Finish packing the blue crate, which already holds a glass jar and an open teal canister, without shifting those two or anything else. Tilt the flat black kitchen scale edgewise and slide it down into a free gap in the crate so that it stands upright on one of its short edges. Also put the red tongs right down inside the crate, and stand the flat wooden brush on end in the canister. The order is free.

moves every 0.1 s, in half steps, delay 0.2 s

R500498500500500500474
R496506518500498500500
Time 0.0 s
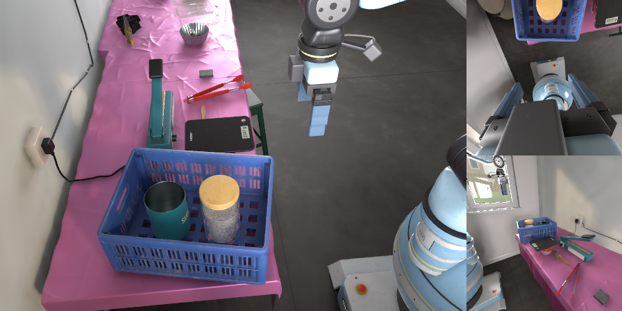C545 R527620398500600500491500600094e636543408

R485520548500496500500
R477532574500494500500
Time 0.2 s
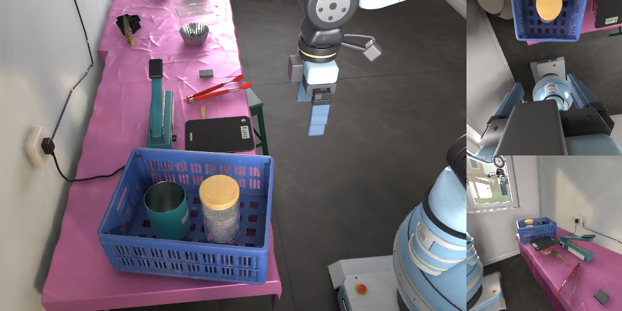C545 R526621399500600500491500600082e636543408

R470540587500494500500
R470542595500494500500
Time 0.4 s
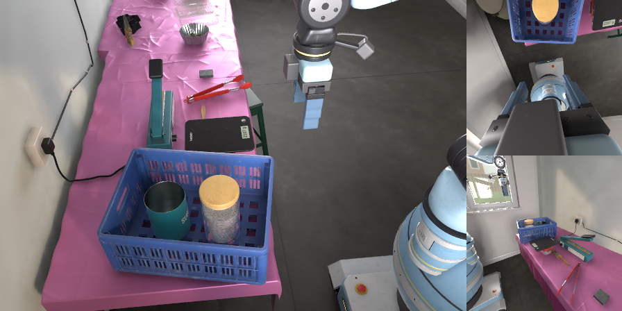C545 R524624407500600500489500599068e633543408

R468544597500492500500
R470544595500492502500
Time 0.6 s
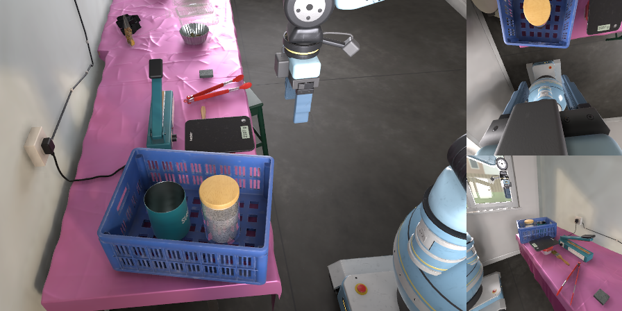C545 R521629417500600500486500599068e628543409

R470544595502492502500
R470544597502494500500
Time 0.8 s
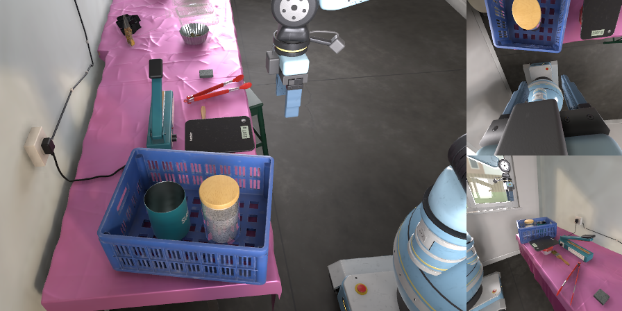C545 R518633425500600499484501599068e625544409

R468546597500494500500
R468546597500492500500
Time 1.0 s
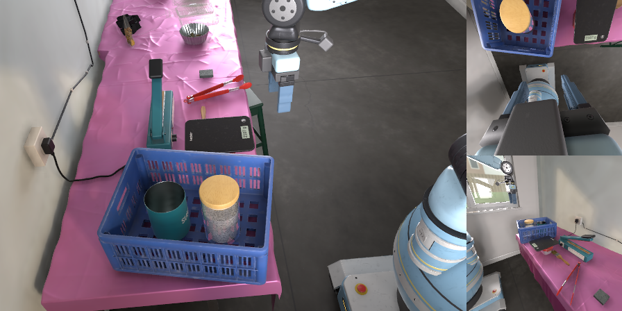C545 R515638435500600500481500598068e620544411

R468544595502492502500
R468544595502494500500
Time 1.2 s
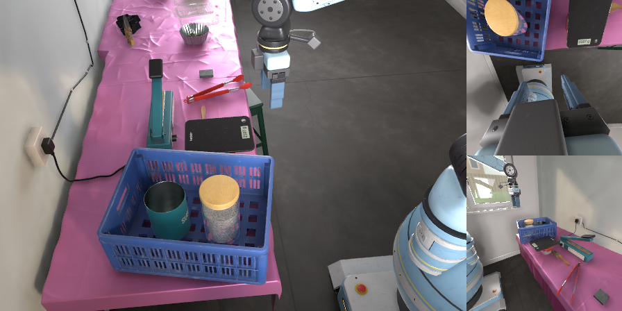C545 R511644448500600499478501598068e608546414

R470544595500494500500
R470546595500492500500
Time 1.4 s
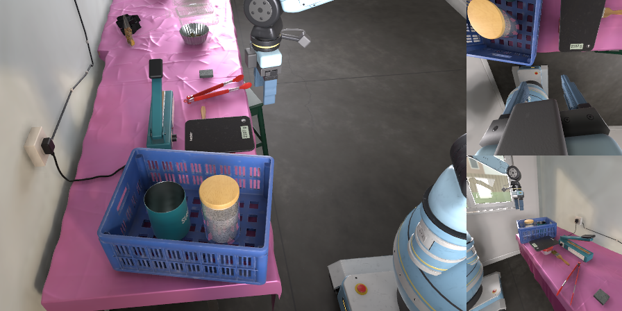C545 R507649458500600500475500597068e601548417

R470544595502492502500
R468544593502494502500
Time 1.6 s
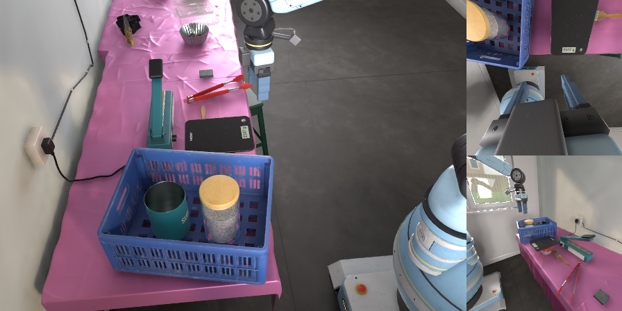C545 R504655469501600499473501596068e593551421

R470546593500494500500
R470546595500494500500
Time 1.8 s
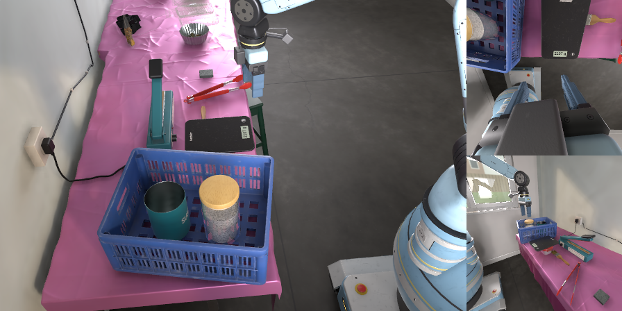C545 R501659479500600500470500595068e586554425

R470546595502494500500
R468546595502494502500
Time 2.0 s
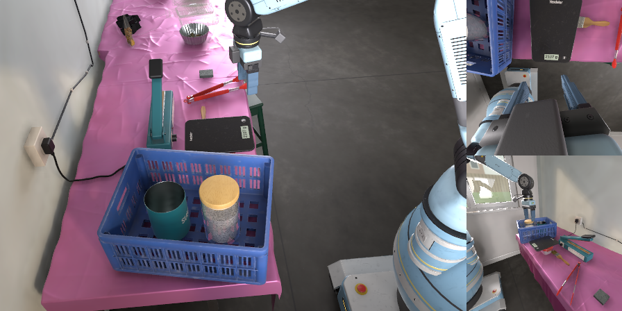C545 R498664486501600499469501595068e583557428

R468548593500492502500
R470546595500494500500
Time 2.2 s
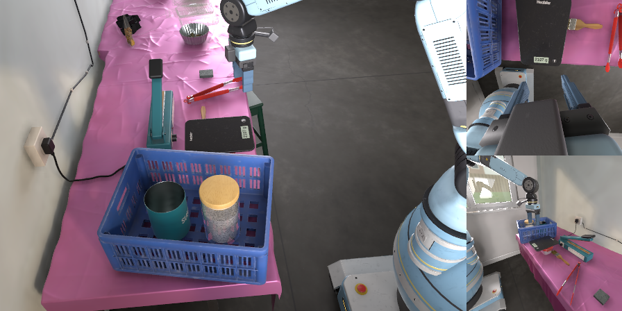C545 R495669496501600500466500594068e576561434

R470546595500494500500
R470546595502494502500
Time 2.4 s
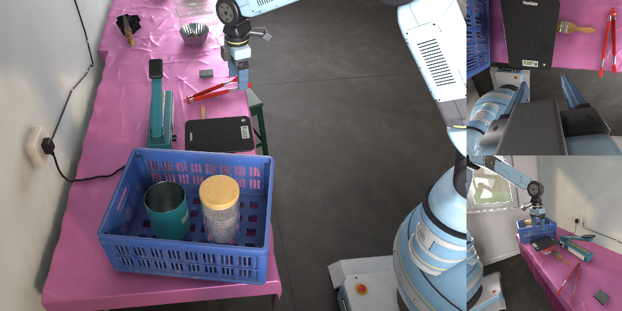C545 R490675509501600500463501593068e567570444

R470546593502494502500
R468546593500494500500
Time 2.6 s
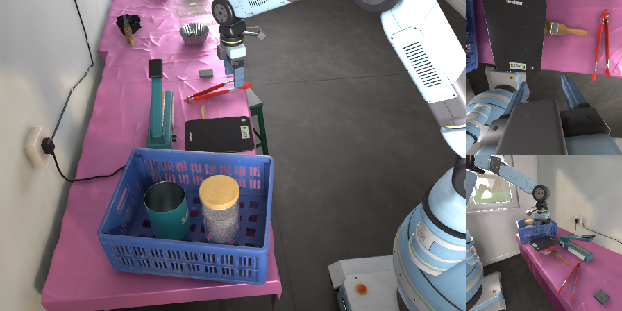C545 R488679517501600500462501592068e565573448

R470548595500496500500
R470546595500496502500
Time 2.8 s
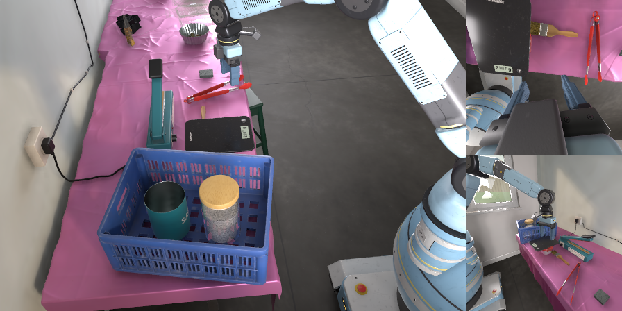C545 R484686530501600500459501591068e558584459

R468544595502496502500
R470546595502496500500
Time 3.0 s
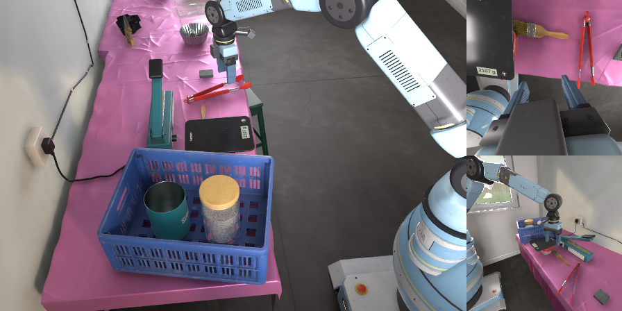C545 R481690537501600500458501591068e556589463

R468546593500496500500
R470548591500496502500
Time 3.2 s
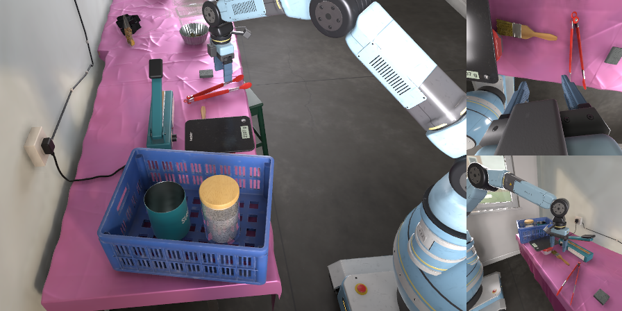C545 R478695548500600500457500590068e553598471

R472552585
R477554574502498502500
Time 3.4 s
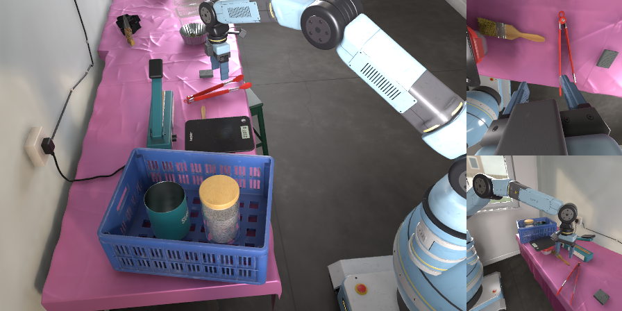C545 R475700558501600499455501590068e550610478

R481562558
R489552538500498500500
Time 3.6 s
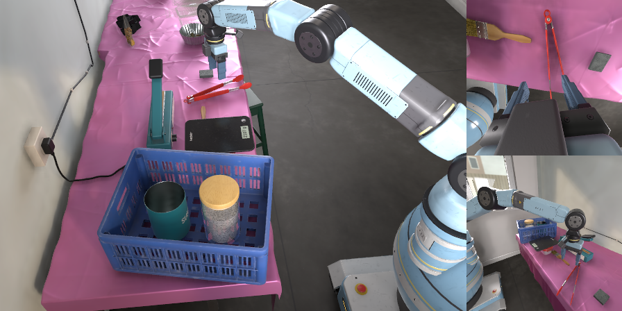C545 R471708568500600500454500589068e547632489

R496526516500498500500
hold
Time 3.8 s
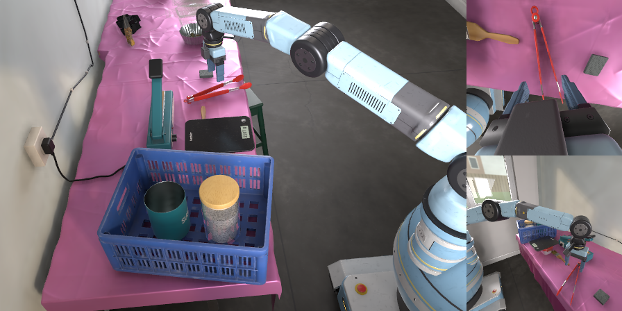C545 R470714572501600500454501589068e547645493

R500492500
hold
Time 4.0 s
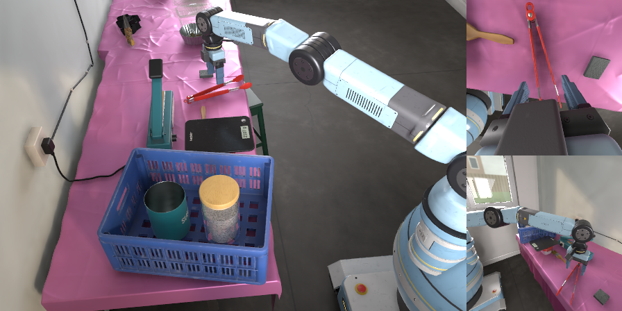C545 R470715573500600500453500589068e547647493

hold
hold
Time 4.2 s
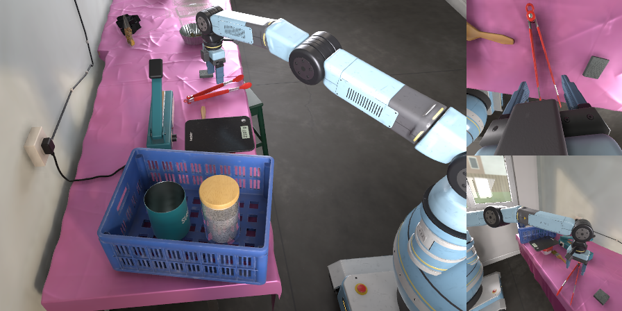C545 R470715573500600500453500588068e547647493

hold
R502494500
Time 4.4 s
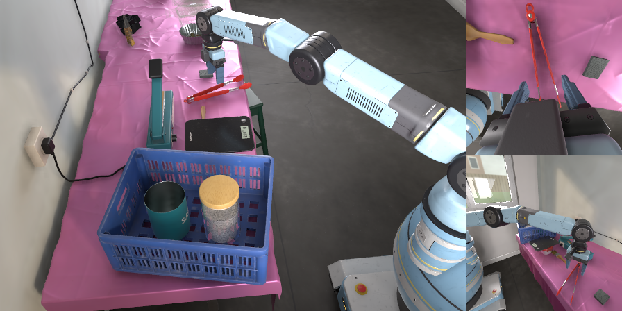C545 R470715573500600500453500589068e547647493

hold
hold
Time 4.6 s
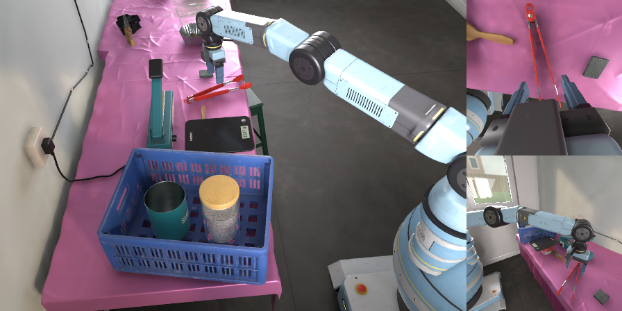C545 R470715573500600500453500589068e547647493

hold
hold
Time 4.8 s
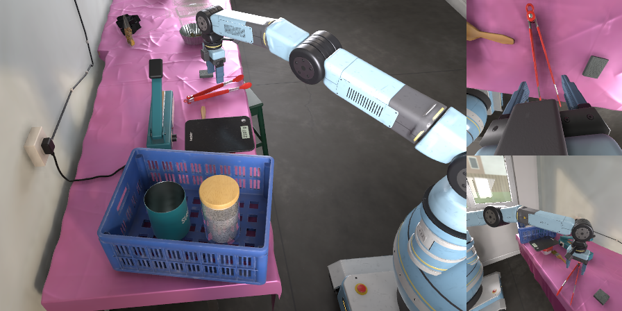C545 R470714573500600500453500589068e547646493

R502526498
R502554498
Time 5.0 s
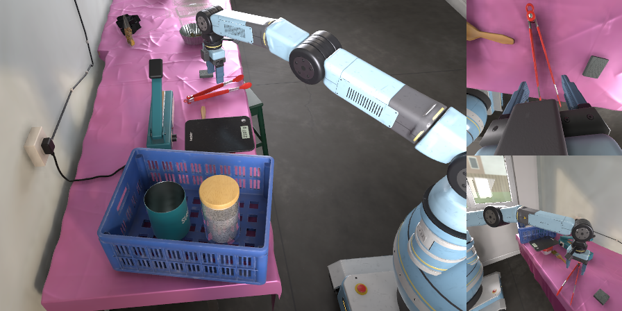C545 R470714573500600500453500589068e547646493

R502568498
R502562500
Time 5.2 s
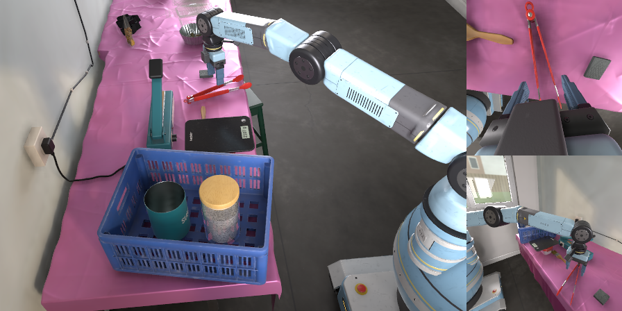C545 R470720573500600500453500589068e546648493

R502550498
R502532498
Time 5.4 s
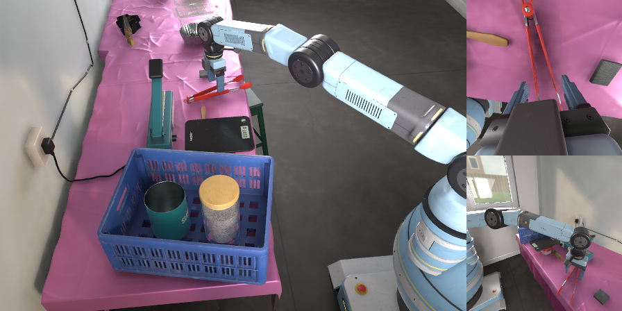C545 R470727573500600500453500589068e546651494

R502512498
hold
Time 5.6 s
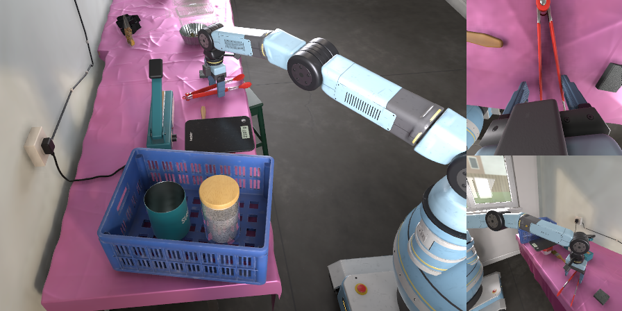C545 R470731573500600500453500589069e546652494

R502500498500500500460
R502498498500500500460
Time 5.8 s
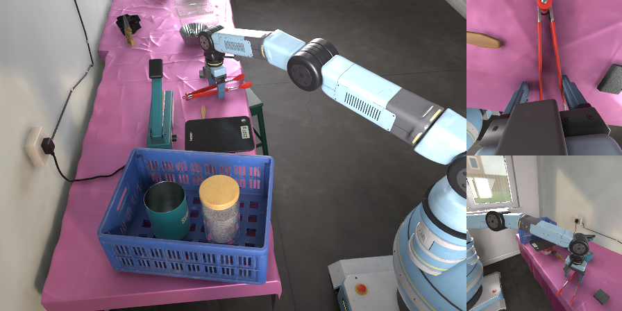C545 R470732573500600500453500588069e546652494

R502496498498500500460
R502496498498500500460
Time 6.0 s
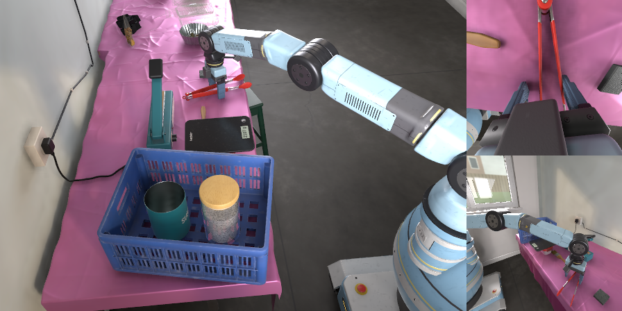C545 R470732573500600501453499588066e546652493

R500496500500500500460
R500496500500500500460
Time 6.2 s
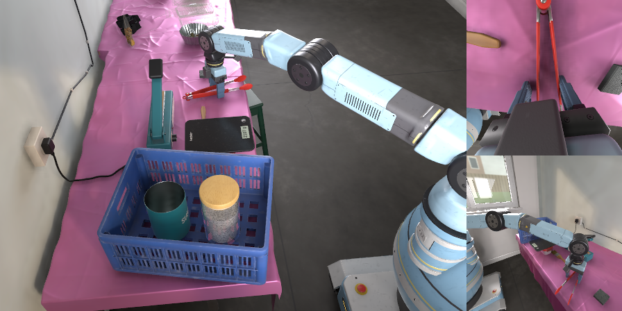C545 R470732573500600500453500588053e546652494

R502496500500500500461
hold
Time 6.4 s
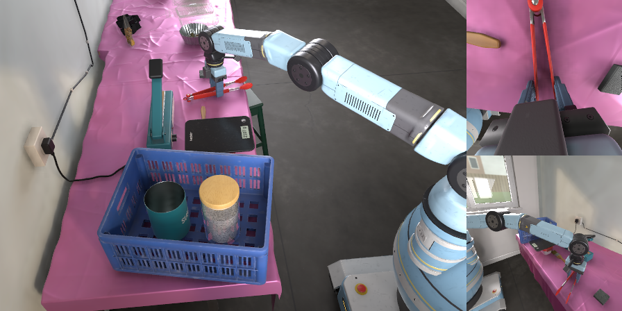C545 R470732573500600500453500588031e546653494

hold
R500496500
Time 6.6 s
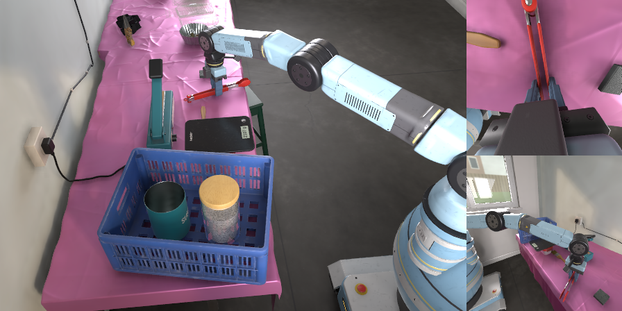C545 R470732572500600500453500588013e546652494

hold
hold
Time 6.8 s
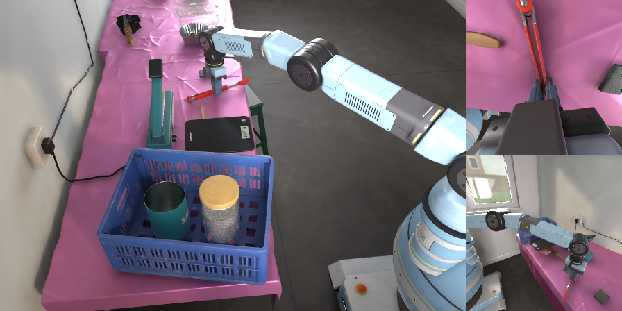C545 R470732572500600500453500588012e546652494

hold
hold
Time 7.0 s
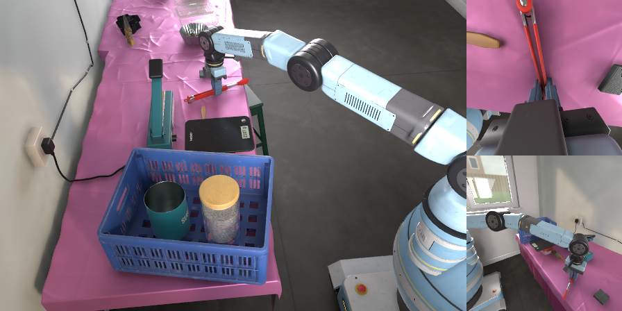C545 R470732572500600500453500588011e546652494

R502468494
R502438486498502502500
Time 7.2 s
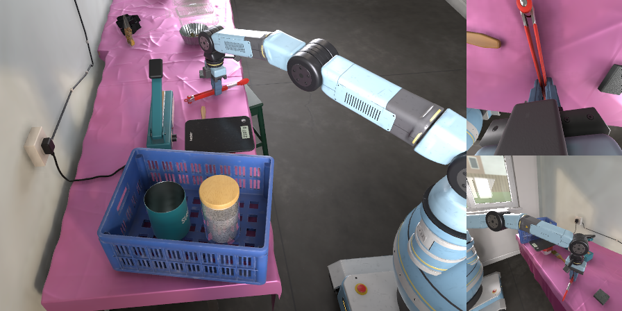C545 R470732572500600500453500588011e546652494

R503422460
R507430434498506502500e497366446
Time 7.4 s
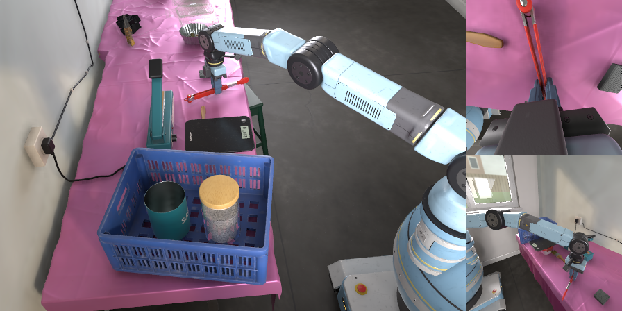C545 R470729572500600500453500589011e546650493

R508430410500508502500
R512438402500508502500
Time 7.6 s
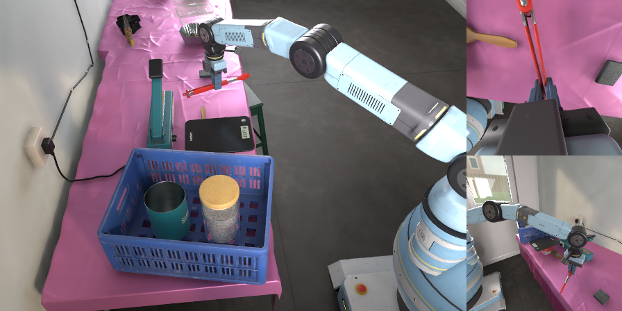C545 R470719564498600499455500589011e546632487

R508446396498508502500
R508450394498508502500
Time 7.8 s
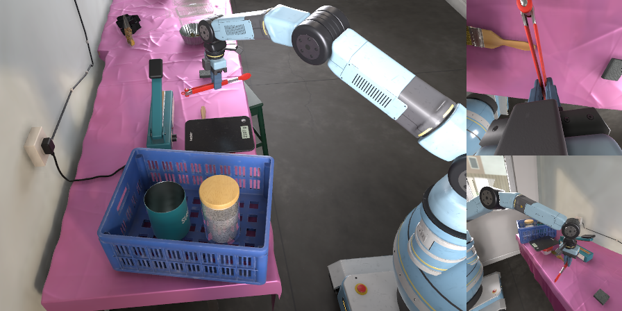C545 R471715557498600500458499591011e546624483

R508454392498510500500
R508456392498510500500
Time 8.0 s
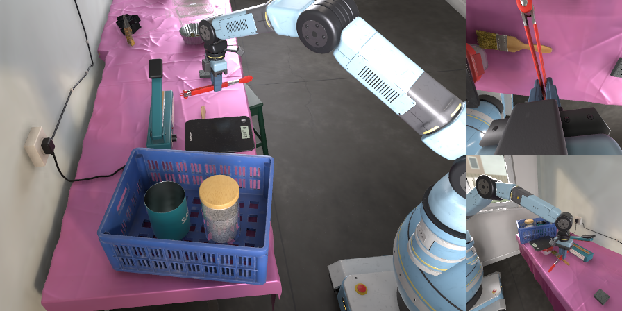C545 R472708543496600499461499592011e548606472

R506458392498510500500
R504458392500512500500
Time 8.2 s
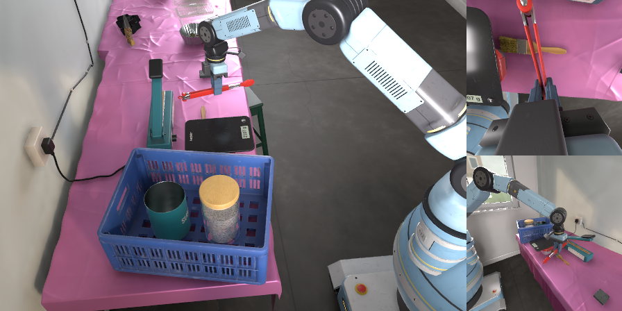C545 R473705534496600499464500593011e548601468

R504460390500512500500
R502462390498512500500
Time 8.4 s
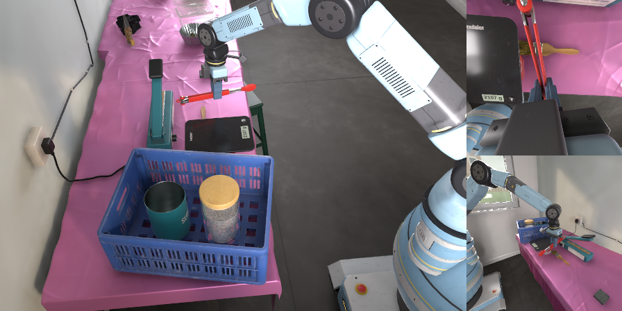C545 R473700520496600499469500595011e551590456

R500464392498512498500
R498466390500512498500
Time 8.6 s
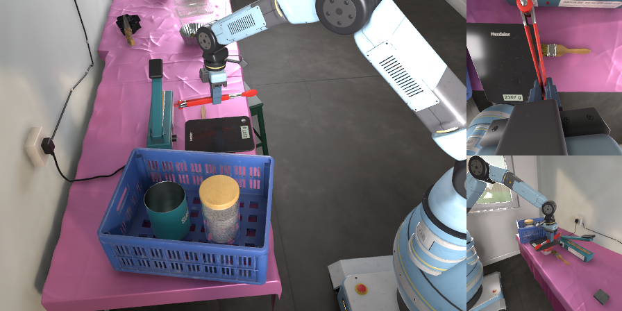C545 R473697511496600499472500596011e552586453

R496466388500512498500
R494466390500512498500e511468426
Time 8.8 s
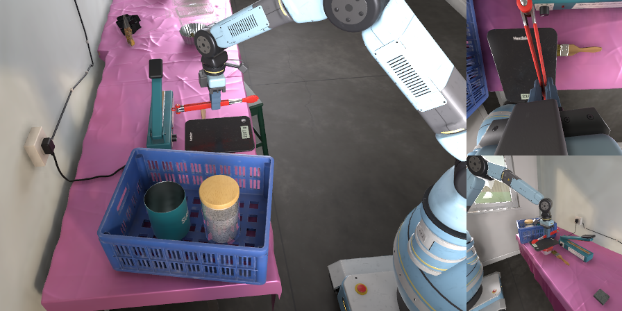C545 R473693496496600499478500597011e555579441

R492468392500514498500
R490470388500514498500
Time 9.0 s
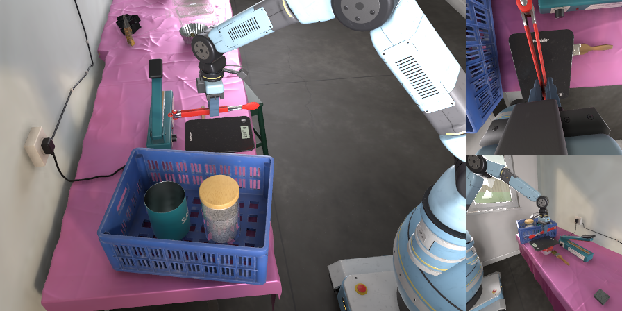C545 R472690484497600499482500598011e556575434

R490470390498512498500
R486472390498512498500
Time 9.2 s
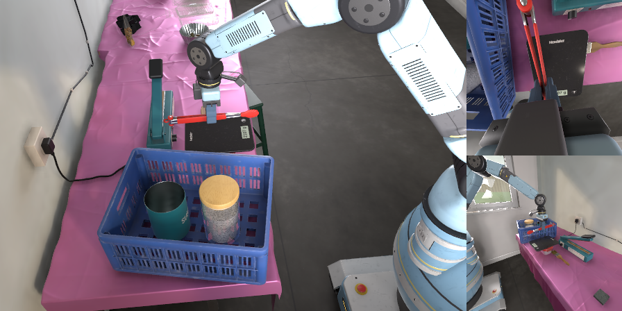C545 R471687472497600500488500599011e557572426

R486474390500512498500
R484474386500512498500
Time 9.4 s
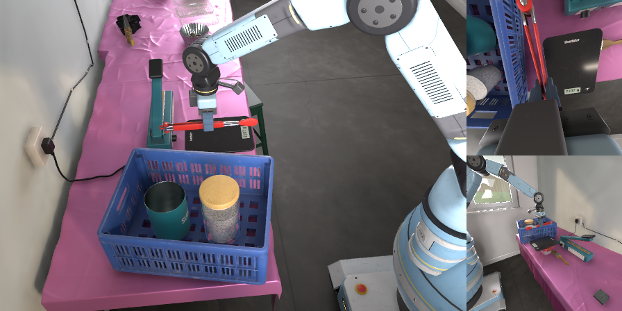C545 R470684461498600499492501600011e559570420

R484476388500512498500
R484478390500512498500
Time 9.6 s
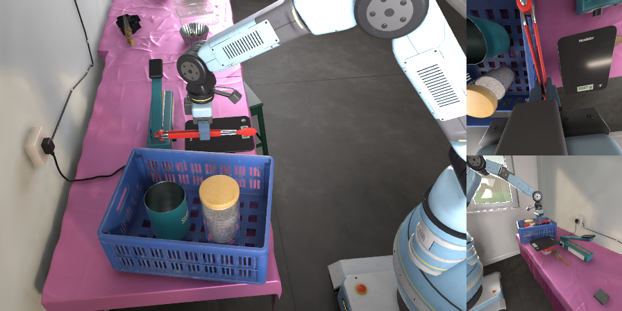C545 R468682448499600500497500600011e560569414

R484478388500512498500
R484480388500510500500
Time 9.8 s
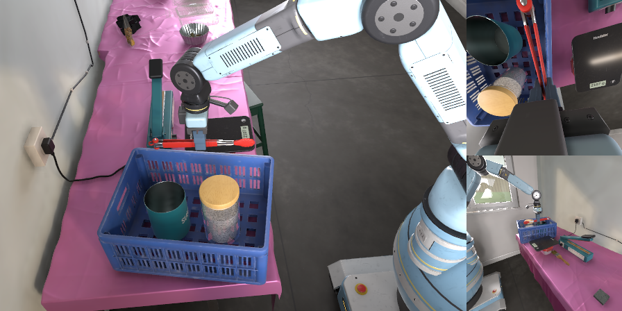C545 R466680437499600500501500600011e560568408

R486484388500510500500
R486486388498510500500
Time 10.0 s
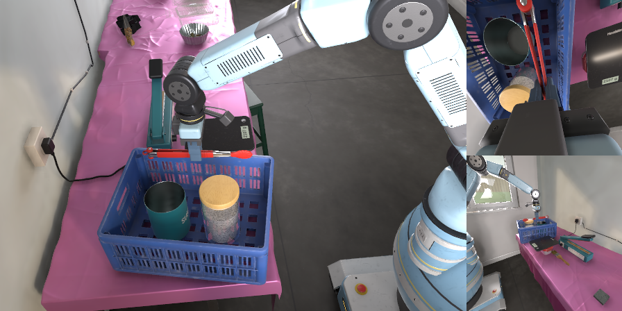C545 R464678424500600500505500600011e561568403

R486492388498510500500e497508444
R486500390500510500500e493512442
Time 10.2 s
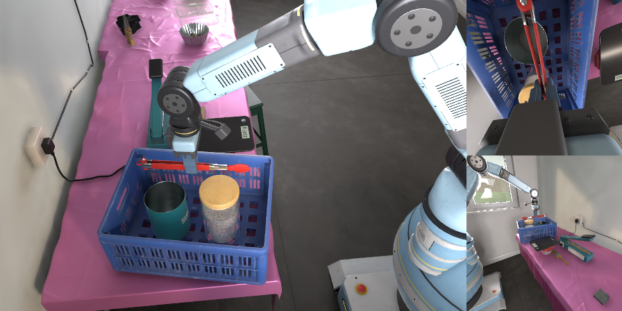C545 R463677416500600500508500600011e561568400

R488516402500510500500
R492532426500508500500
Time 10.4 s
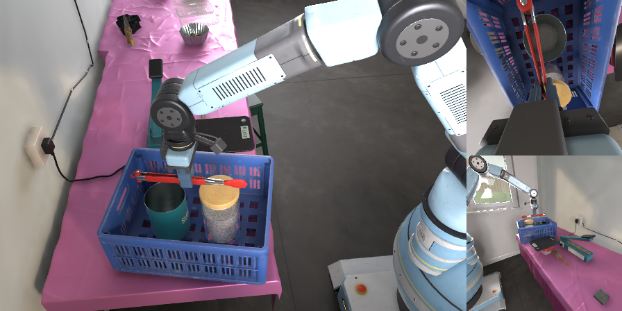C545 R461677403500600500512500599011e561569395

R495526458
R498508484
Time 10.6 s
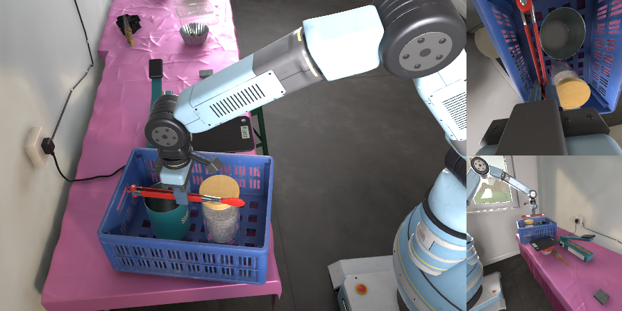C545 R459681392500600500516500599011e559572387

hold
R502496500
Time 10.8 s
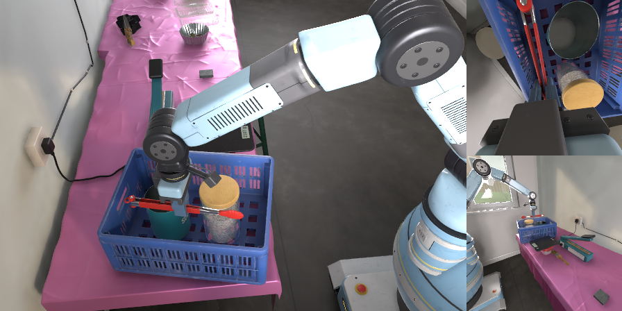C545 R459683390500600500517500599011e558572387

hold
hold
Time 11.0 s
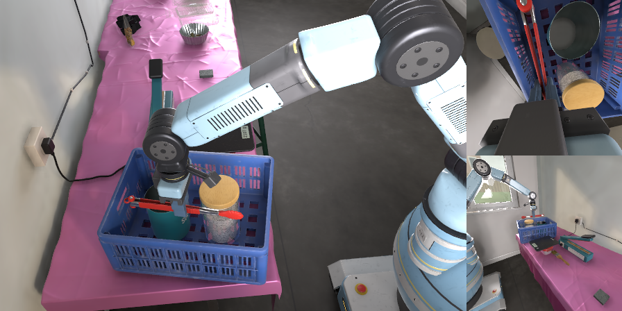C545 R459683390500600500517500599011e558573387

R504526502
R504556502
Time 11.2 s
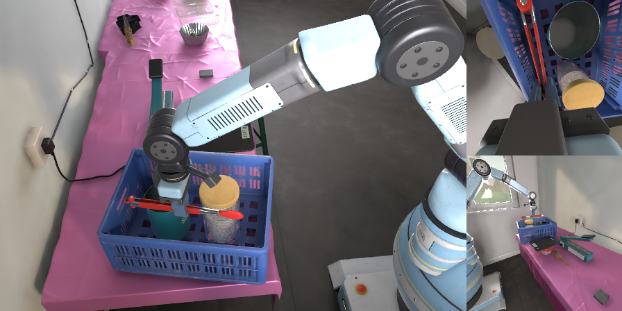C545 R459683390500600500517500599011e558573387

R502578502
R504584500
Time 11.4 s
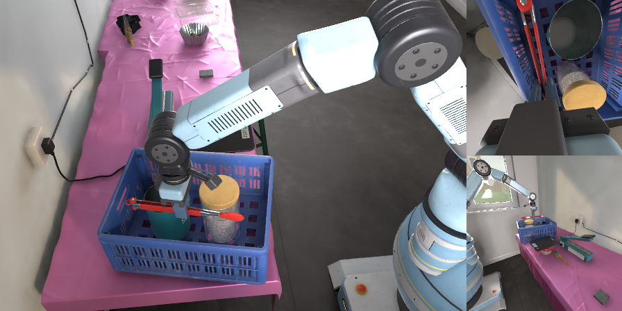C545 R459689390500600500517500599011e556574386

R502590500
R502588500
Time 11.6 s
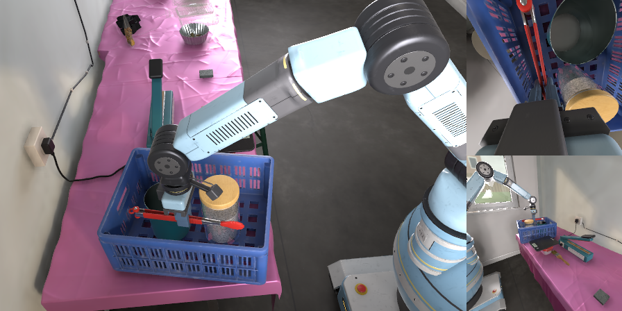C545 R459698390500600500517500599011e552578386

R502588502
R502586500
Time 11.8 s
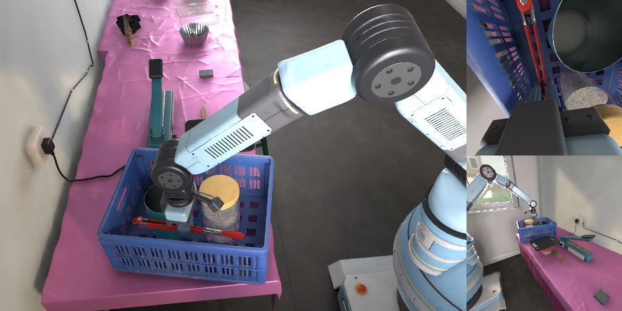C545 R459708390500600500517500599011e548582385

R500576500
R502560500
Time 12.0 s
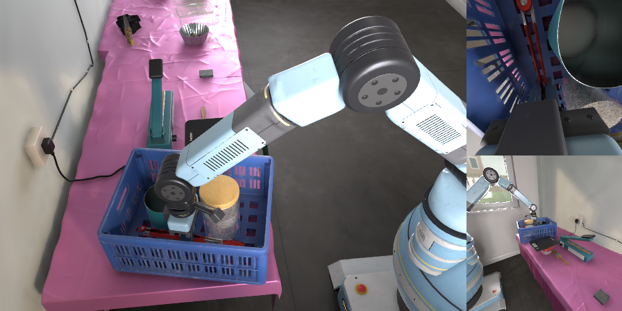C545 R459718390500600500517500599011e544586385

R502542500
R502526500
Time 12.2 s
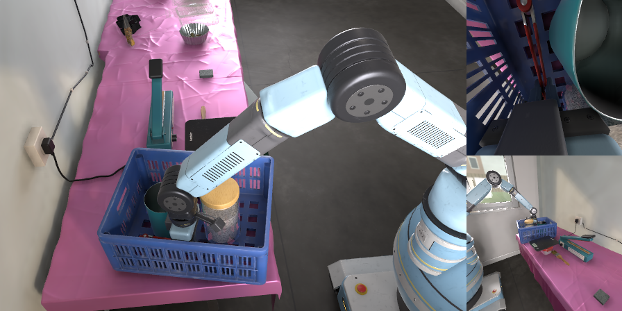C545 R459725390500600500517500599011e541590385

R502510500
hold
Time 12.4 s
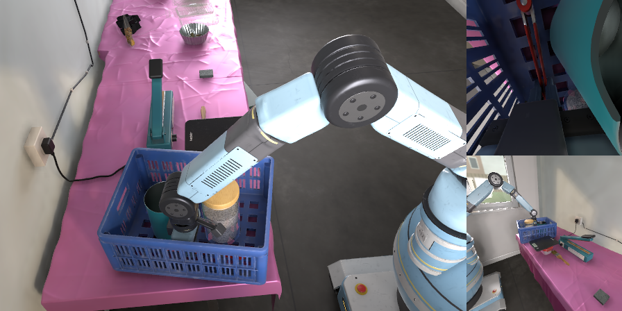C545 R459729390500600500517500599011e539592385

hold
R500498500500500500540
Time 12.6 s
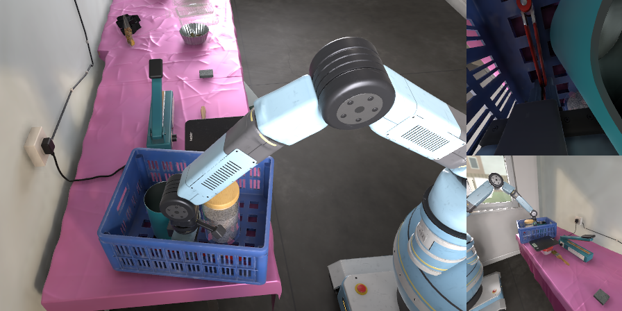C545 R460729390500600500517500599011e539592385

R500498500500500500540
R500498500500500500540
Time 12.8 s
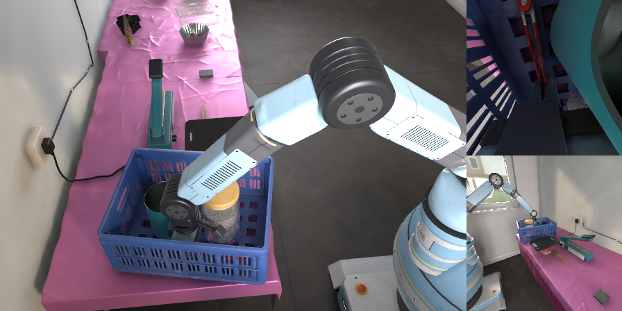C545 R460729390500600500517500599011e539592385

R502498502500500500539
R502496502
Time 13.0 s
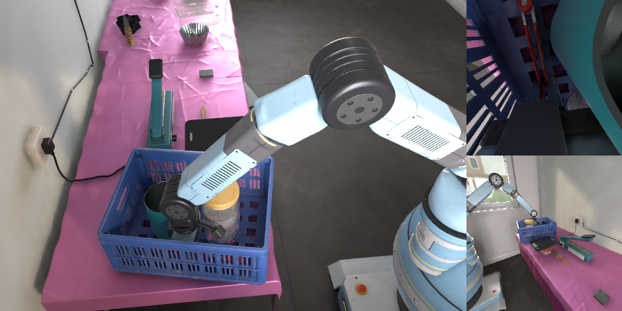C545 R459729390500600500517500599029e539593385

hold
hold
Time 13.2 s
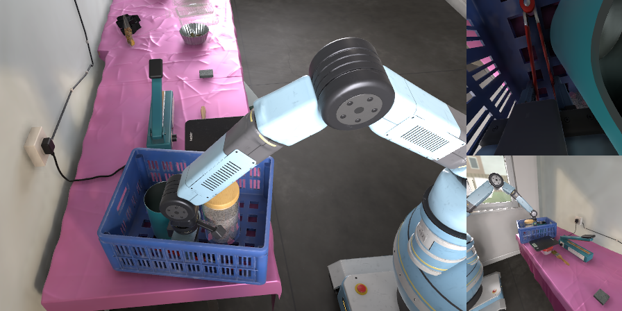C545 R460729390500600500517500599049e539592385

hold
hold
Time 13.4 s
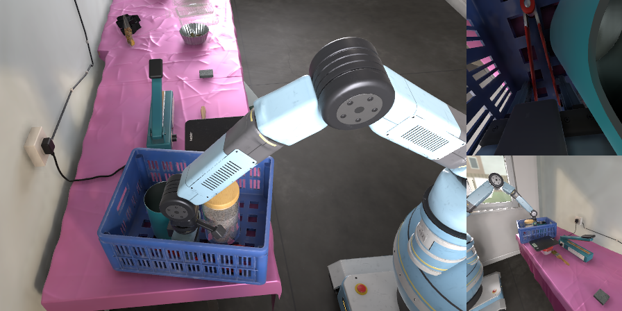C545 R460729390500600500517500599056e539592385

hold
R500462500
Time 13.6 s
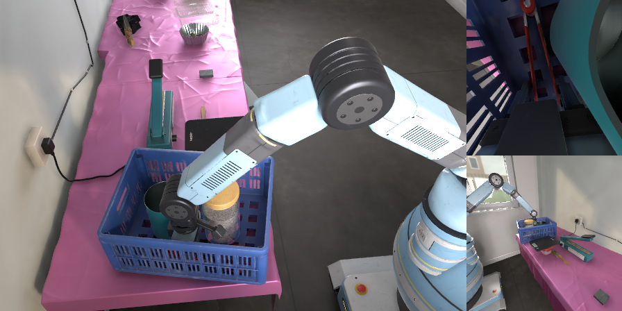C545 R460729390500600500517500599056e539592385

R500426500
R502396500
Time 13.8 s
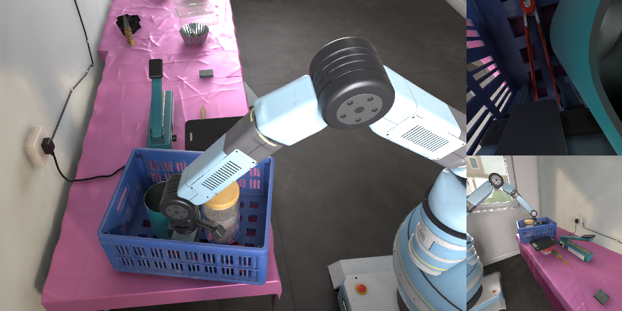C545 R459727390500600500517500599056e540591385

R502390500
R502382500
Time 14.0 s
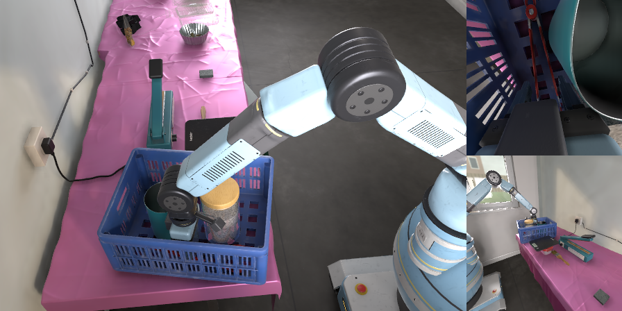C545 R459717390500600500517500599056e544586385

R498386502500502502500e546456501
R484396520496506508500e538462515
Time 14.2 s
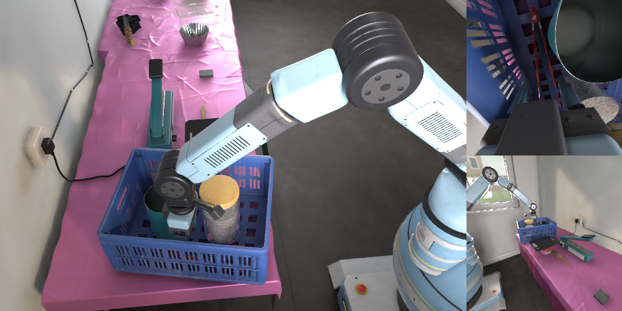C545 R460705390500600500517500599056e550580386

R471414539488512514496e527468535
R467434559484518520500e523470552
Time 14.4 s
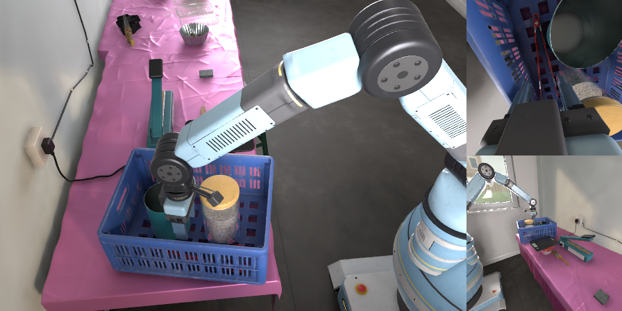C545 R458693391497600499518502598056e554576387

R473450563482522524500e525470559
R487462572479522526500e531468565
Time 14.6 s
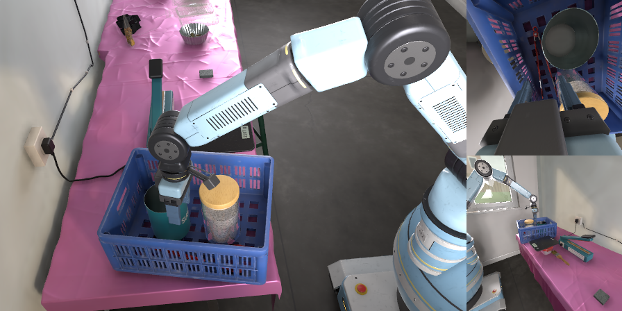C545 R455688396492600495523507597055e555574389

R504468574477522526500e539464567
R522472578477522526500
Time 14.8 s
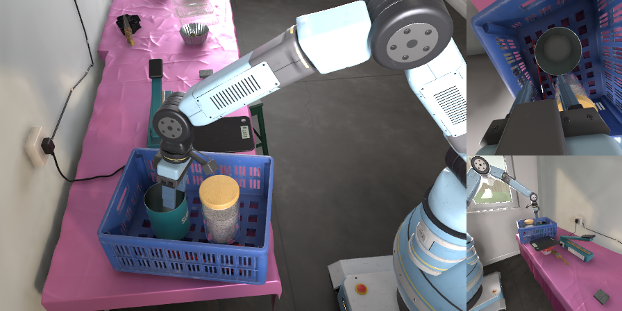C545 R453682405480597487531519593052e560569399

R536476579479522526500
R548482581479522526500
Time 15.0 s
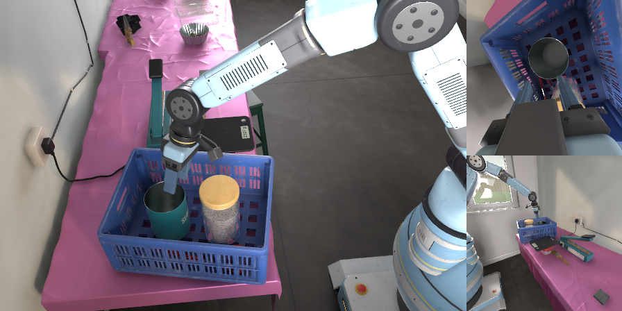C545 R454680413470594481536529588052e565565406

R558486579480520524500
R564490579480520524500e561472561
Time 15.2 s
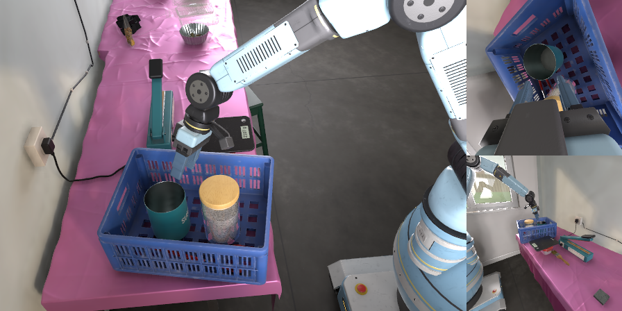C545 R459678422460589477540539583052e571561414

R568492575480520524500e559476553
R572498575478520524500e555482557
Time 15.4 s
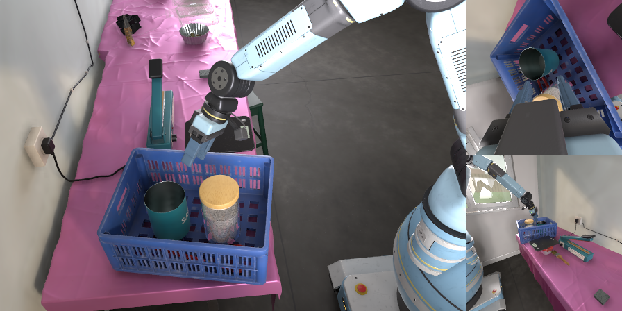C545 R466677430450583474542549576052e578558421

R574504578478520524500
R572510575477520526500
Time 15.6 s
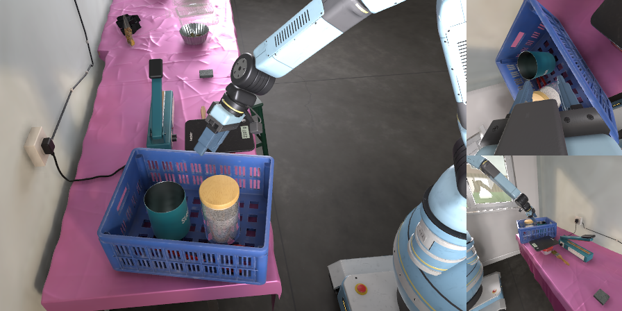C545 R474677438441576472543558569052e584556427

R573514573477520526500
R569520571477520526500
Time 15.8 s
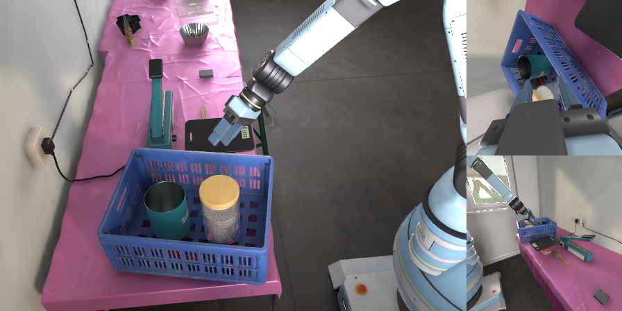C545 R482678446433568471542568561052e588555433

R565526569477520526500
R561536567477520526500
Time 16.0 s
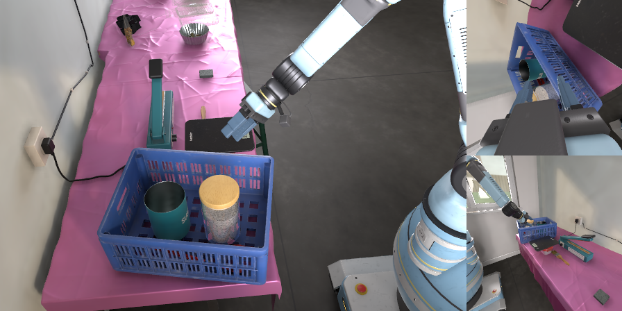C545 R489681454424559471540576551052e590556438

R557540567477520526500
R549546567477520526500
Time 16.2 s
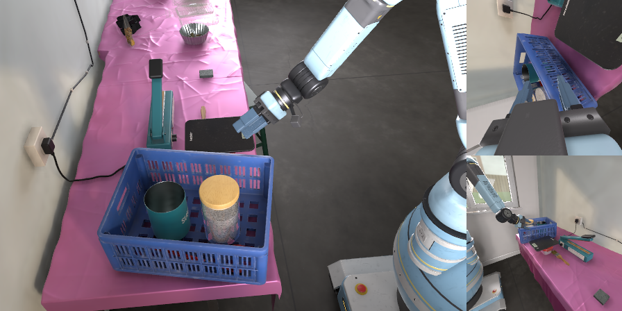C545 R496684461417549473535584542052e588558445

R545552565477518526500
R539558565477518526500
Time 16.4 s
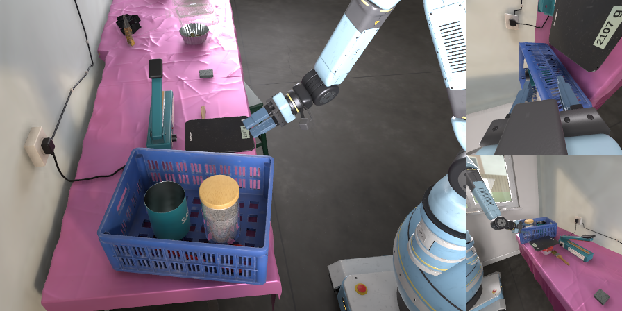C545 R500688466413541474531588535052e586561449

R533562565477518528500
R525566567475518528500
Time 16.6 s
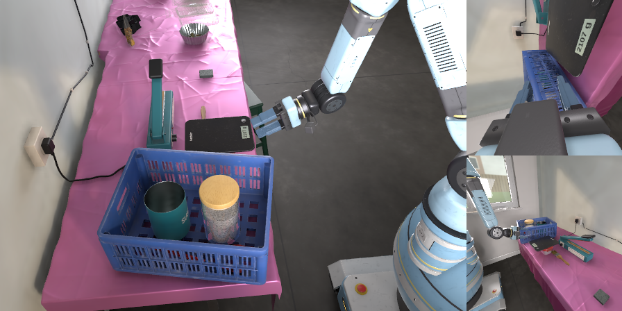C545 R506696475406528479523595523052e580572466

R519570566475516526500
R503564558480514524500e496614610
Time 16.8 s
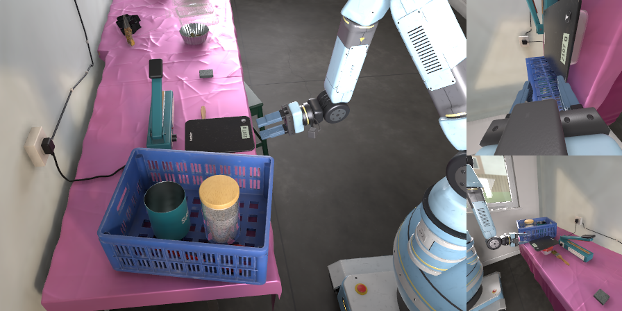C545 R508703482403517483514598513052e577583478

R489554546484514522500e502600590
R487532530490510514500
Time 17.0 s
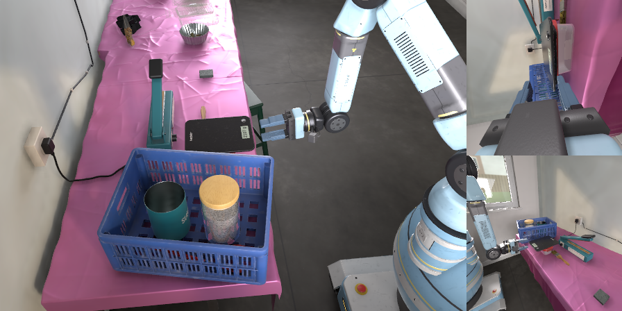C545 R509710489401507487506600505052e575595490

R494512510
hold
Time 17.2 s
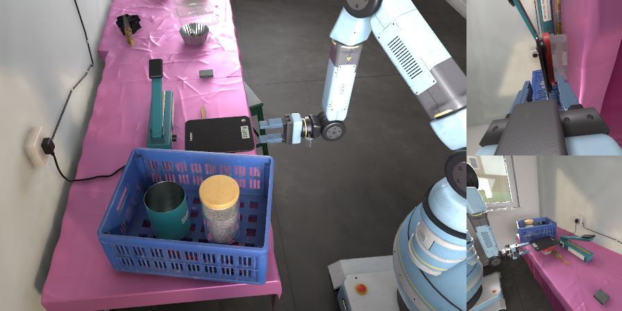C545 R508714492400501491501600501052e576601495

hold
R472496495
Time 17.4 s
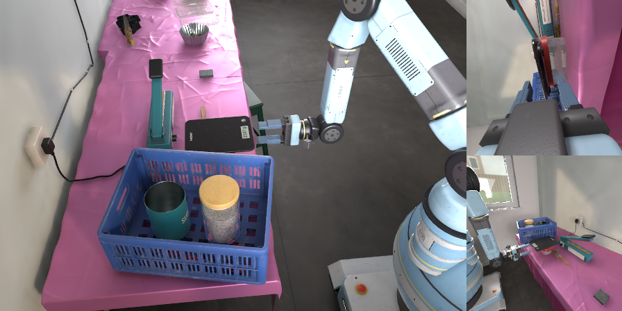C545 R507715492400500491500600500052e575604497

R444496495
R432496493
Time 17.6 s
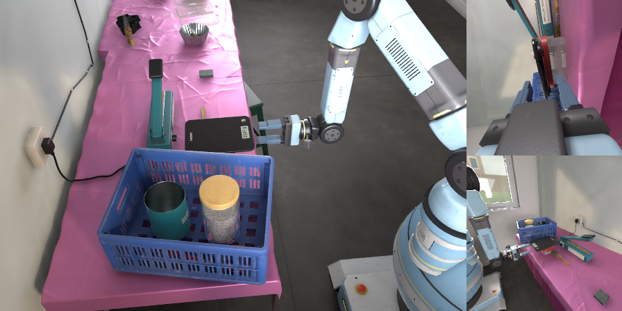C545 R505715492400500491500600500052e574604496

R440496495
R452496493
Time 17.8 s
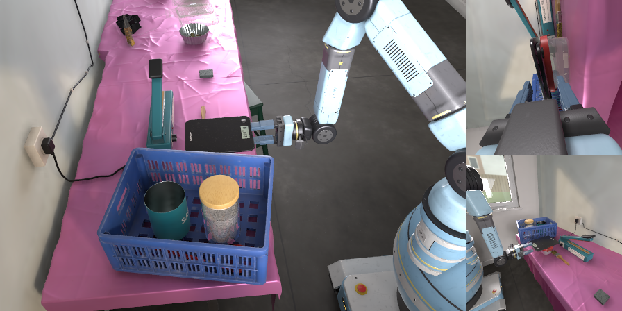C545 R498715492400500491500600500052e571604494

R468498497
R484498498
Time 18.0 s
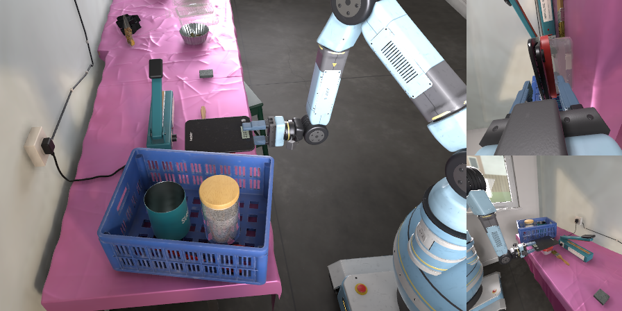C545 R492715491400500491500600500052e569605493

R496498500
hold
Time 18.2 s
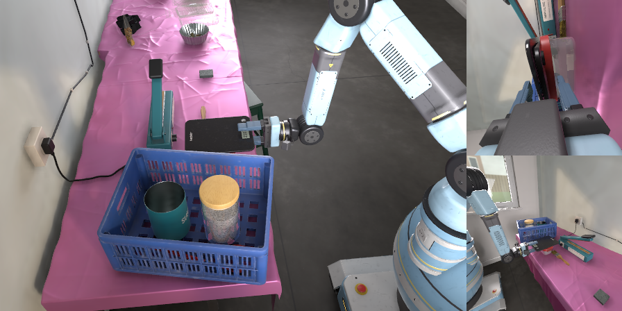C545 R490715491400500491500600500052e568605492

R502498500500498500460
R502498500500498500460
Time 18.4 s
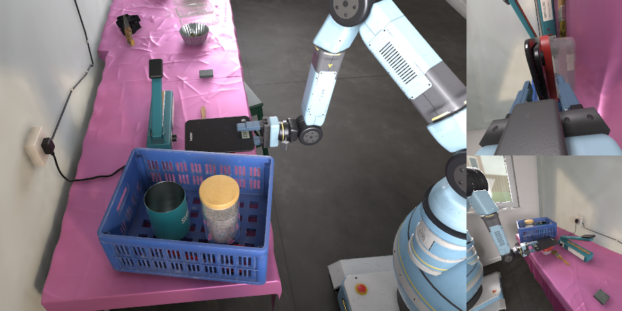C545 R490715491400500491500600500052e568605492

R502496500500500500460
R500496500
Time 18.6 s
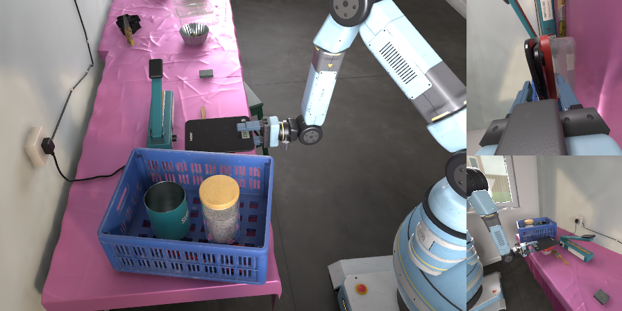C545 R490715491400500491500600500052e568605492

hold
hold
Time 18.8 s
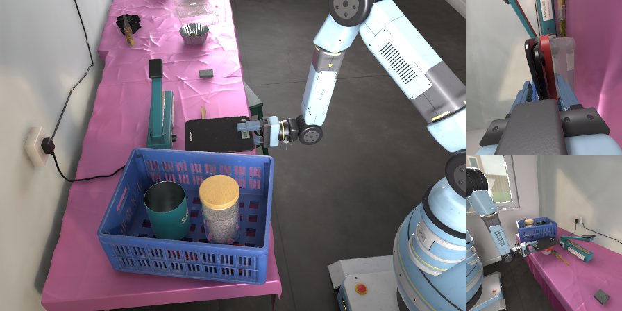C545 R490715491400500491500600500052e568605492

R502498500500500500460
R502498500500500500460
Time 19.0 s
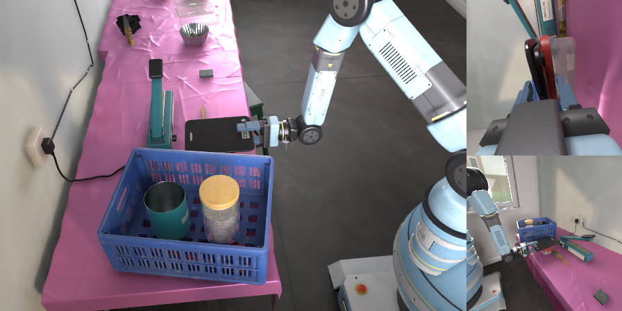C545 R490715491400500491500600500045e568605492

hold
hold
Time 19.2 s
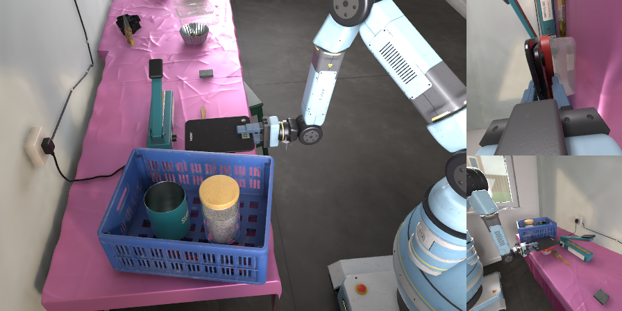C545 R490715491400500491500600500023e568605492

hold
hold
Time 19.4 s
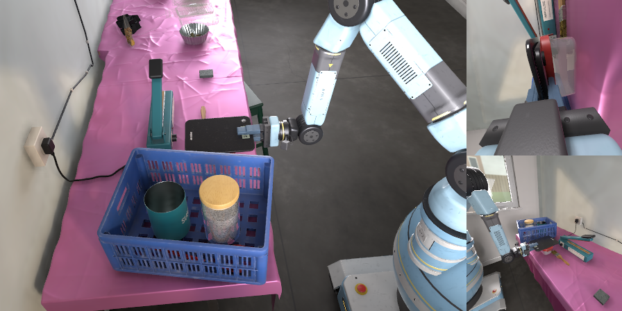C545 R490715491400500491500600500019e568605492

hold
hold
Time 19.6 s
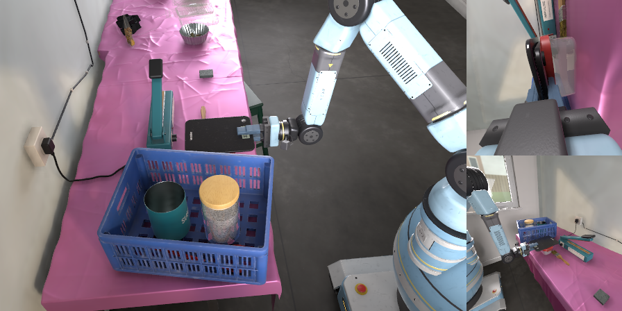C545 R490715491400500491500600500018e568605492

R500480500
R500458500
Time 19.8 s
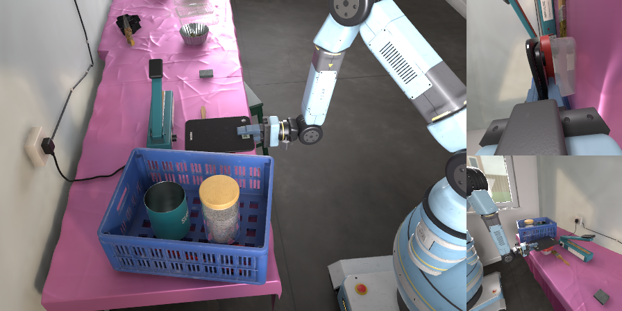C545 R490715491400500491500600500018e568605492

R500424498502498500500
R500404496504494500500
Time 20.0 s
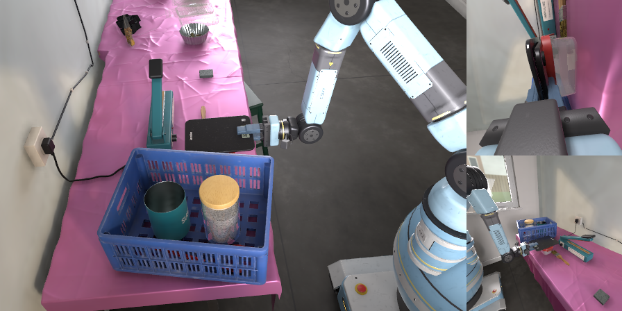C545 R490713491400502491502600500019e568603491

R498388490508490498500e549404443
R496388488512486492500e553402431
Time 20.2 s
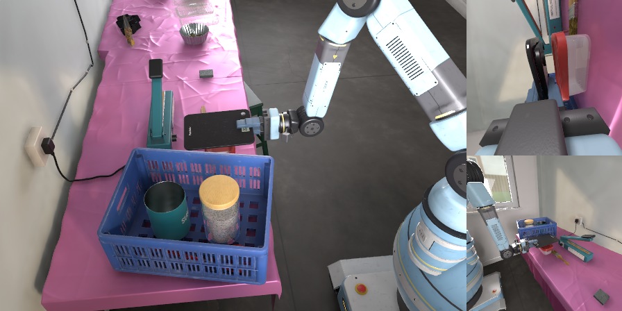C545 R490702490401504489503600502019e573592485

R496386482516482488500e556402419
R494390476518480486500e556410415
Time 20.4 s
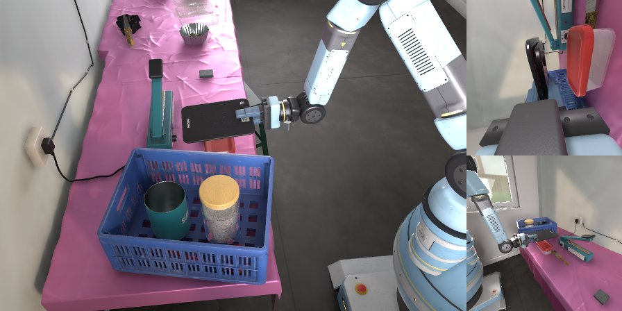C545 R490690489402508484507600506019e579581477

R495398470520478484500
R495410468520476482500
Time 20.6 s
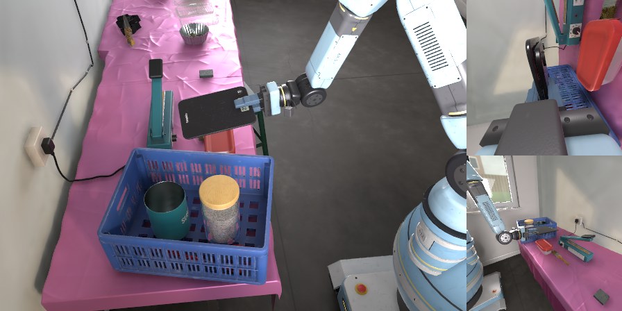C545 R489682487403514479512599512019e582575472

R495424464520478482500
R493436458520478482500
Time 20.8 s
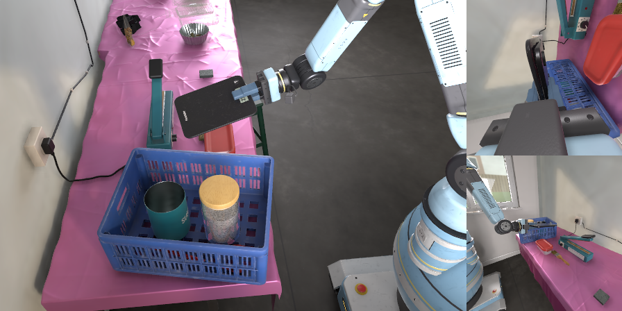C545 R489672484407524472518596521019e588566463

R493448452520478480500
R493458450520480480500
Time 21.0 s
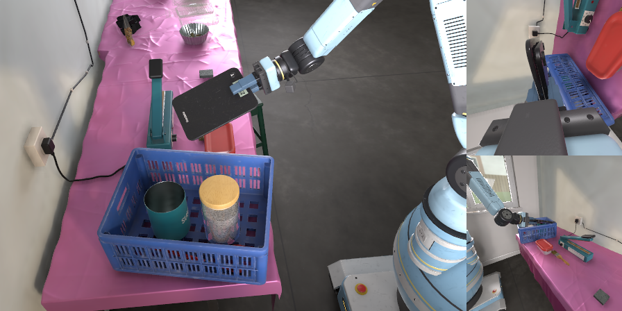C545 R488664478413536465525591533019e594558451

R493464448520480480500
R493470448520480480500
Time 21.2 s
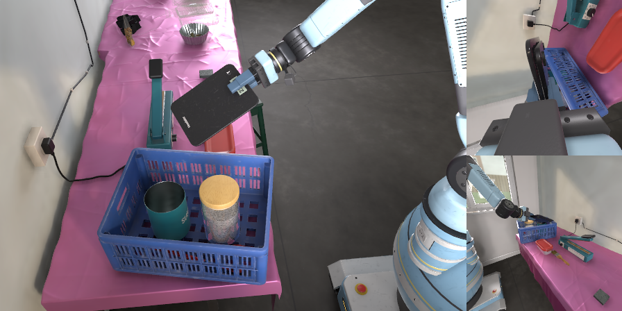C545 R487660473420546462530586542019e596555445

R493470450520480480500
R493470452520480480500
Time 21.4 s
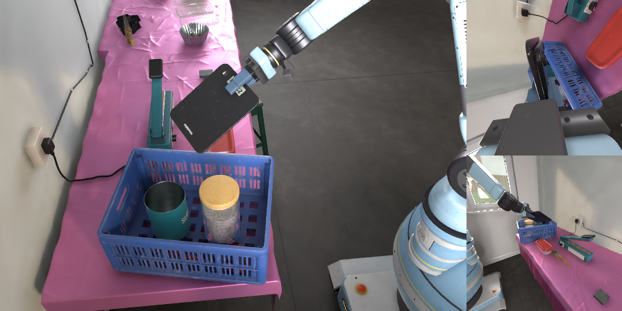C545 R486658469426554460533581549019e597554442

R495464458522480480500
R495460464522480482500
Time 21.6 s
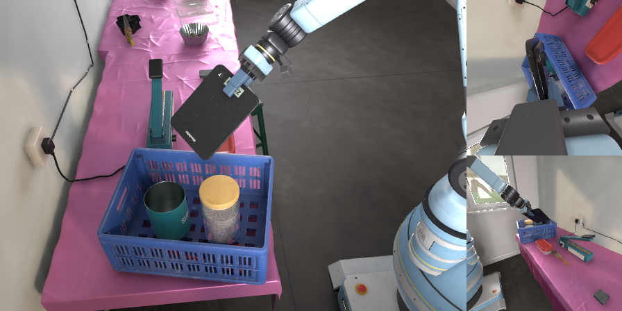C545 R485654462436566460536571560019e599552435

R497454468522480482500
R497452474522480482500
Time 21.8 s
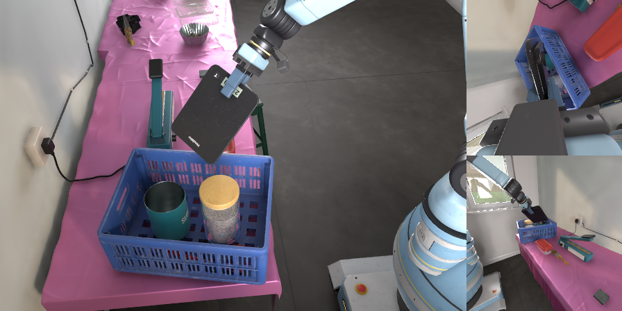C545 R485651458445574462536563569019e599551431

R496452476524480482500
R496454476524480482500
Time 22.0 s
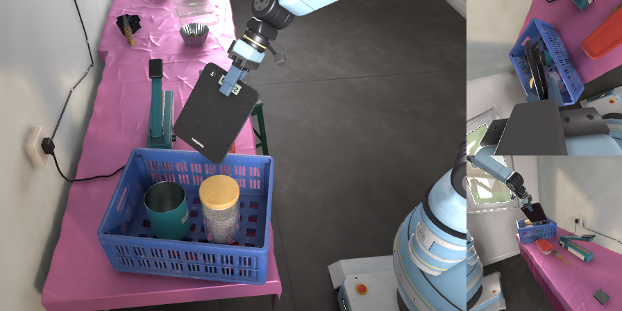C545 R484646455454581465536553577019e600550428

R497460474522478480500
R496468476520478480500
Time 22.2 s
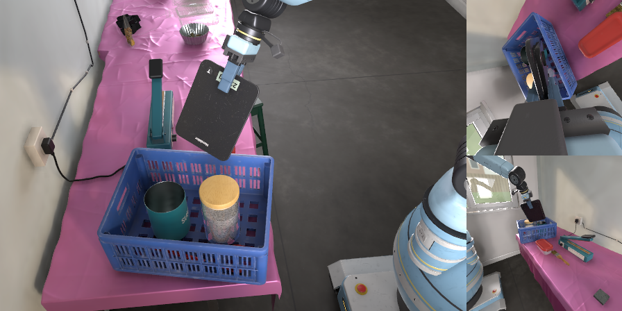C545 R484643454460586469534545582019e600550427

R497478474520478480500
R499482470522478480500
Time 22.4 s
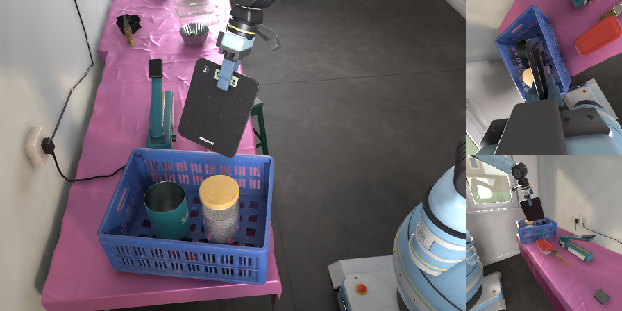C545 R483639450473593475529533590019e597550424

R497492468522478480500
R497500468520480480500
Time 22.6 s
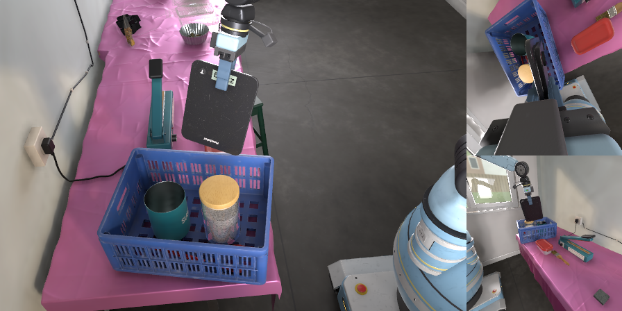C545 R483637447482597482524522594018e595551422

R497516470516482482500
R501524474514484484500
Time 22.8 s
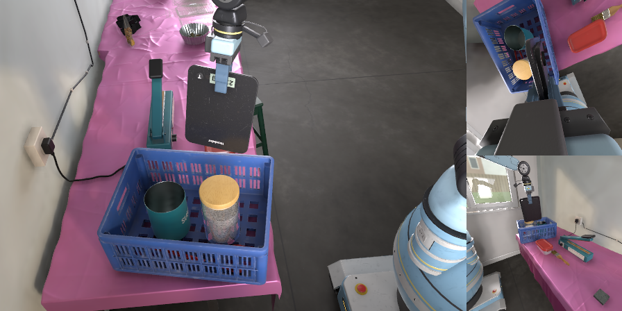C545 R483638445489598487520515597018e593551421

R500518486
R500502496502498498500
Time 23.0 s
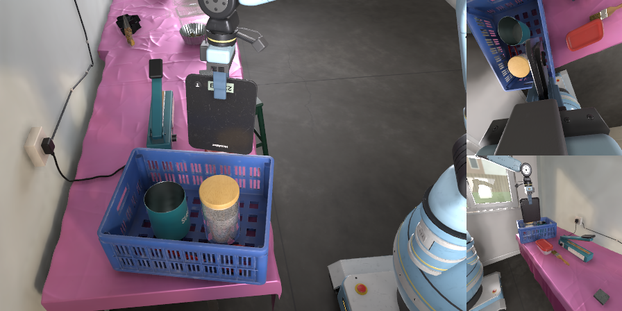C545 R482641441497600494513506599018e588553419

R502494502500500500500
hold
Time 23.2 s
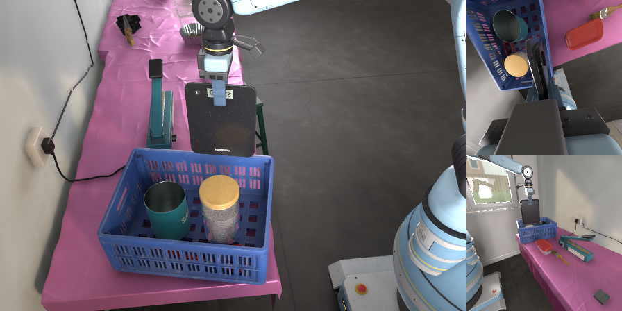C545 R482642441499600495512505599018e588553419

R502500500
R502522500
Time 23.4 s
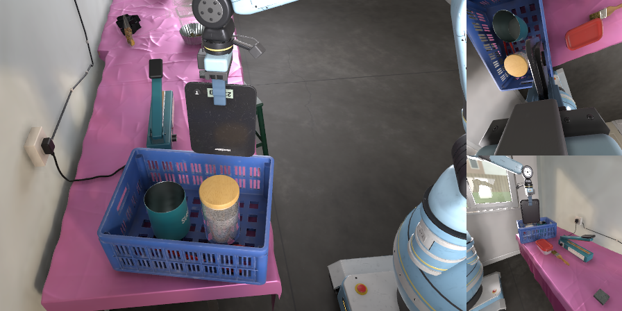C545 R482642441499600495512505599018e587553419

R504550500500500498500
R504572498
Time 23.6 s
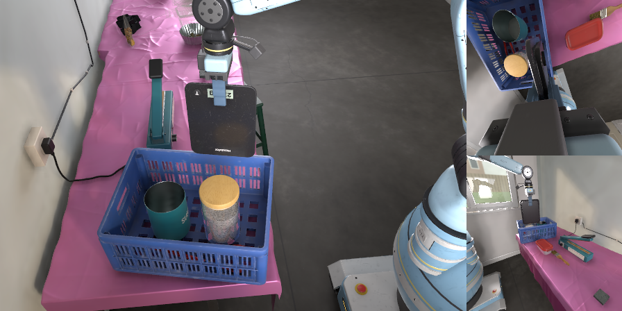C545 R482643441499600495512505599018e587553419

R502582498500500498500
R502584500
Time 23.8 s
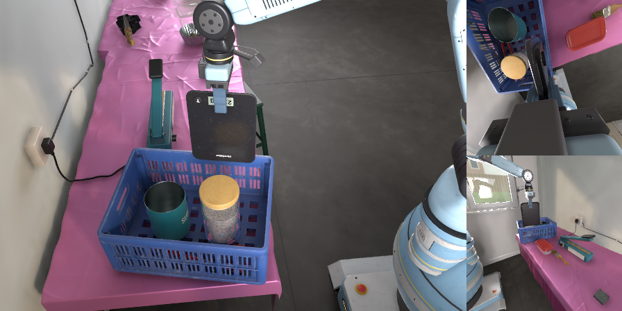C545 R482653441500600495512505599018e584555420

R502586502
R502584500
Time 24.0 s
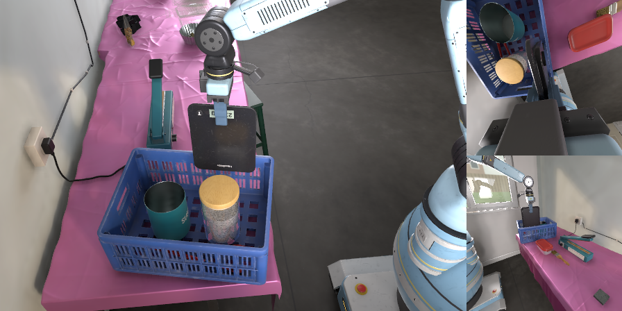C545 R482662441500600495512504599018e581556420

R502584500
R502570500
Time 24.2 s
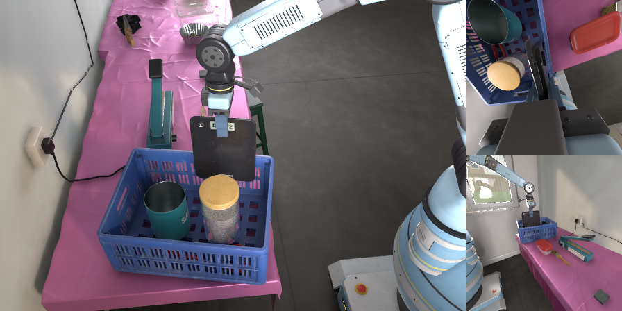C545 R482672441500600495512505599018e577559421

R504556500
R504538500
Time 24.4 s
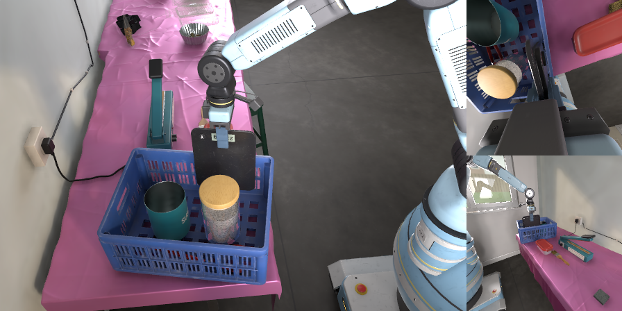C545 R482679441500600495512505599018e575560422

R502524500
R500508500
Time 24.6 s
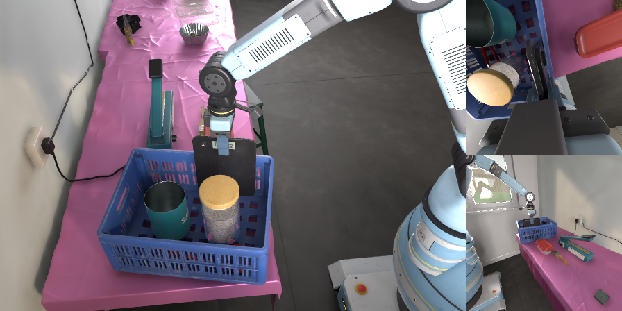C545 R483686441500600495512505599018e571562423

hold
hold
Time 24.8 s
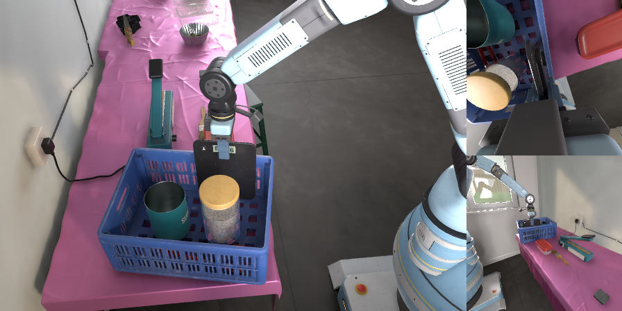C545 R482688441500600495512505599019e570563423

R502498500500500498528
hold
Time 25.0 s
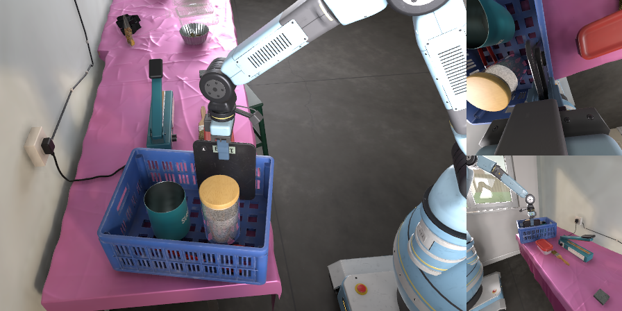C545 R482688441500600495512505599018e570563423

hold
hold
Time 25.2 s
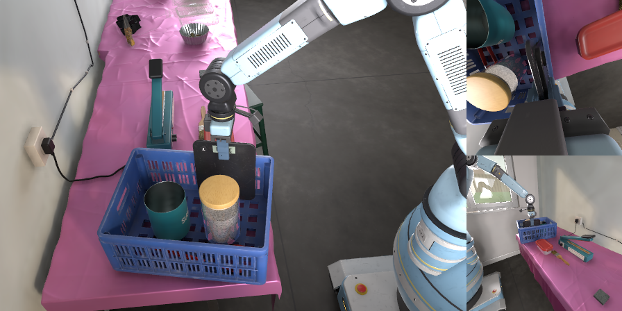C545 R482688441500600495512504599018e570563423

hold
hold
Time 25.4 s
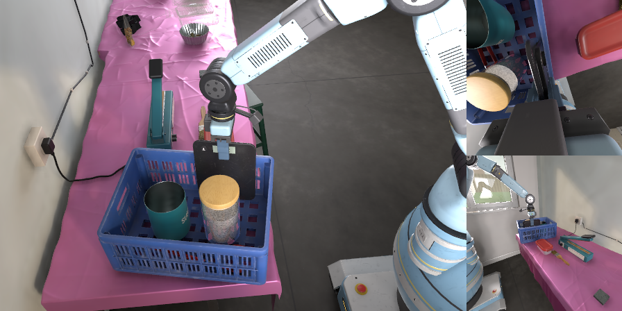C545 R482688441500600495512505599018e570563423

hold
hold
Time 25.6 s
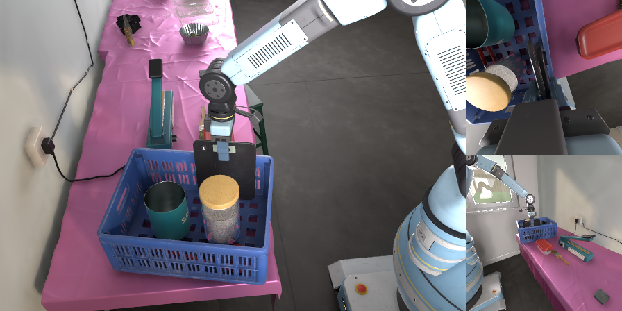C545 R483688441501600495512505599036e570563423

hold
hold
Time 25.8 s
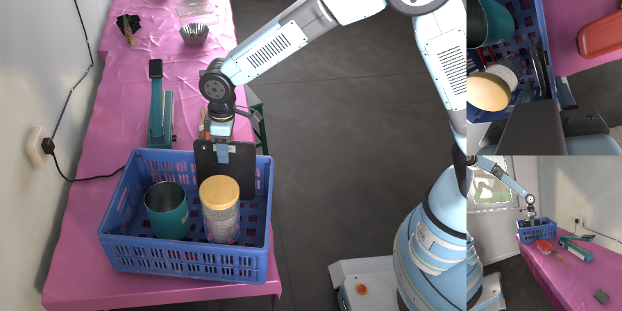C545 R483688441501600495512504599046e569563423

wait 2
R502462500
R502428502500502502500
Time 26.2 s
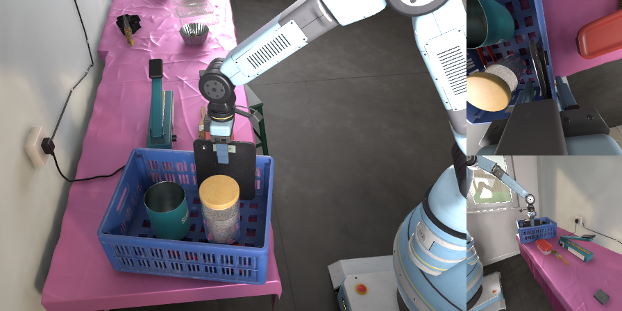C545 R483688441501600495512504599046e569563423

R500404510500504502500
R494410524502510502500
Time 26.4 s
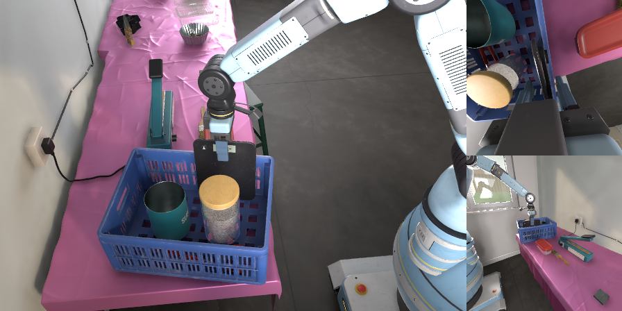C545 R483683441501600495512504599046e571562423

R483440552504520504500
R474478575506530504510
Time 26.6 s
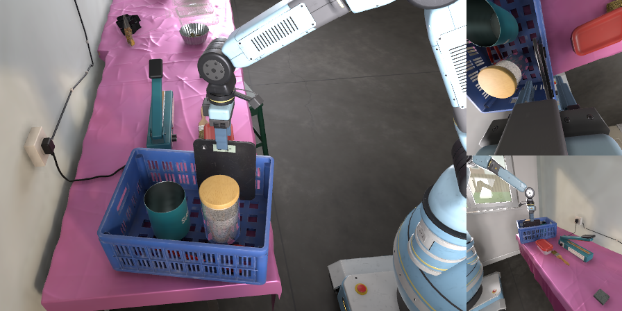C545 R482671443499600496516504599046e577559422

R470506589506538504500
R470514587508538506500
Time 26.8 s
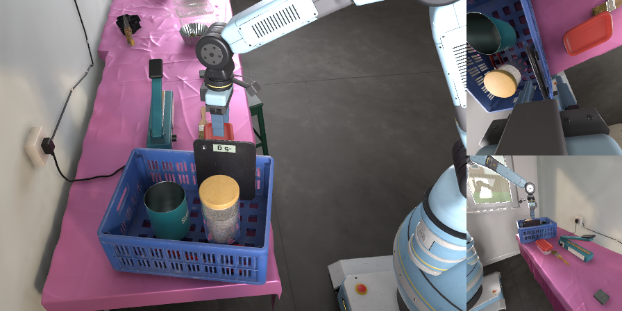C545 R479668451497600498526502596046e576559423

R470522587510538508500
R472528585510536508500
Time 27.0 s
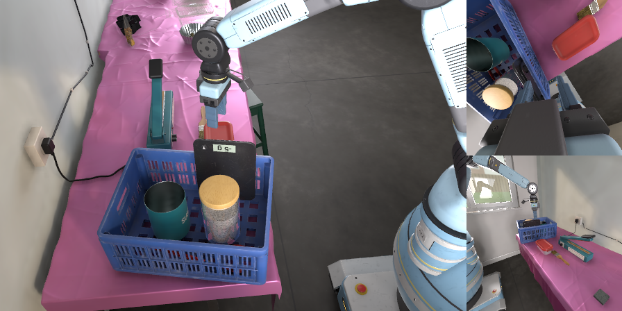C545 R476670460495600501540501592057e572562425

R472532587508536508500
R472536587508538506500
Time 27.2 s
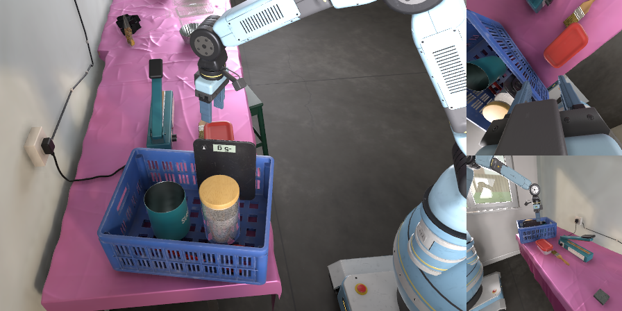C545 R473672467494600505549499587056e570563426

R474540589510538506500
R476544594512536506500
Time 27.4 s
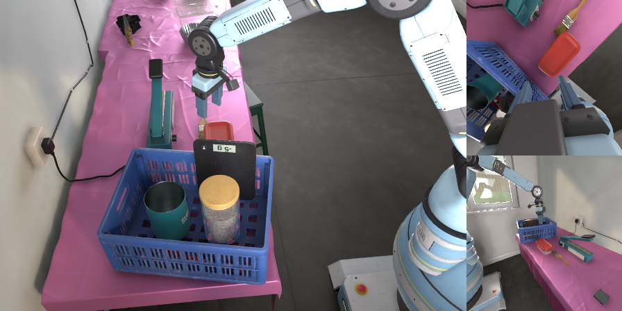C545 R470677479492599509563498577056e563568429

R480546596512536506500
R480550592510536506500
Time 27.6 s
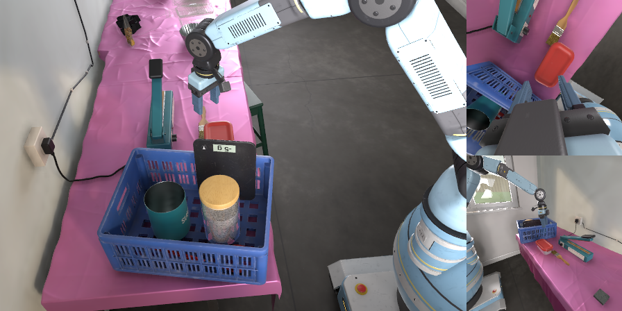C545 R468681486492599513571497570056e560571430

R482552584510536508500
R484554578510536508500
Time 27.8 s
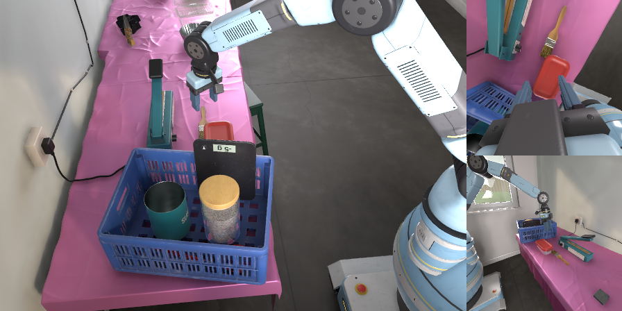C545 R465686496492598518580496560056e555576432

R487554562510538506500
R489556550510538506500
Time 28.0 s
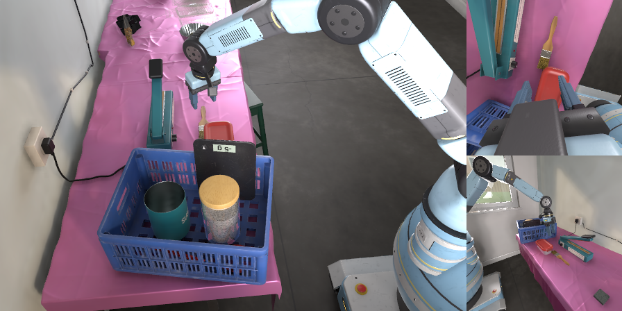C545 R463694507492597523589496546056e547584435

R491558536510536506500
R493562528510536506500
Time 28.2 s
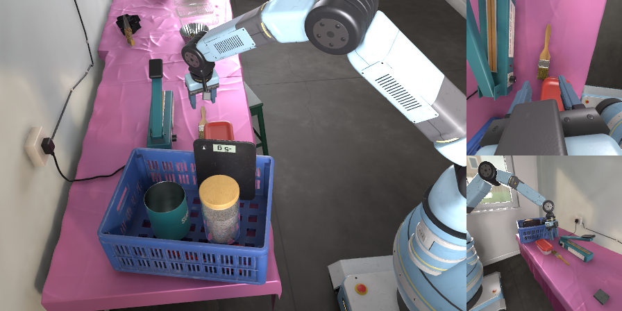C545 R462700513494596527595497532056e541591435

R494566518508530506500
R498564516506522506500
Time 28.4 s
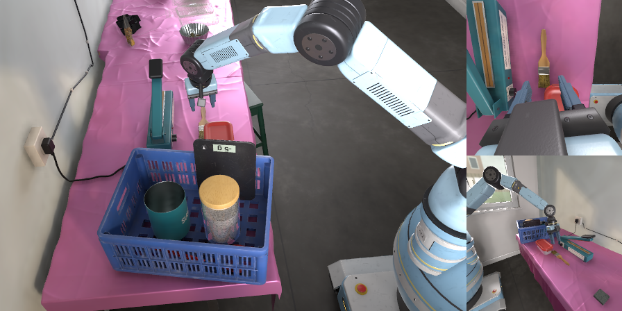C545 R461707516496595531598498519056e536596434

R502538510504512502500
R500512502
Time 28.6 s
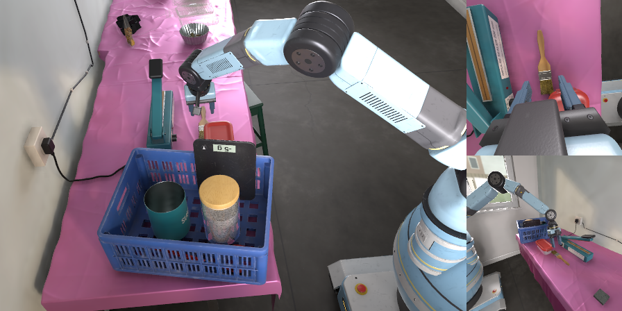C545 R461714518497594534599500510056e533602433

hold
hold
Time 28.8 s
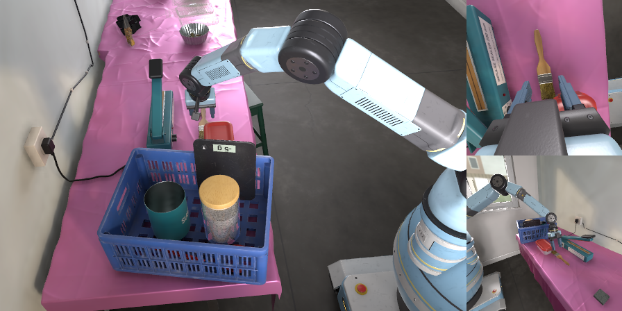C545 R460716518497594535600500508056e532603433

R502522504
R502548508
R502560508
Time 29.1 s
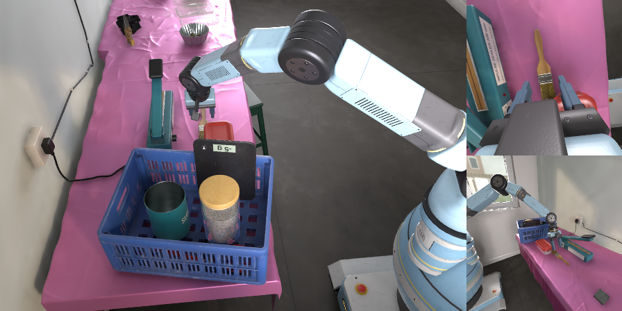C545 R460717518497594535600500509056e531604433

R500550508500500502500
R500540506
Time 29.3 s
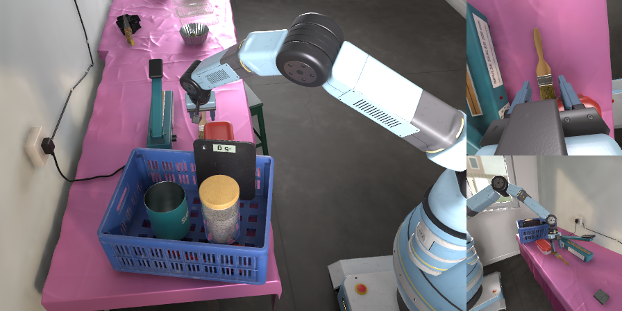C545 R461722519498594535600499508056e530607434

R500526504
R502512502
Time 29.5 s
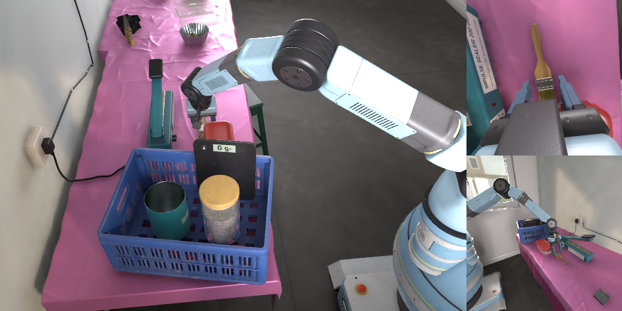C545 R460728520497594534600500508056e528610435

hold
hold
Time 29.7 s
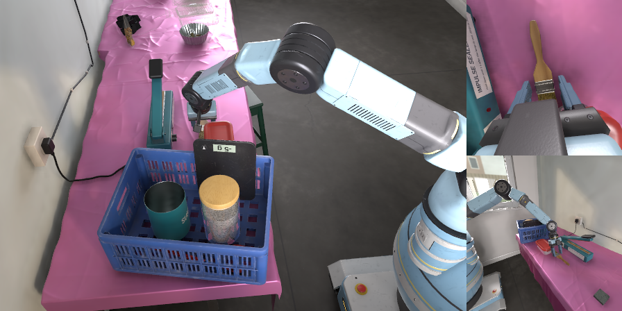C545 R460732520497594534600500508056e527613436

R500496500500500500460
R500496500500500500460
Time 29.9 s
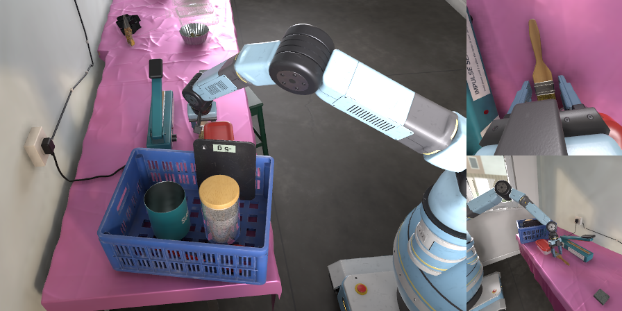C545 R460732520497594535600500508056e527612436

R502496500500500500460
R502496500500500500460
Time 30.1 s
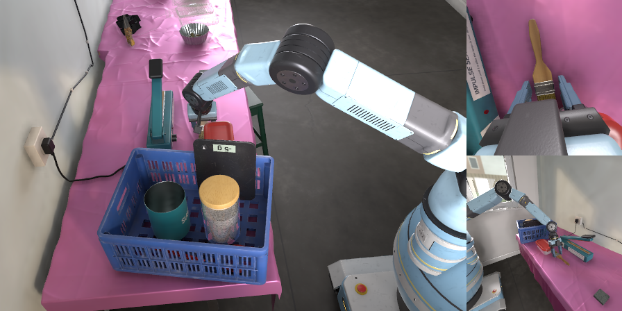C545 R460732520497594535600500508055e527613436

R502496500500500500461
hold
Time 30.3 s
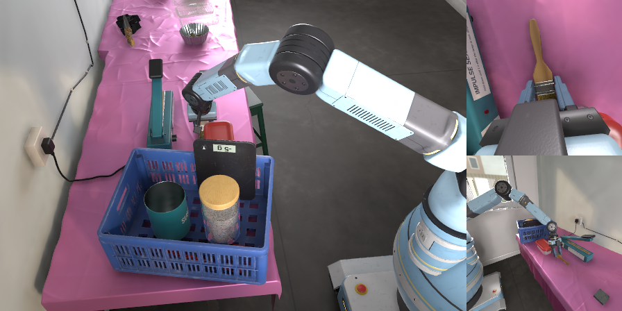C545 R460732520497594534600500508039e527612436

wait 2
R480478498
R456458495498500500500
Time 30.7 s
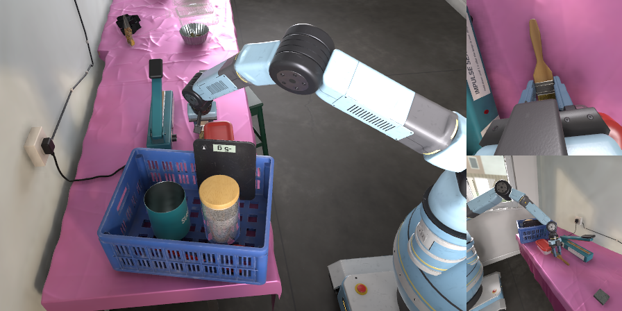C545 R460732520497594534600500508038e527612436

R442436485494500500500
R445422473490500502500
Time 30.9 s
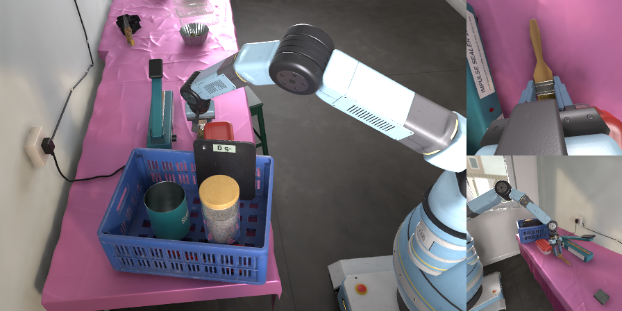C545 R456728520497594534600500508038e527613436

R463414449482500502500
R485416432474500501500
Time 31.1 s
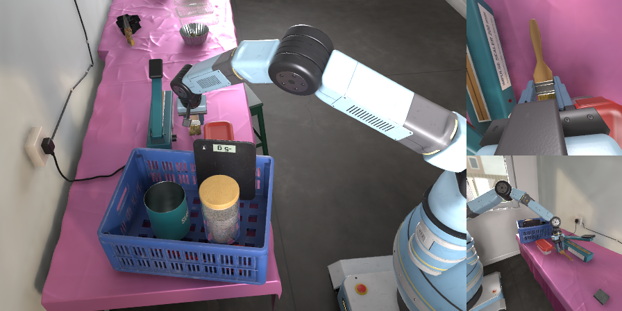C545 R450720517497595531600500508038e528612436

R506422420470500499500
R518426412466500499500
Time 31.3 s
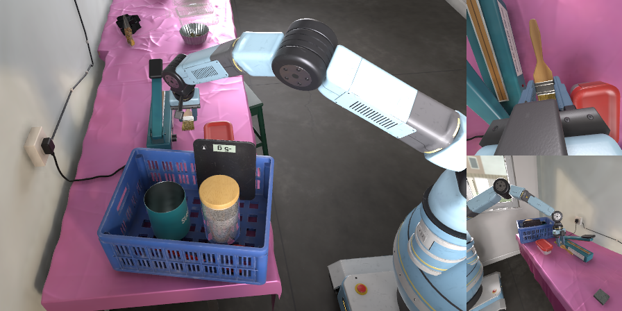C545 R448714512497597525600501508038e529610436

R518430406464500499500
R516428406462498497500
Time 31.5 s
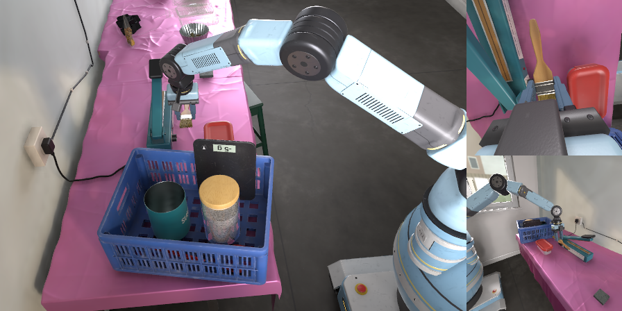C545 R449706503497599514600502508038e532603437

R508428408464498495500
R502424410464500495500
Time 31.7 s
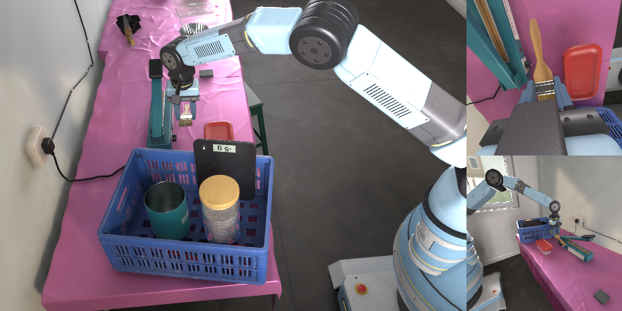C545 R450698493497600501600503508038e537597437

R494424408466500495500
R492424410466498495500
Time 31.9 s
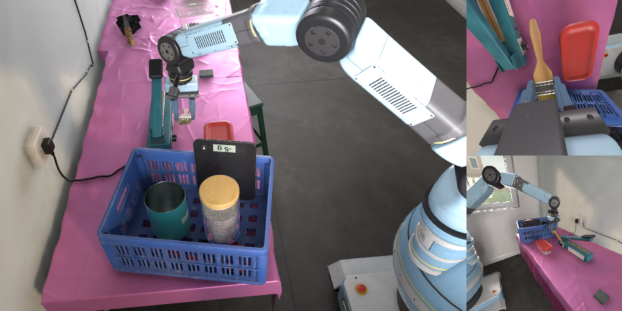C545 R450691484498599488600503508038e540593437

R492424408466498495500
R492424410466500495500
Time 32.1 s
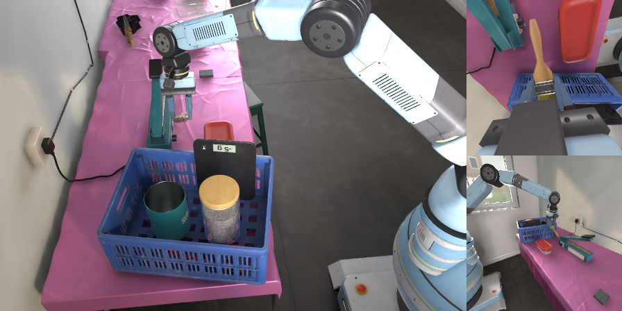C545 R449681472500596474600502508038e543590438

R494426406466500495500
R496430404466500495500
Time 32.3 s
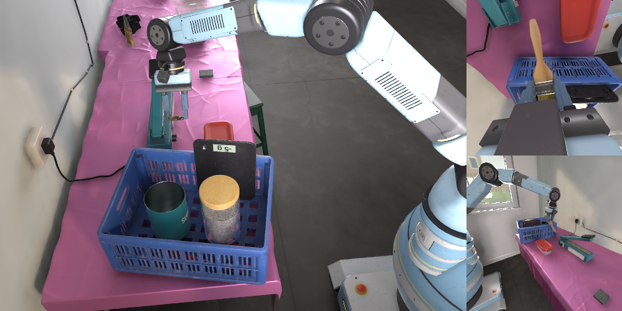C545 R448673462502593462600501508038e544589438

R496436398466500497500
R496444394464500497500
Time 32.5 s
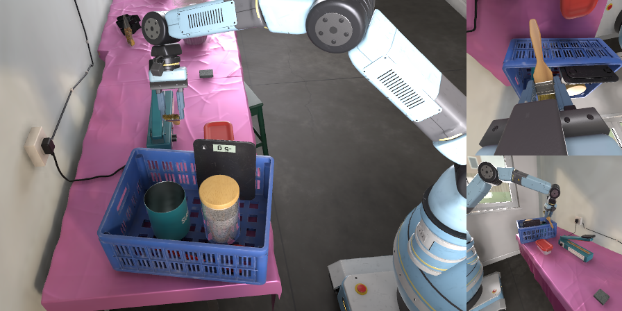C545 R448666452503587452600501508038e545587437

R494456390464500495500
R494470388464500495500
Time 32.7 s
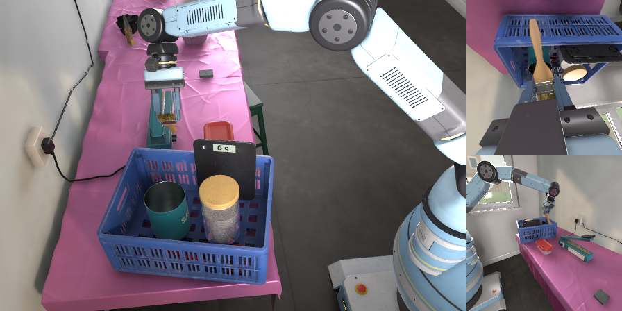C545 R447660441504581441600501508038e546586437

R492486384464498497500
R492498390464500497500
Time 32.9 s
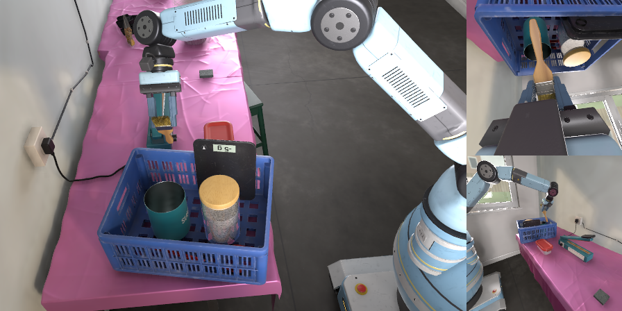C545 R446656429506572431600500508038e545586436

R492516406470500497500
R495526430478500498500
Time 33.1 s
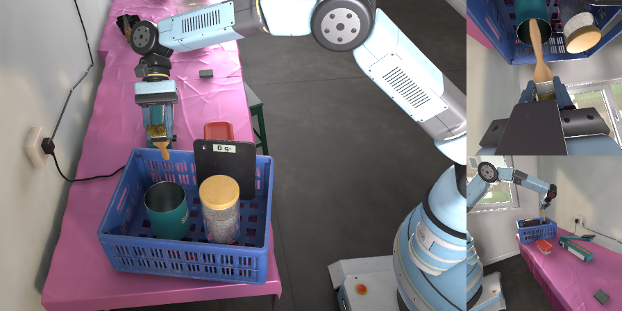C545 R445656417507563422600500509038e544587435

R499520462488500500500
hold
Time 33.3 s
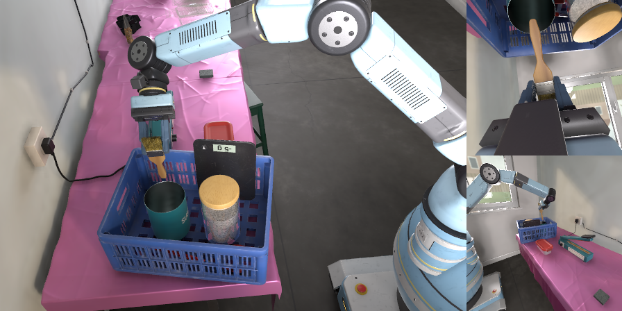C545 R444658411507557418600500509038e543588435

hold
hold
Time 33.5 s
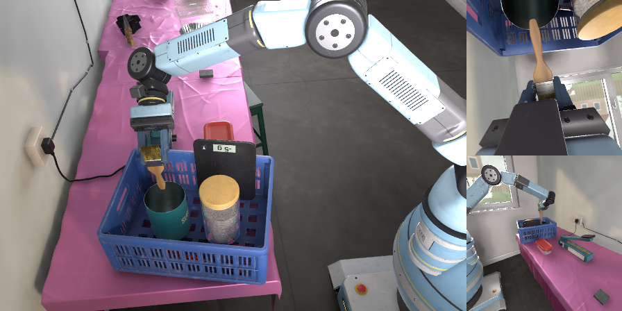C545 R444660408507554416600500509038e542590434

R500528500500500498500
R502560500498502498500
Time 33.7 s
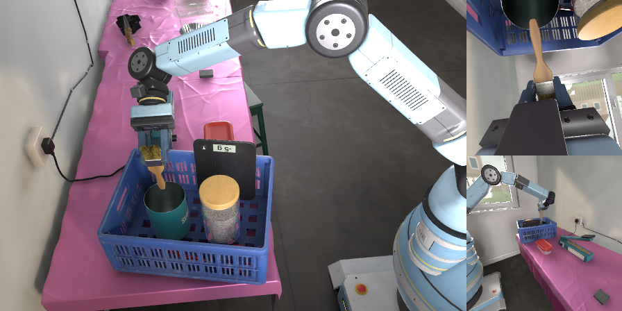C545 R444660408507554416600500509038e542589434

R502582500
R504586502
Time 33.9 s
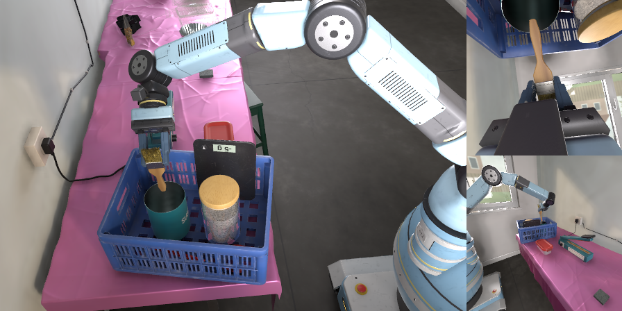C545 R444665408507554416600500509038e541590435

R500594500
R502592500
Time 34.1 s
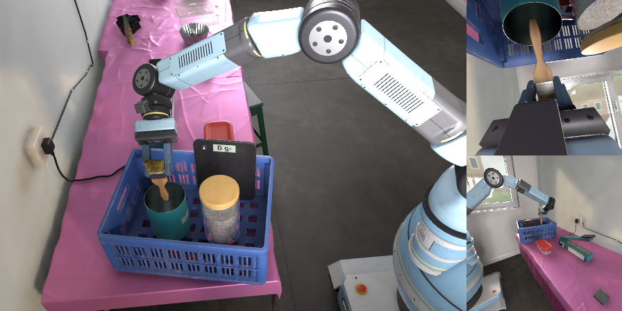C545 R444676408507553416600500508038e538595436

R502580500
R502566500
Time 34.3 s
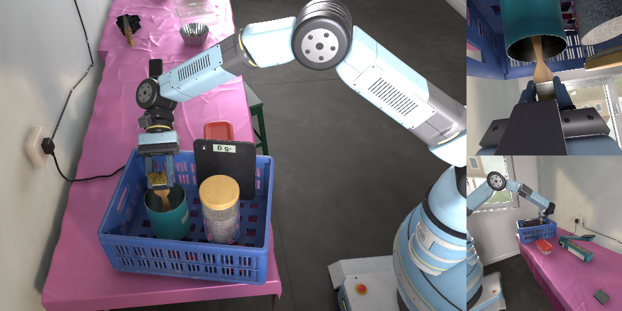C545 R444684408507553416600500508038e536598437

R502546500
R500530500
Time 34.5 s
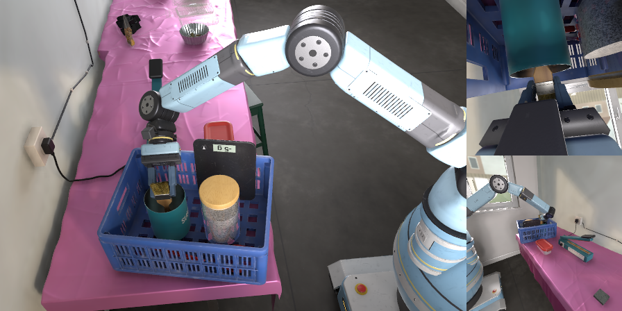C545 R444695408507553416600499508038e533604438

R500512500
R502502500
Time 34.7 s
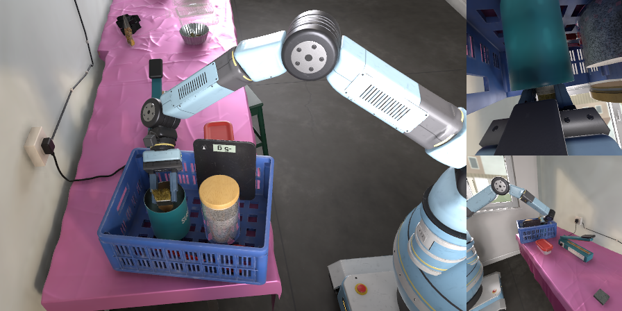C545 R444698408507554416600500508038e532606438

hold
hold
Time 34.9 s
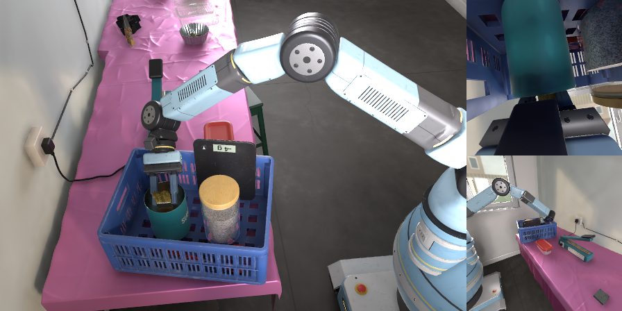C545 R444699408507554416600500508038e531606438

R502496500500500500510
hold
hold
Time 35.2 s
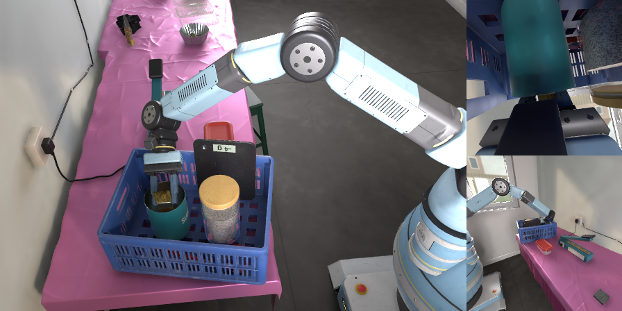C545 R444699408507554416600500508038e531606438

hold
R500492502
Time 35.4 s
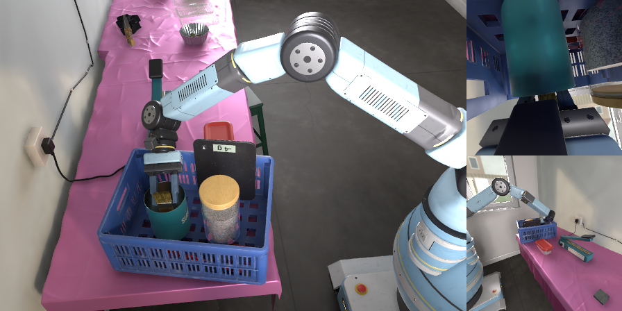C545 R444699408507554416600500508048e531606438

R500474512
R500452524500500500540
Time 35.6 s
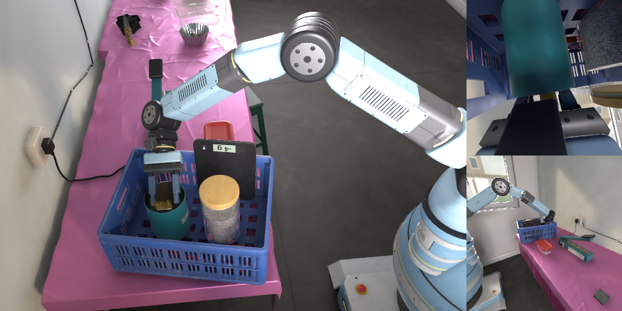C545 R444699408507554416600500508048e531606438

R501432534500500500540
R507422534500500500537
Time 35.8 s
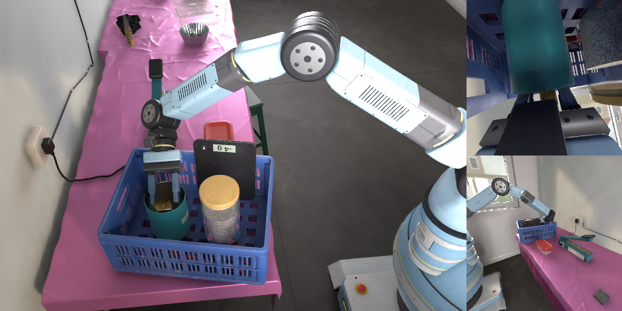C545 R444696409507554416600499508053e533604439

R526418523
R544424505
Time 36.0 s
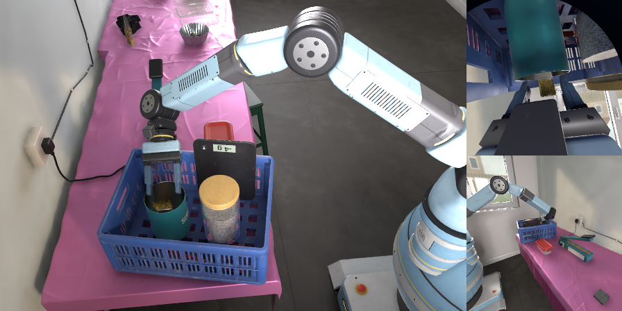C545 R444691412507554416600499508066e534603440

R550438491
R546456487
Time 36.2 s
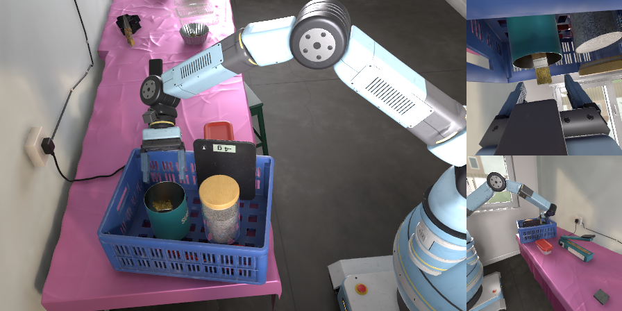C545 R447680415507554416600499508089e540594440

R530476491
R512490496
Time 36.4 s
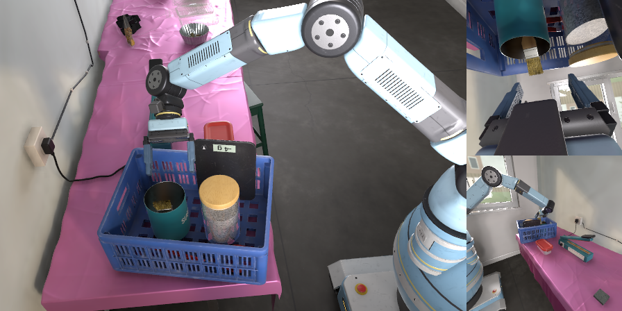C545 R453675414507554416600500507094e544588439

hold
hold
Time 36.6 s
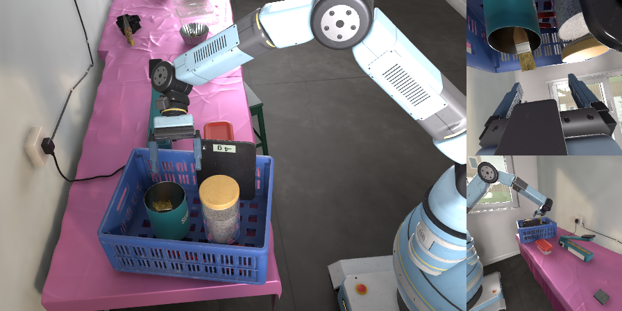C545 R455673413507554416600500508094e545587438

hold
hold
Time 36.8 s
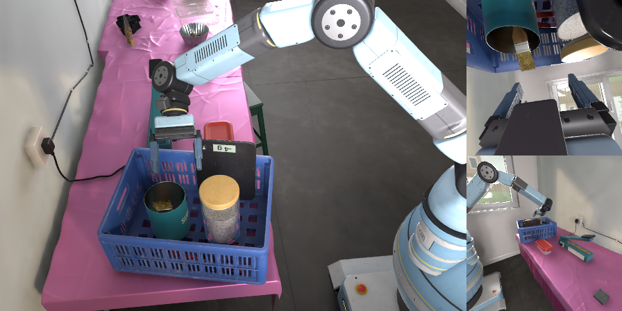C545 R455673413507554416600499508094e545587438

hold
hold
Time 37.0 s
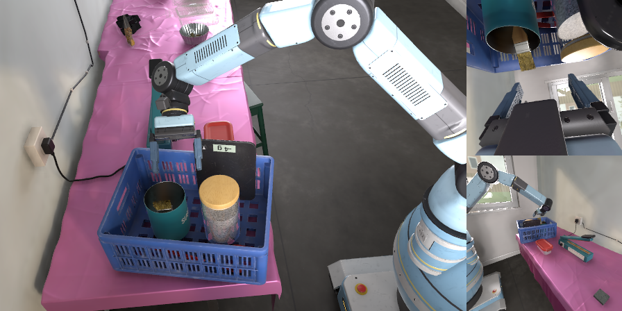C545 R455673413507554416600499508094e545587438

hold
hold
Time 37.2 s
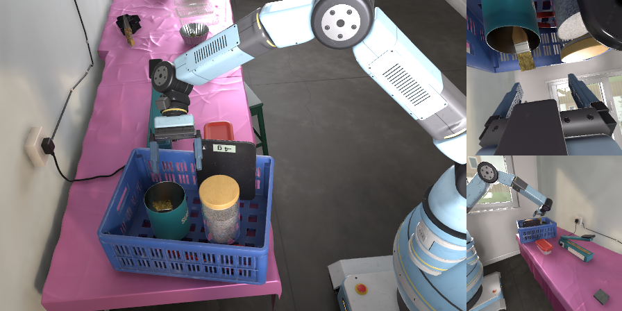C545 R455673413507554416600499508094e545587438

hold
hold
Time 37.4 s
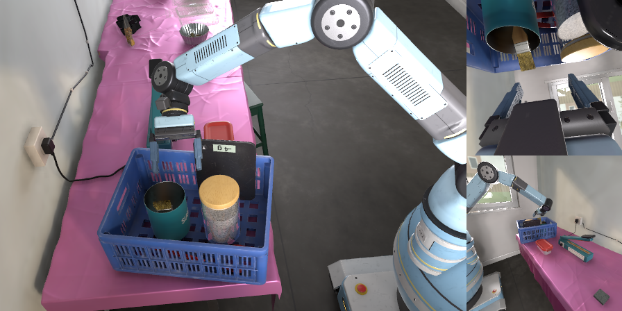C545 R455673413507554416600499508094e545587438

done
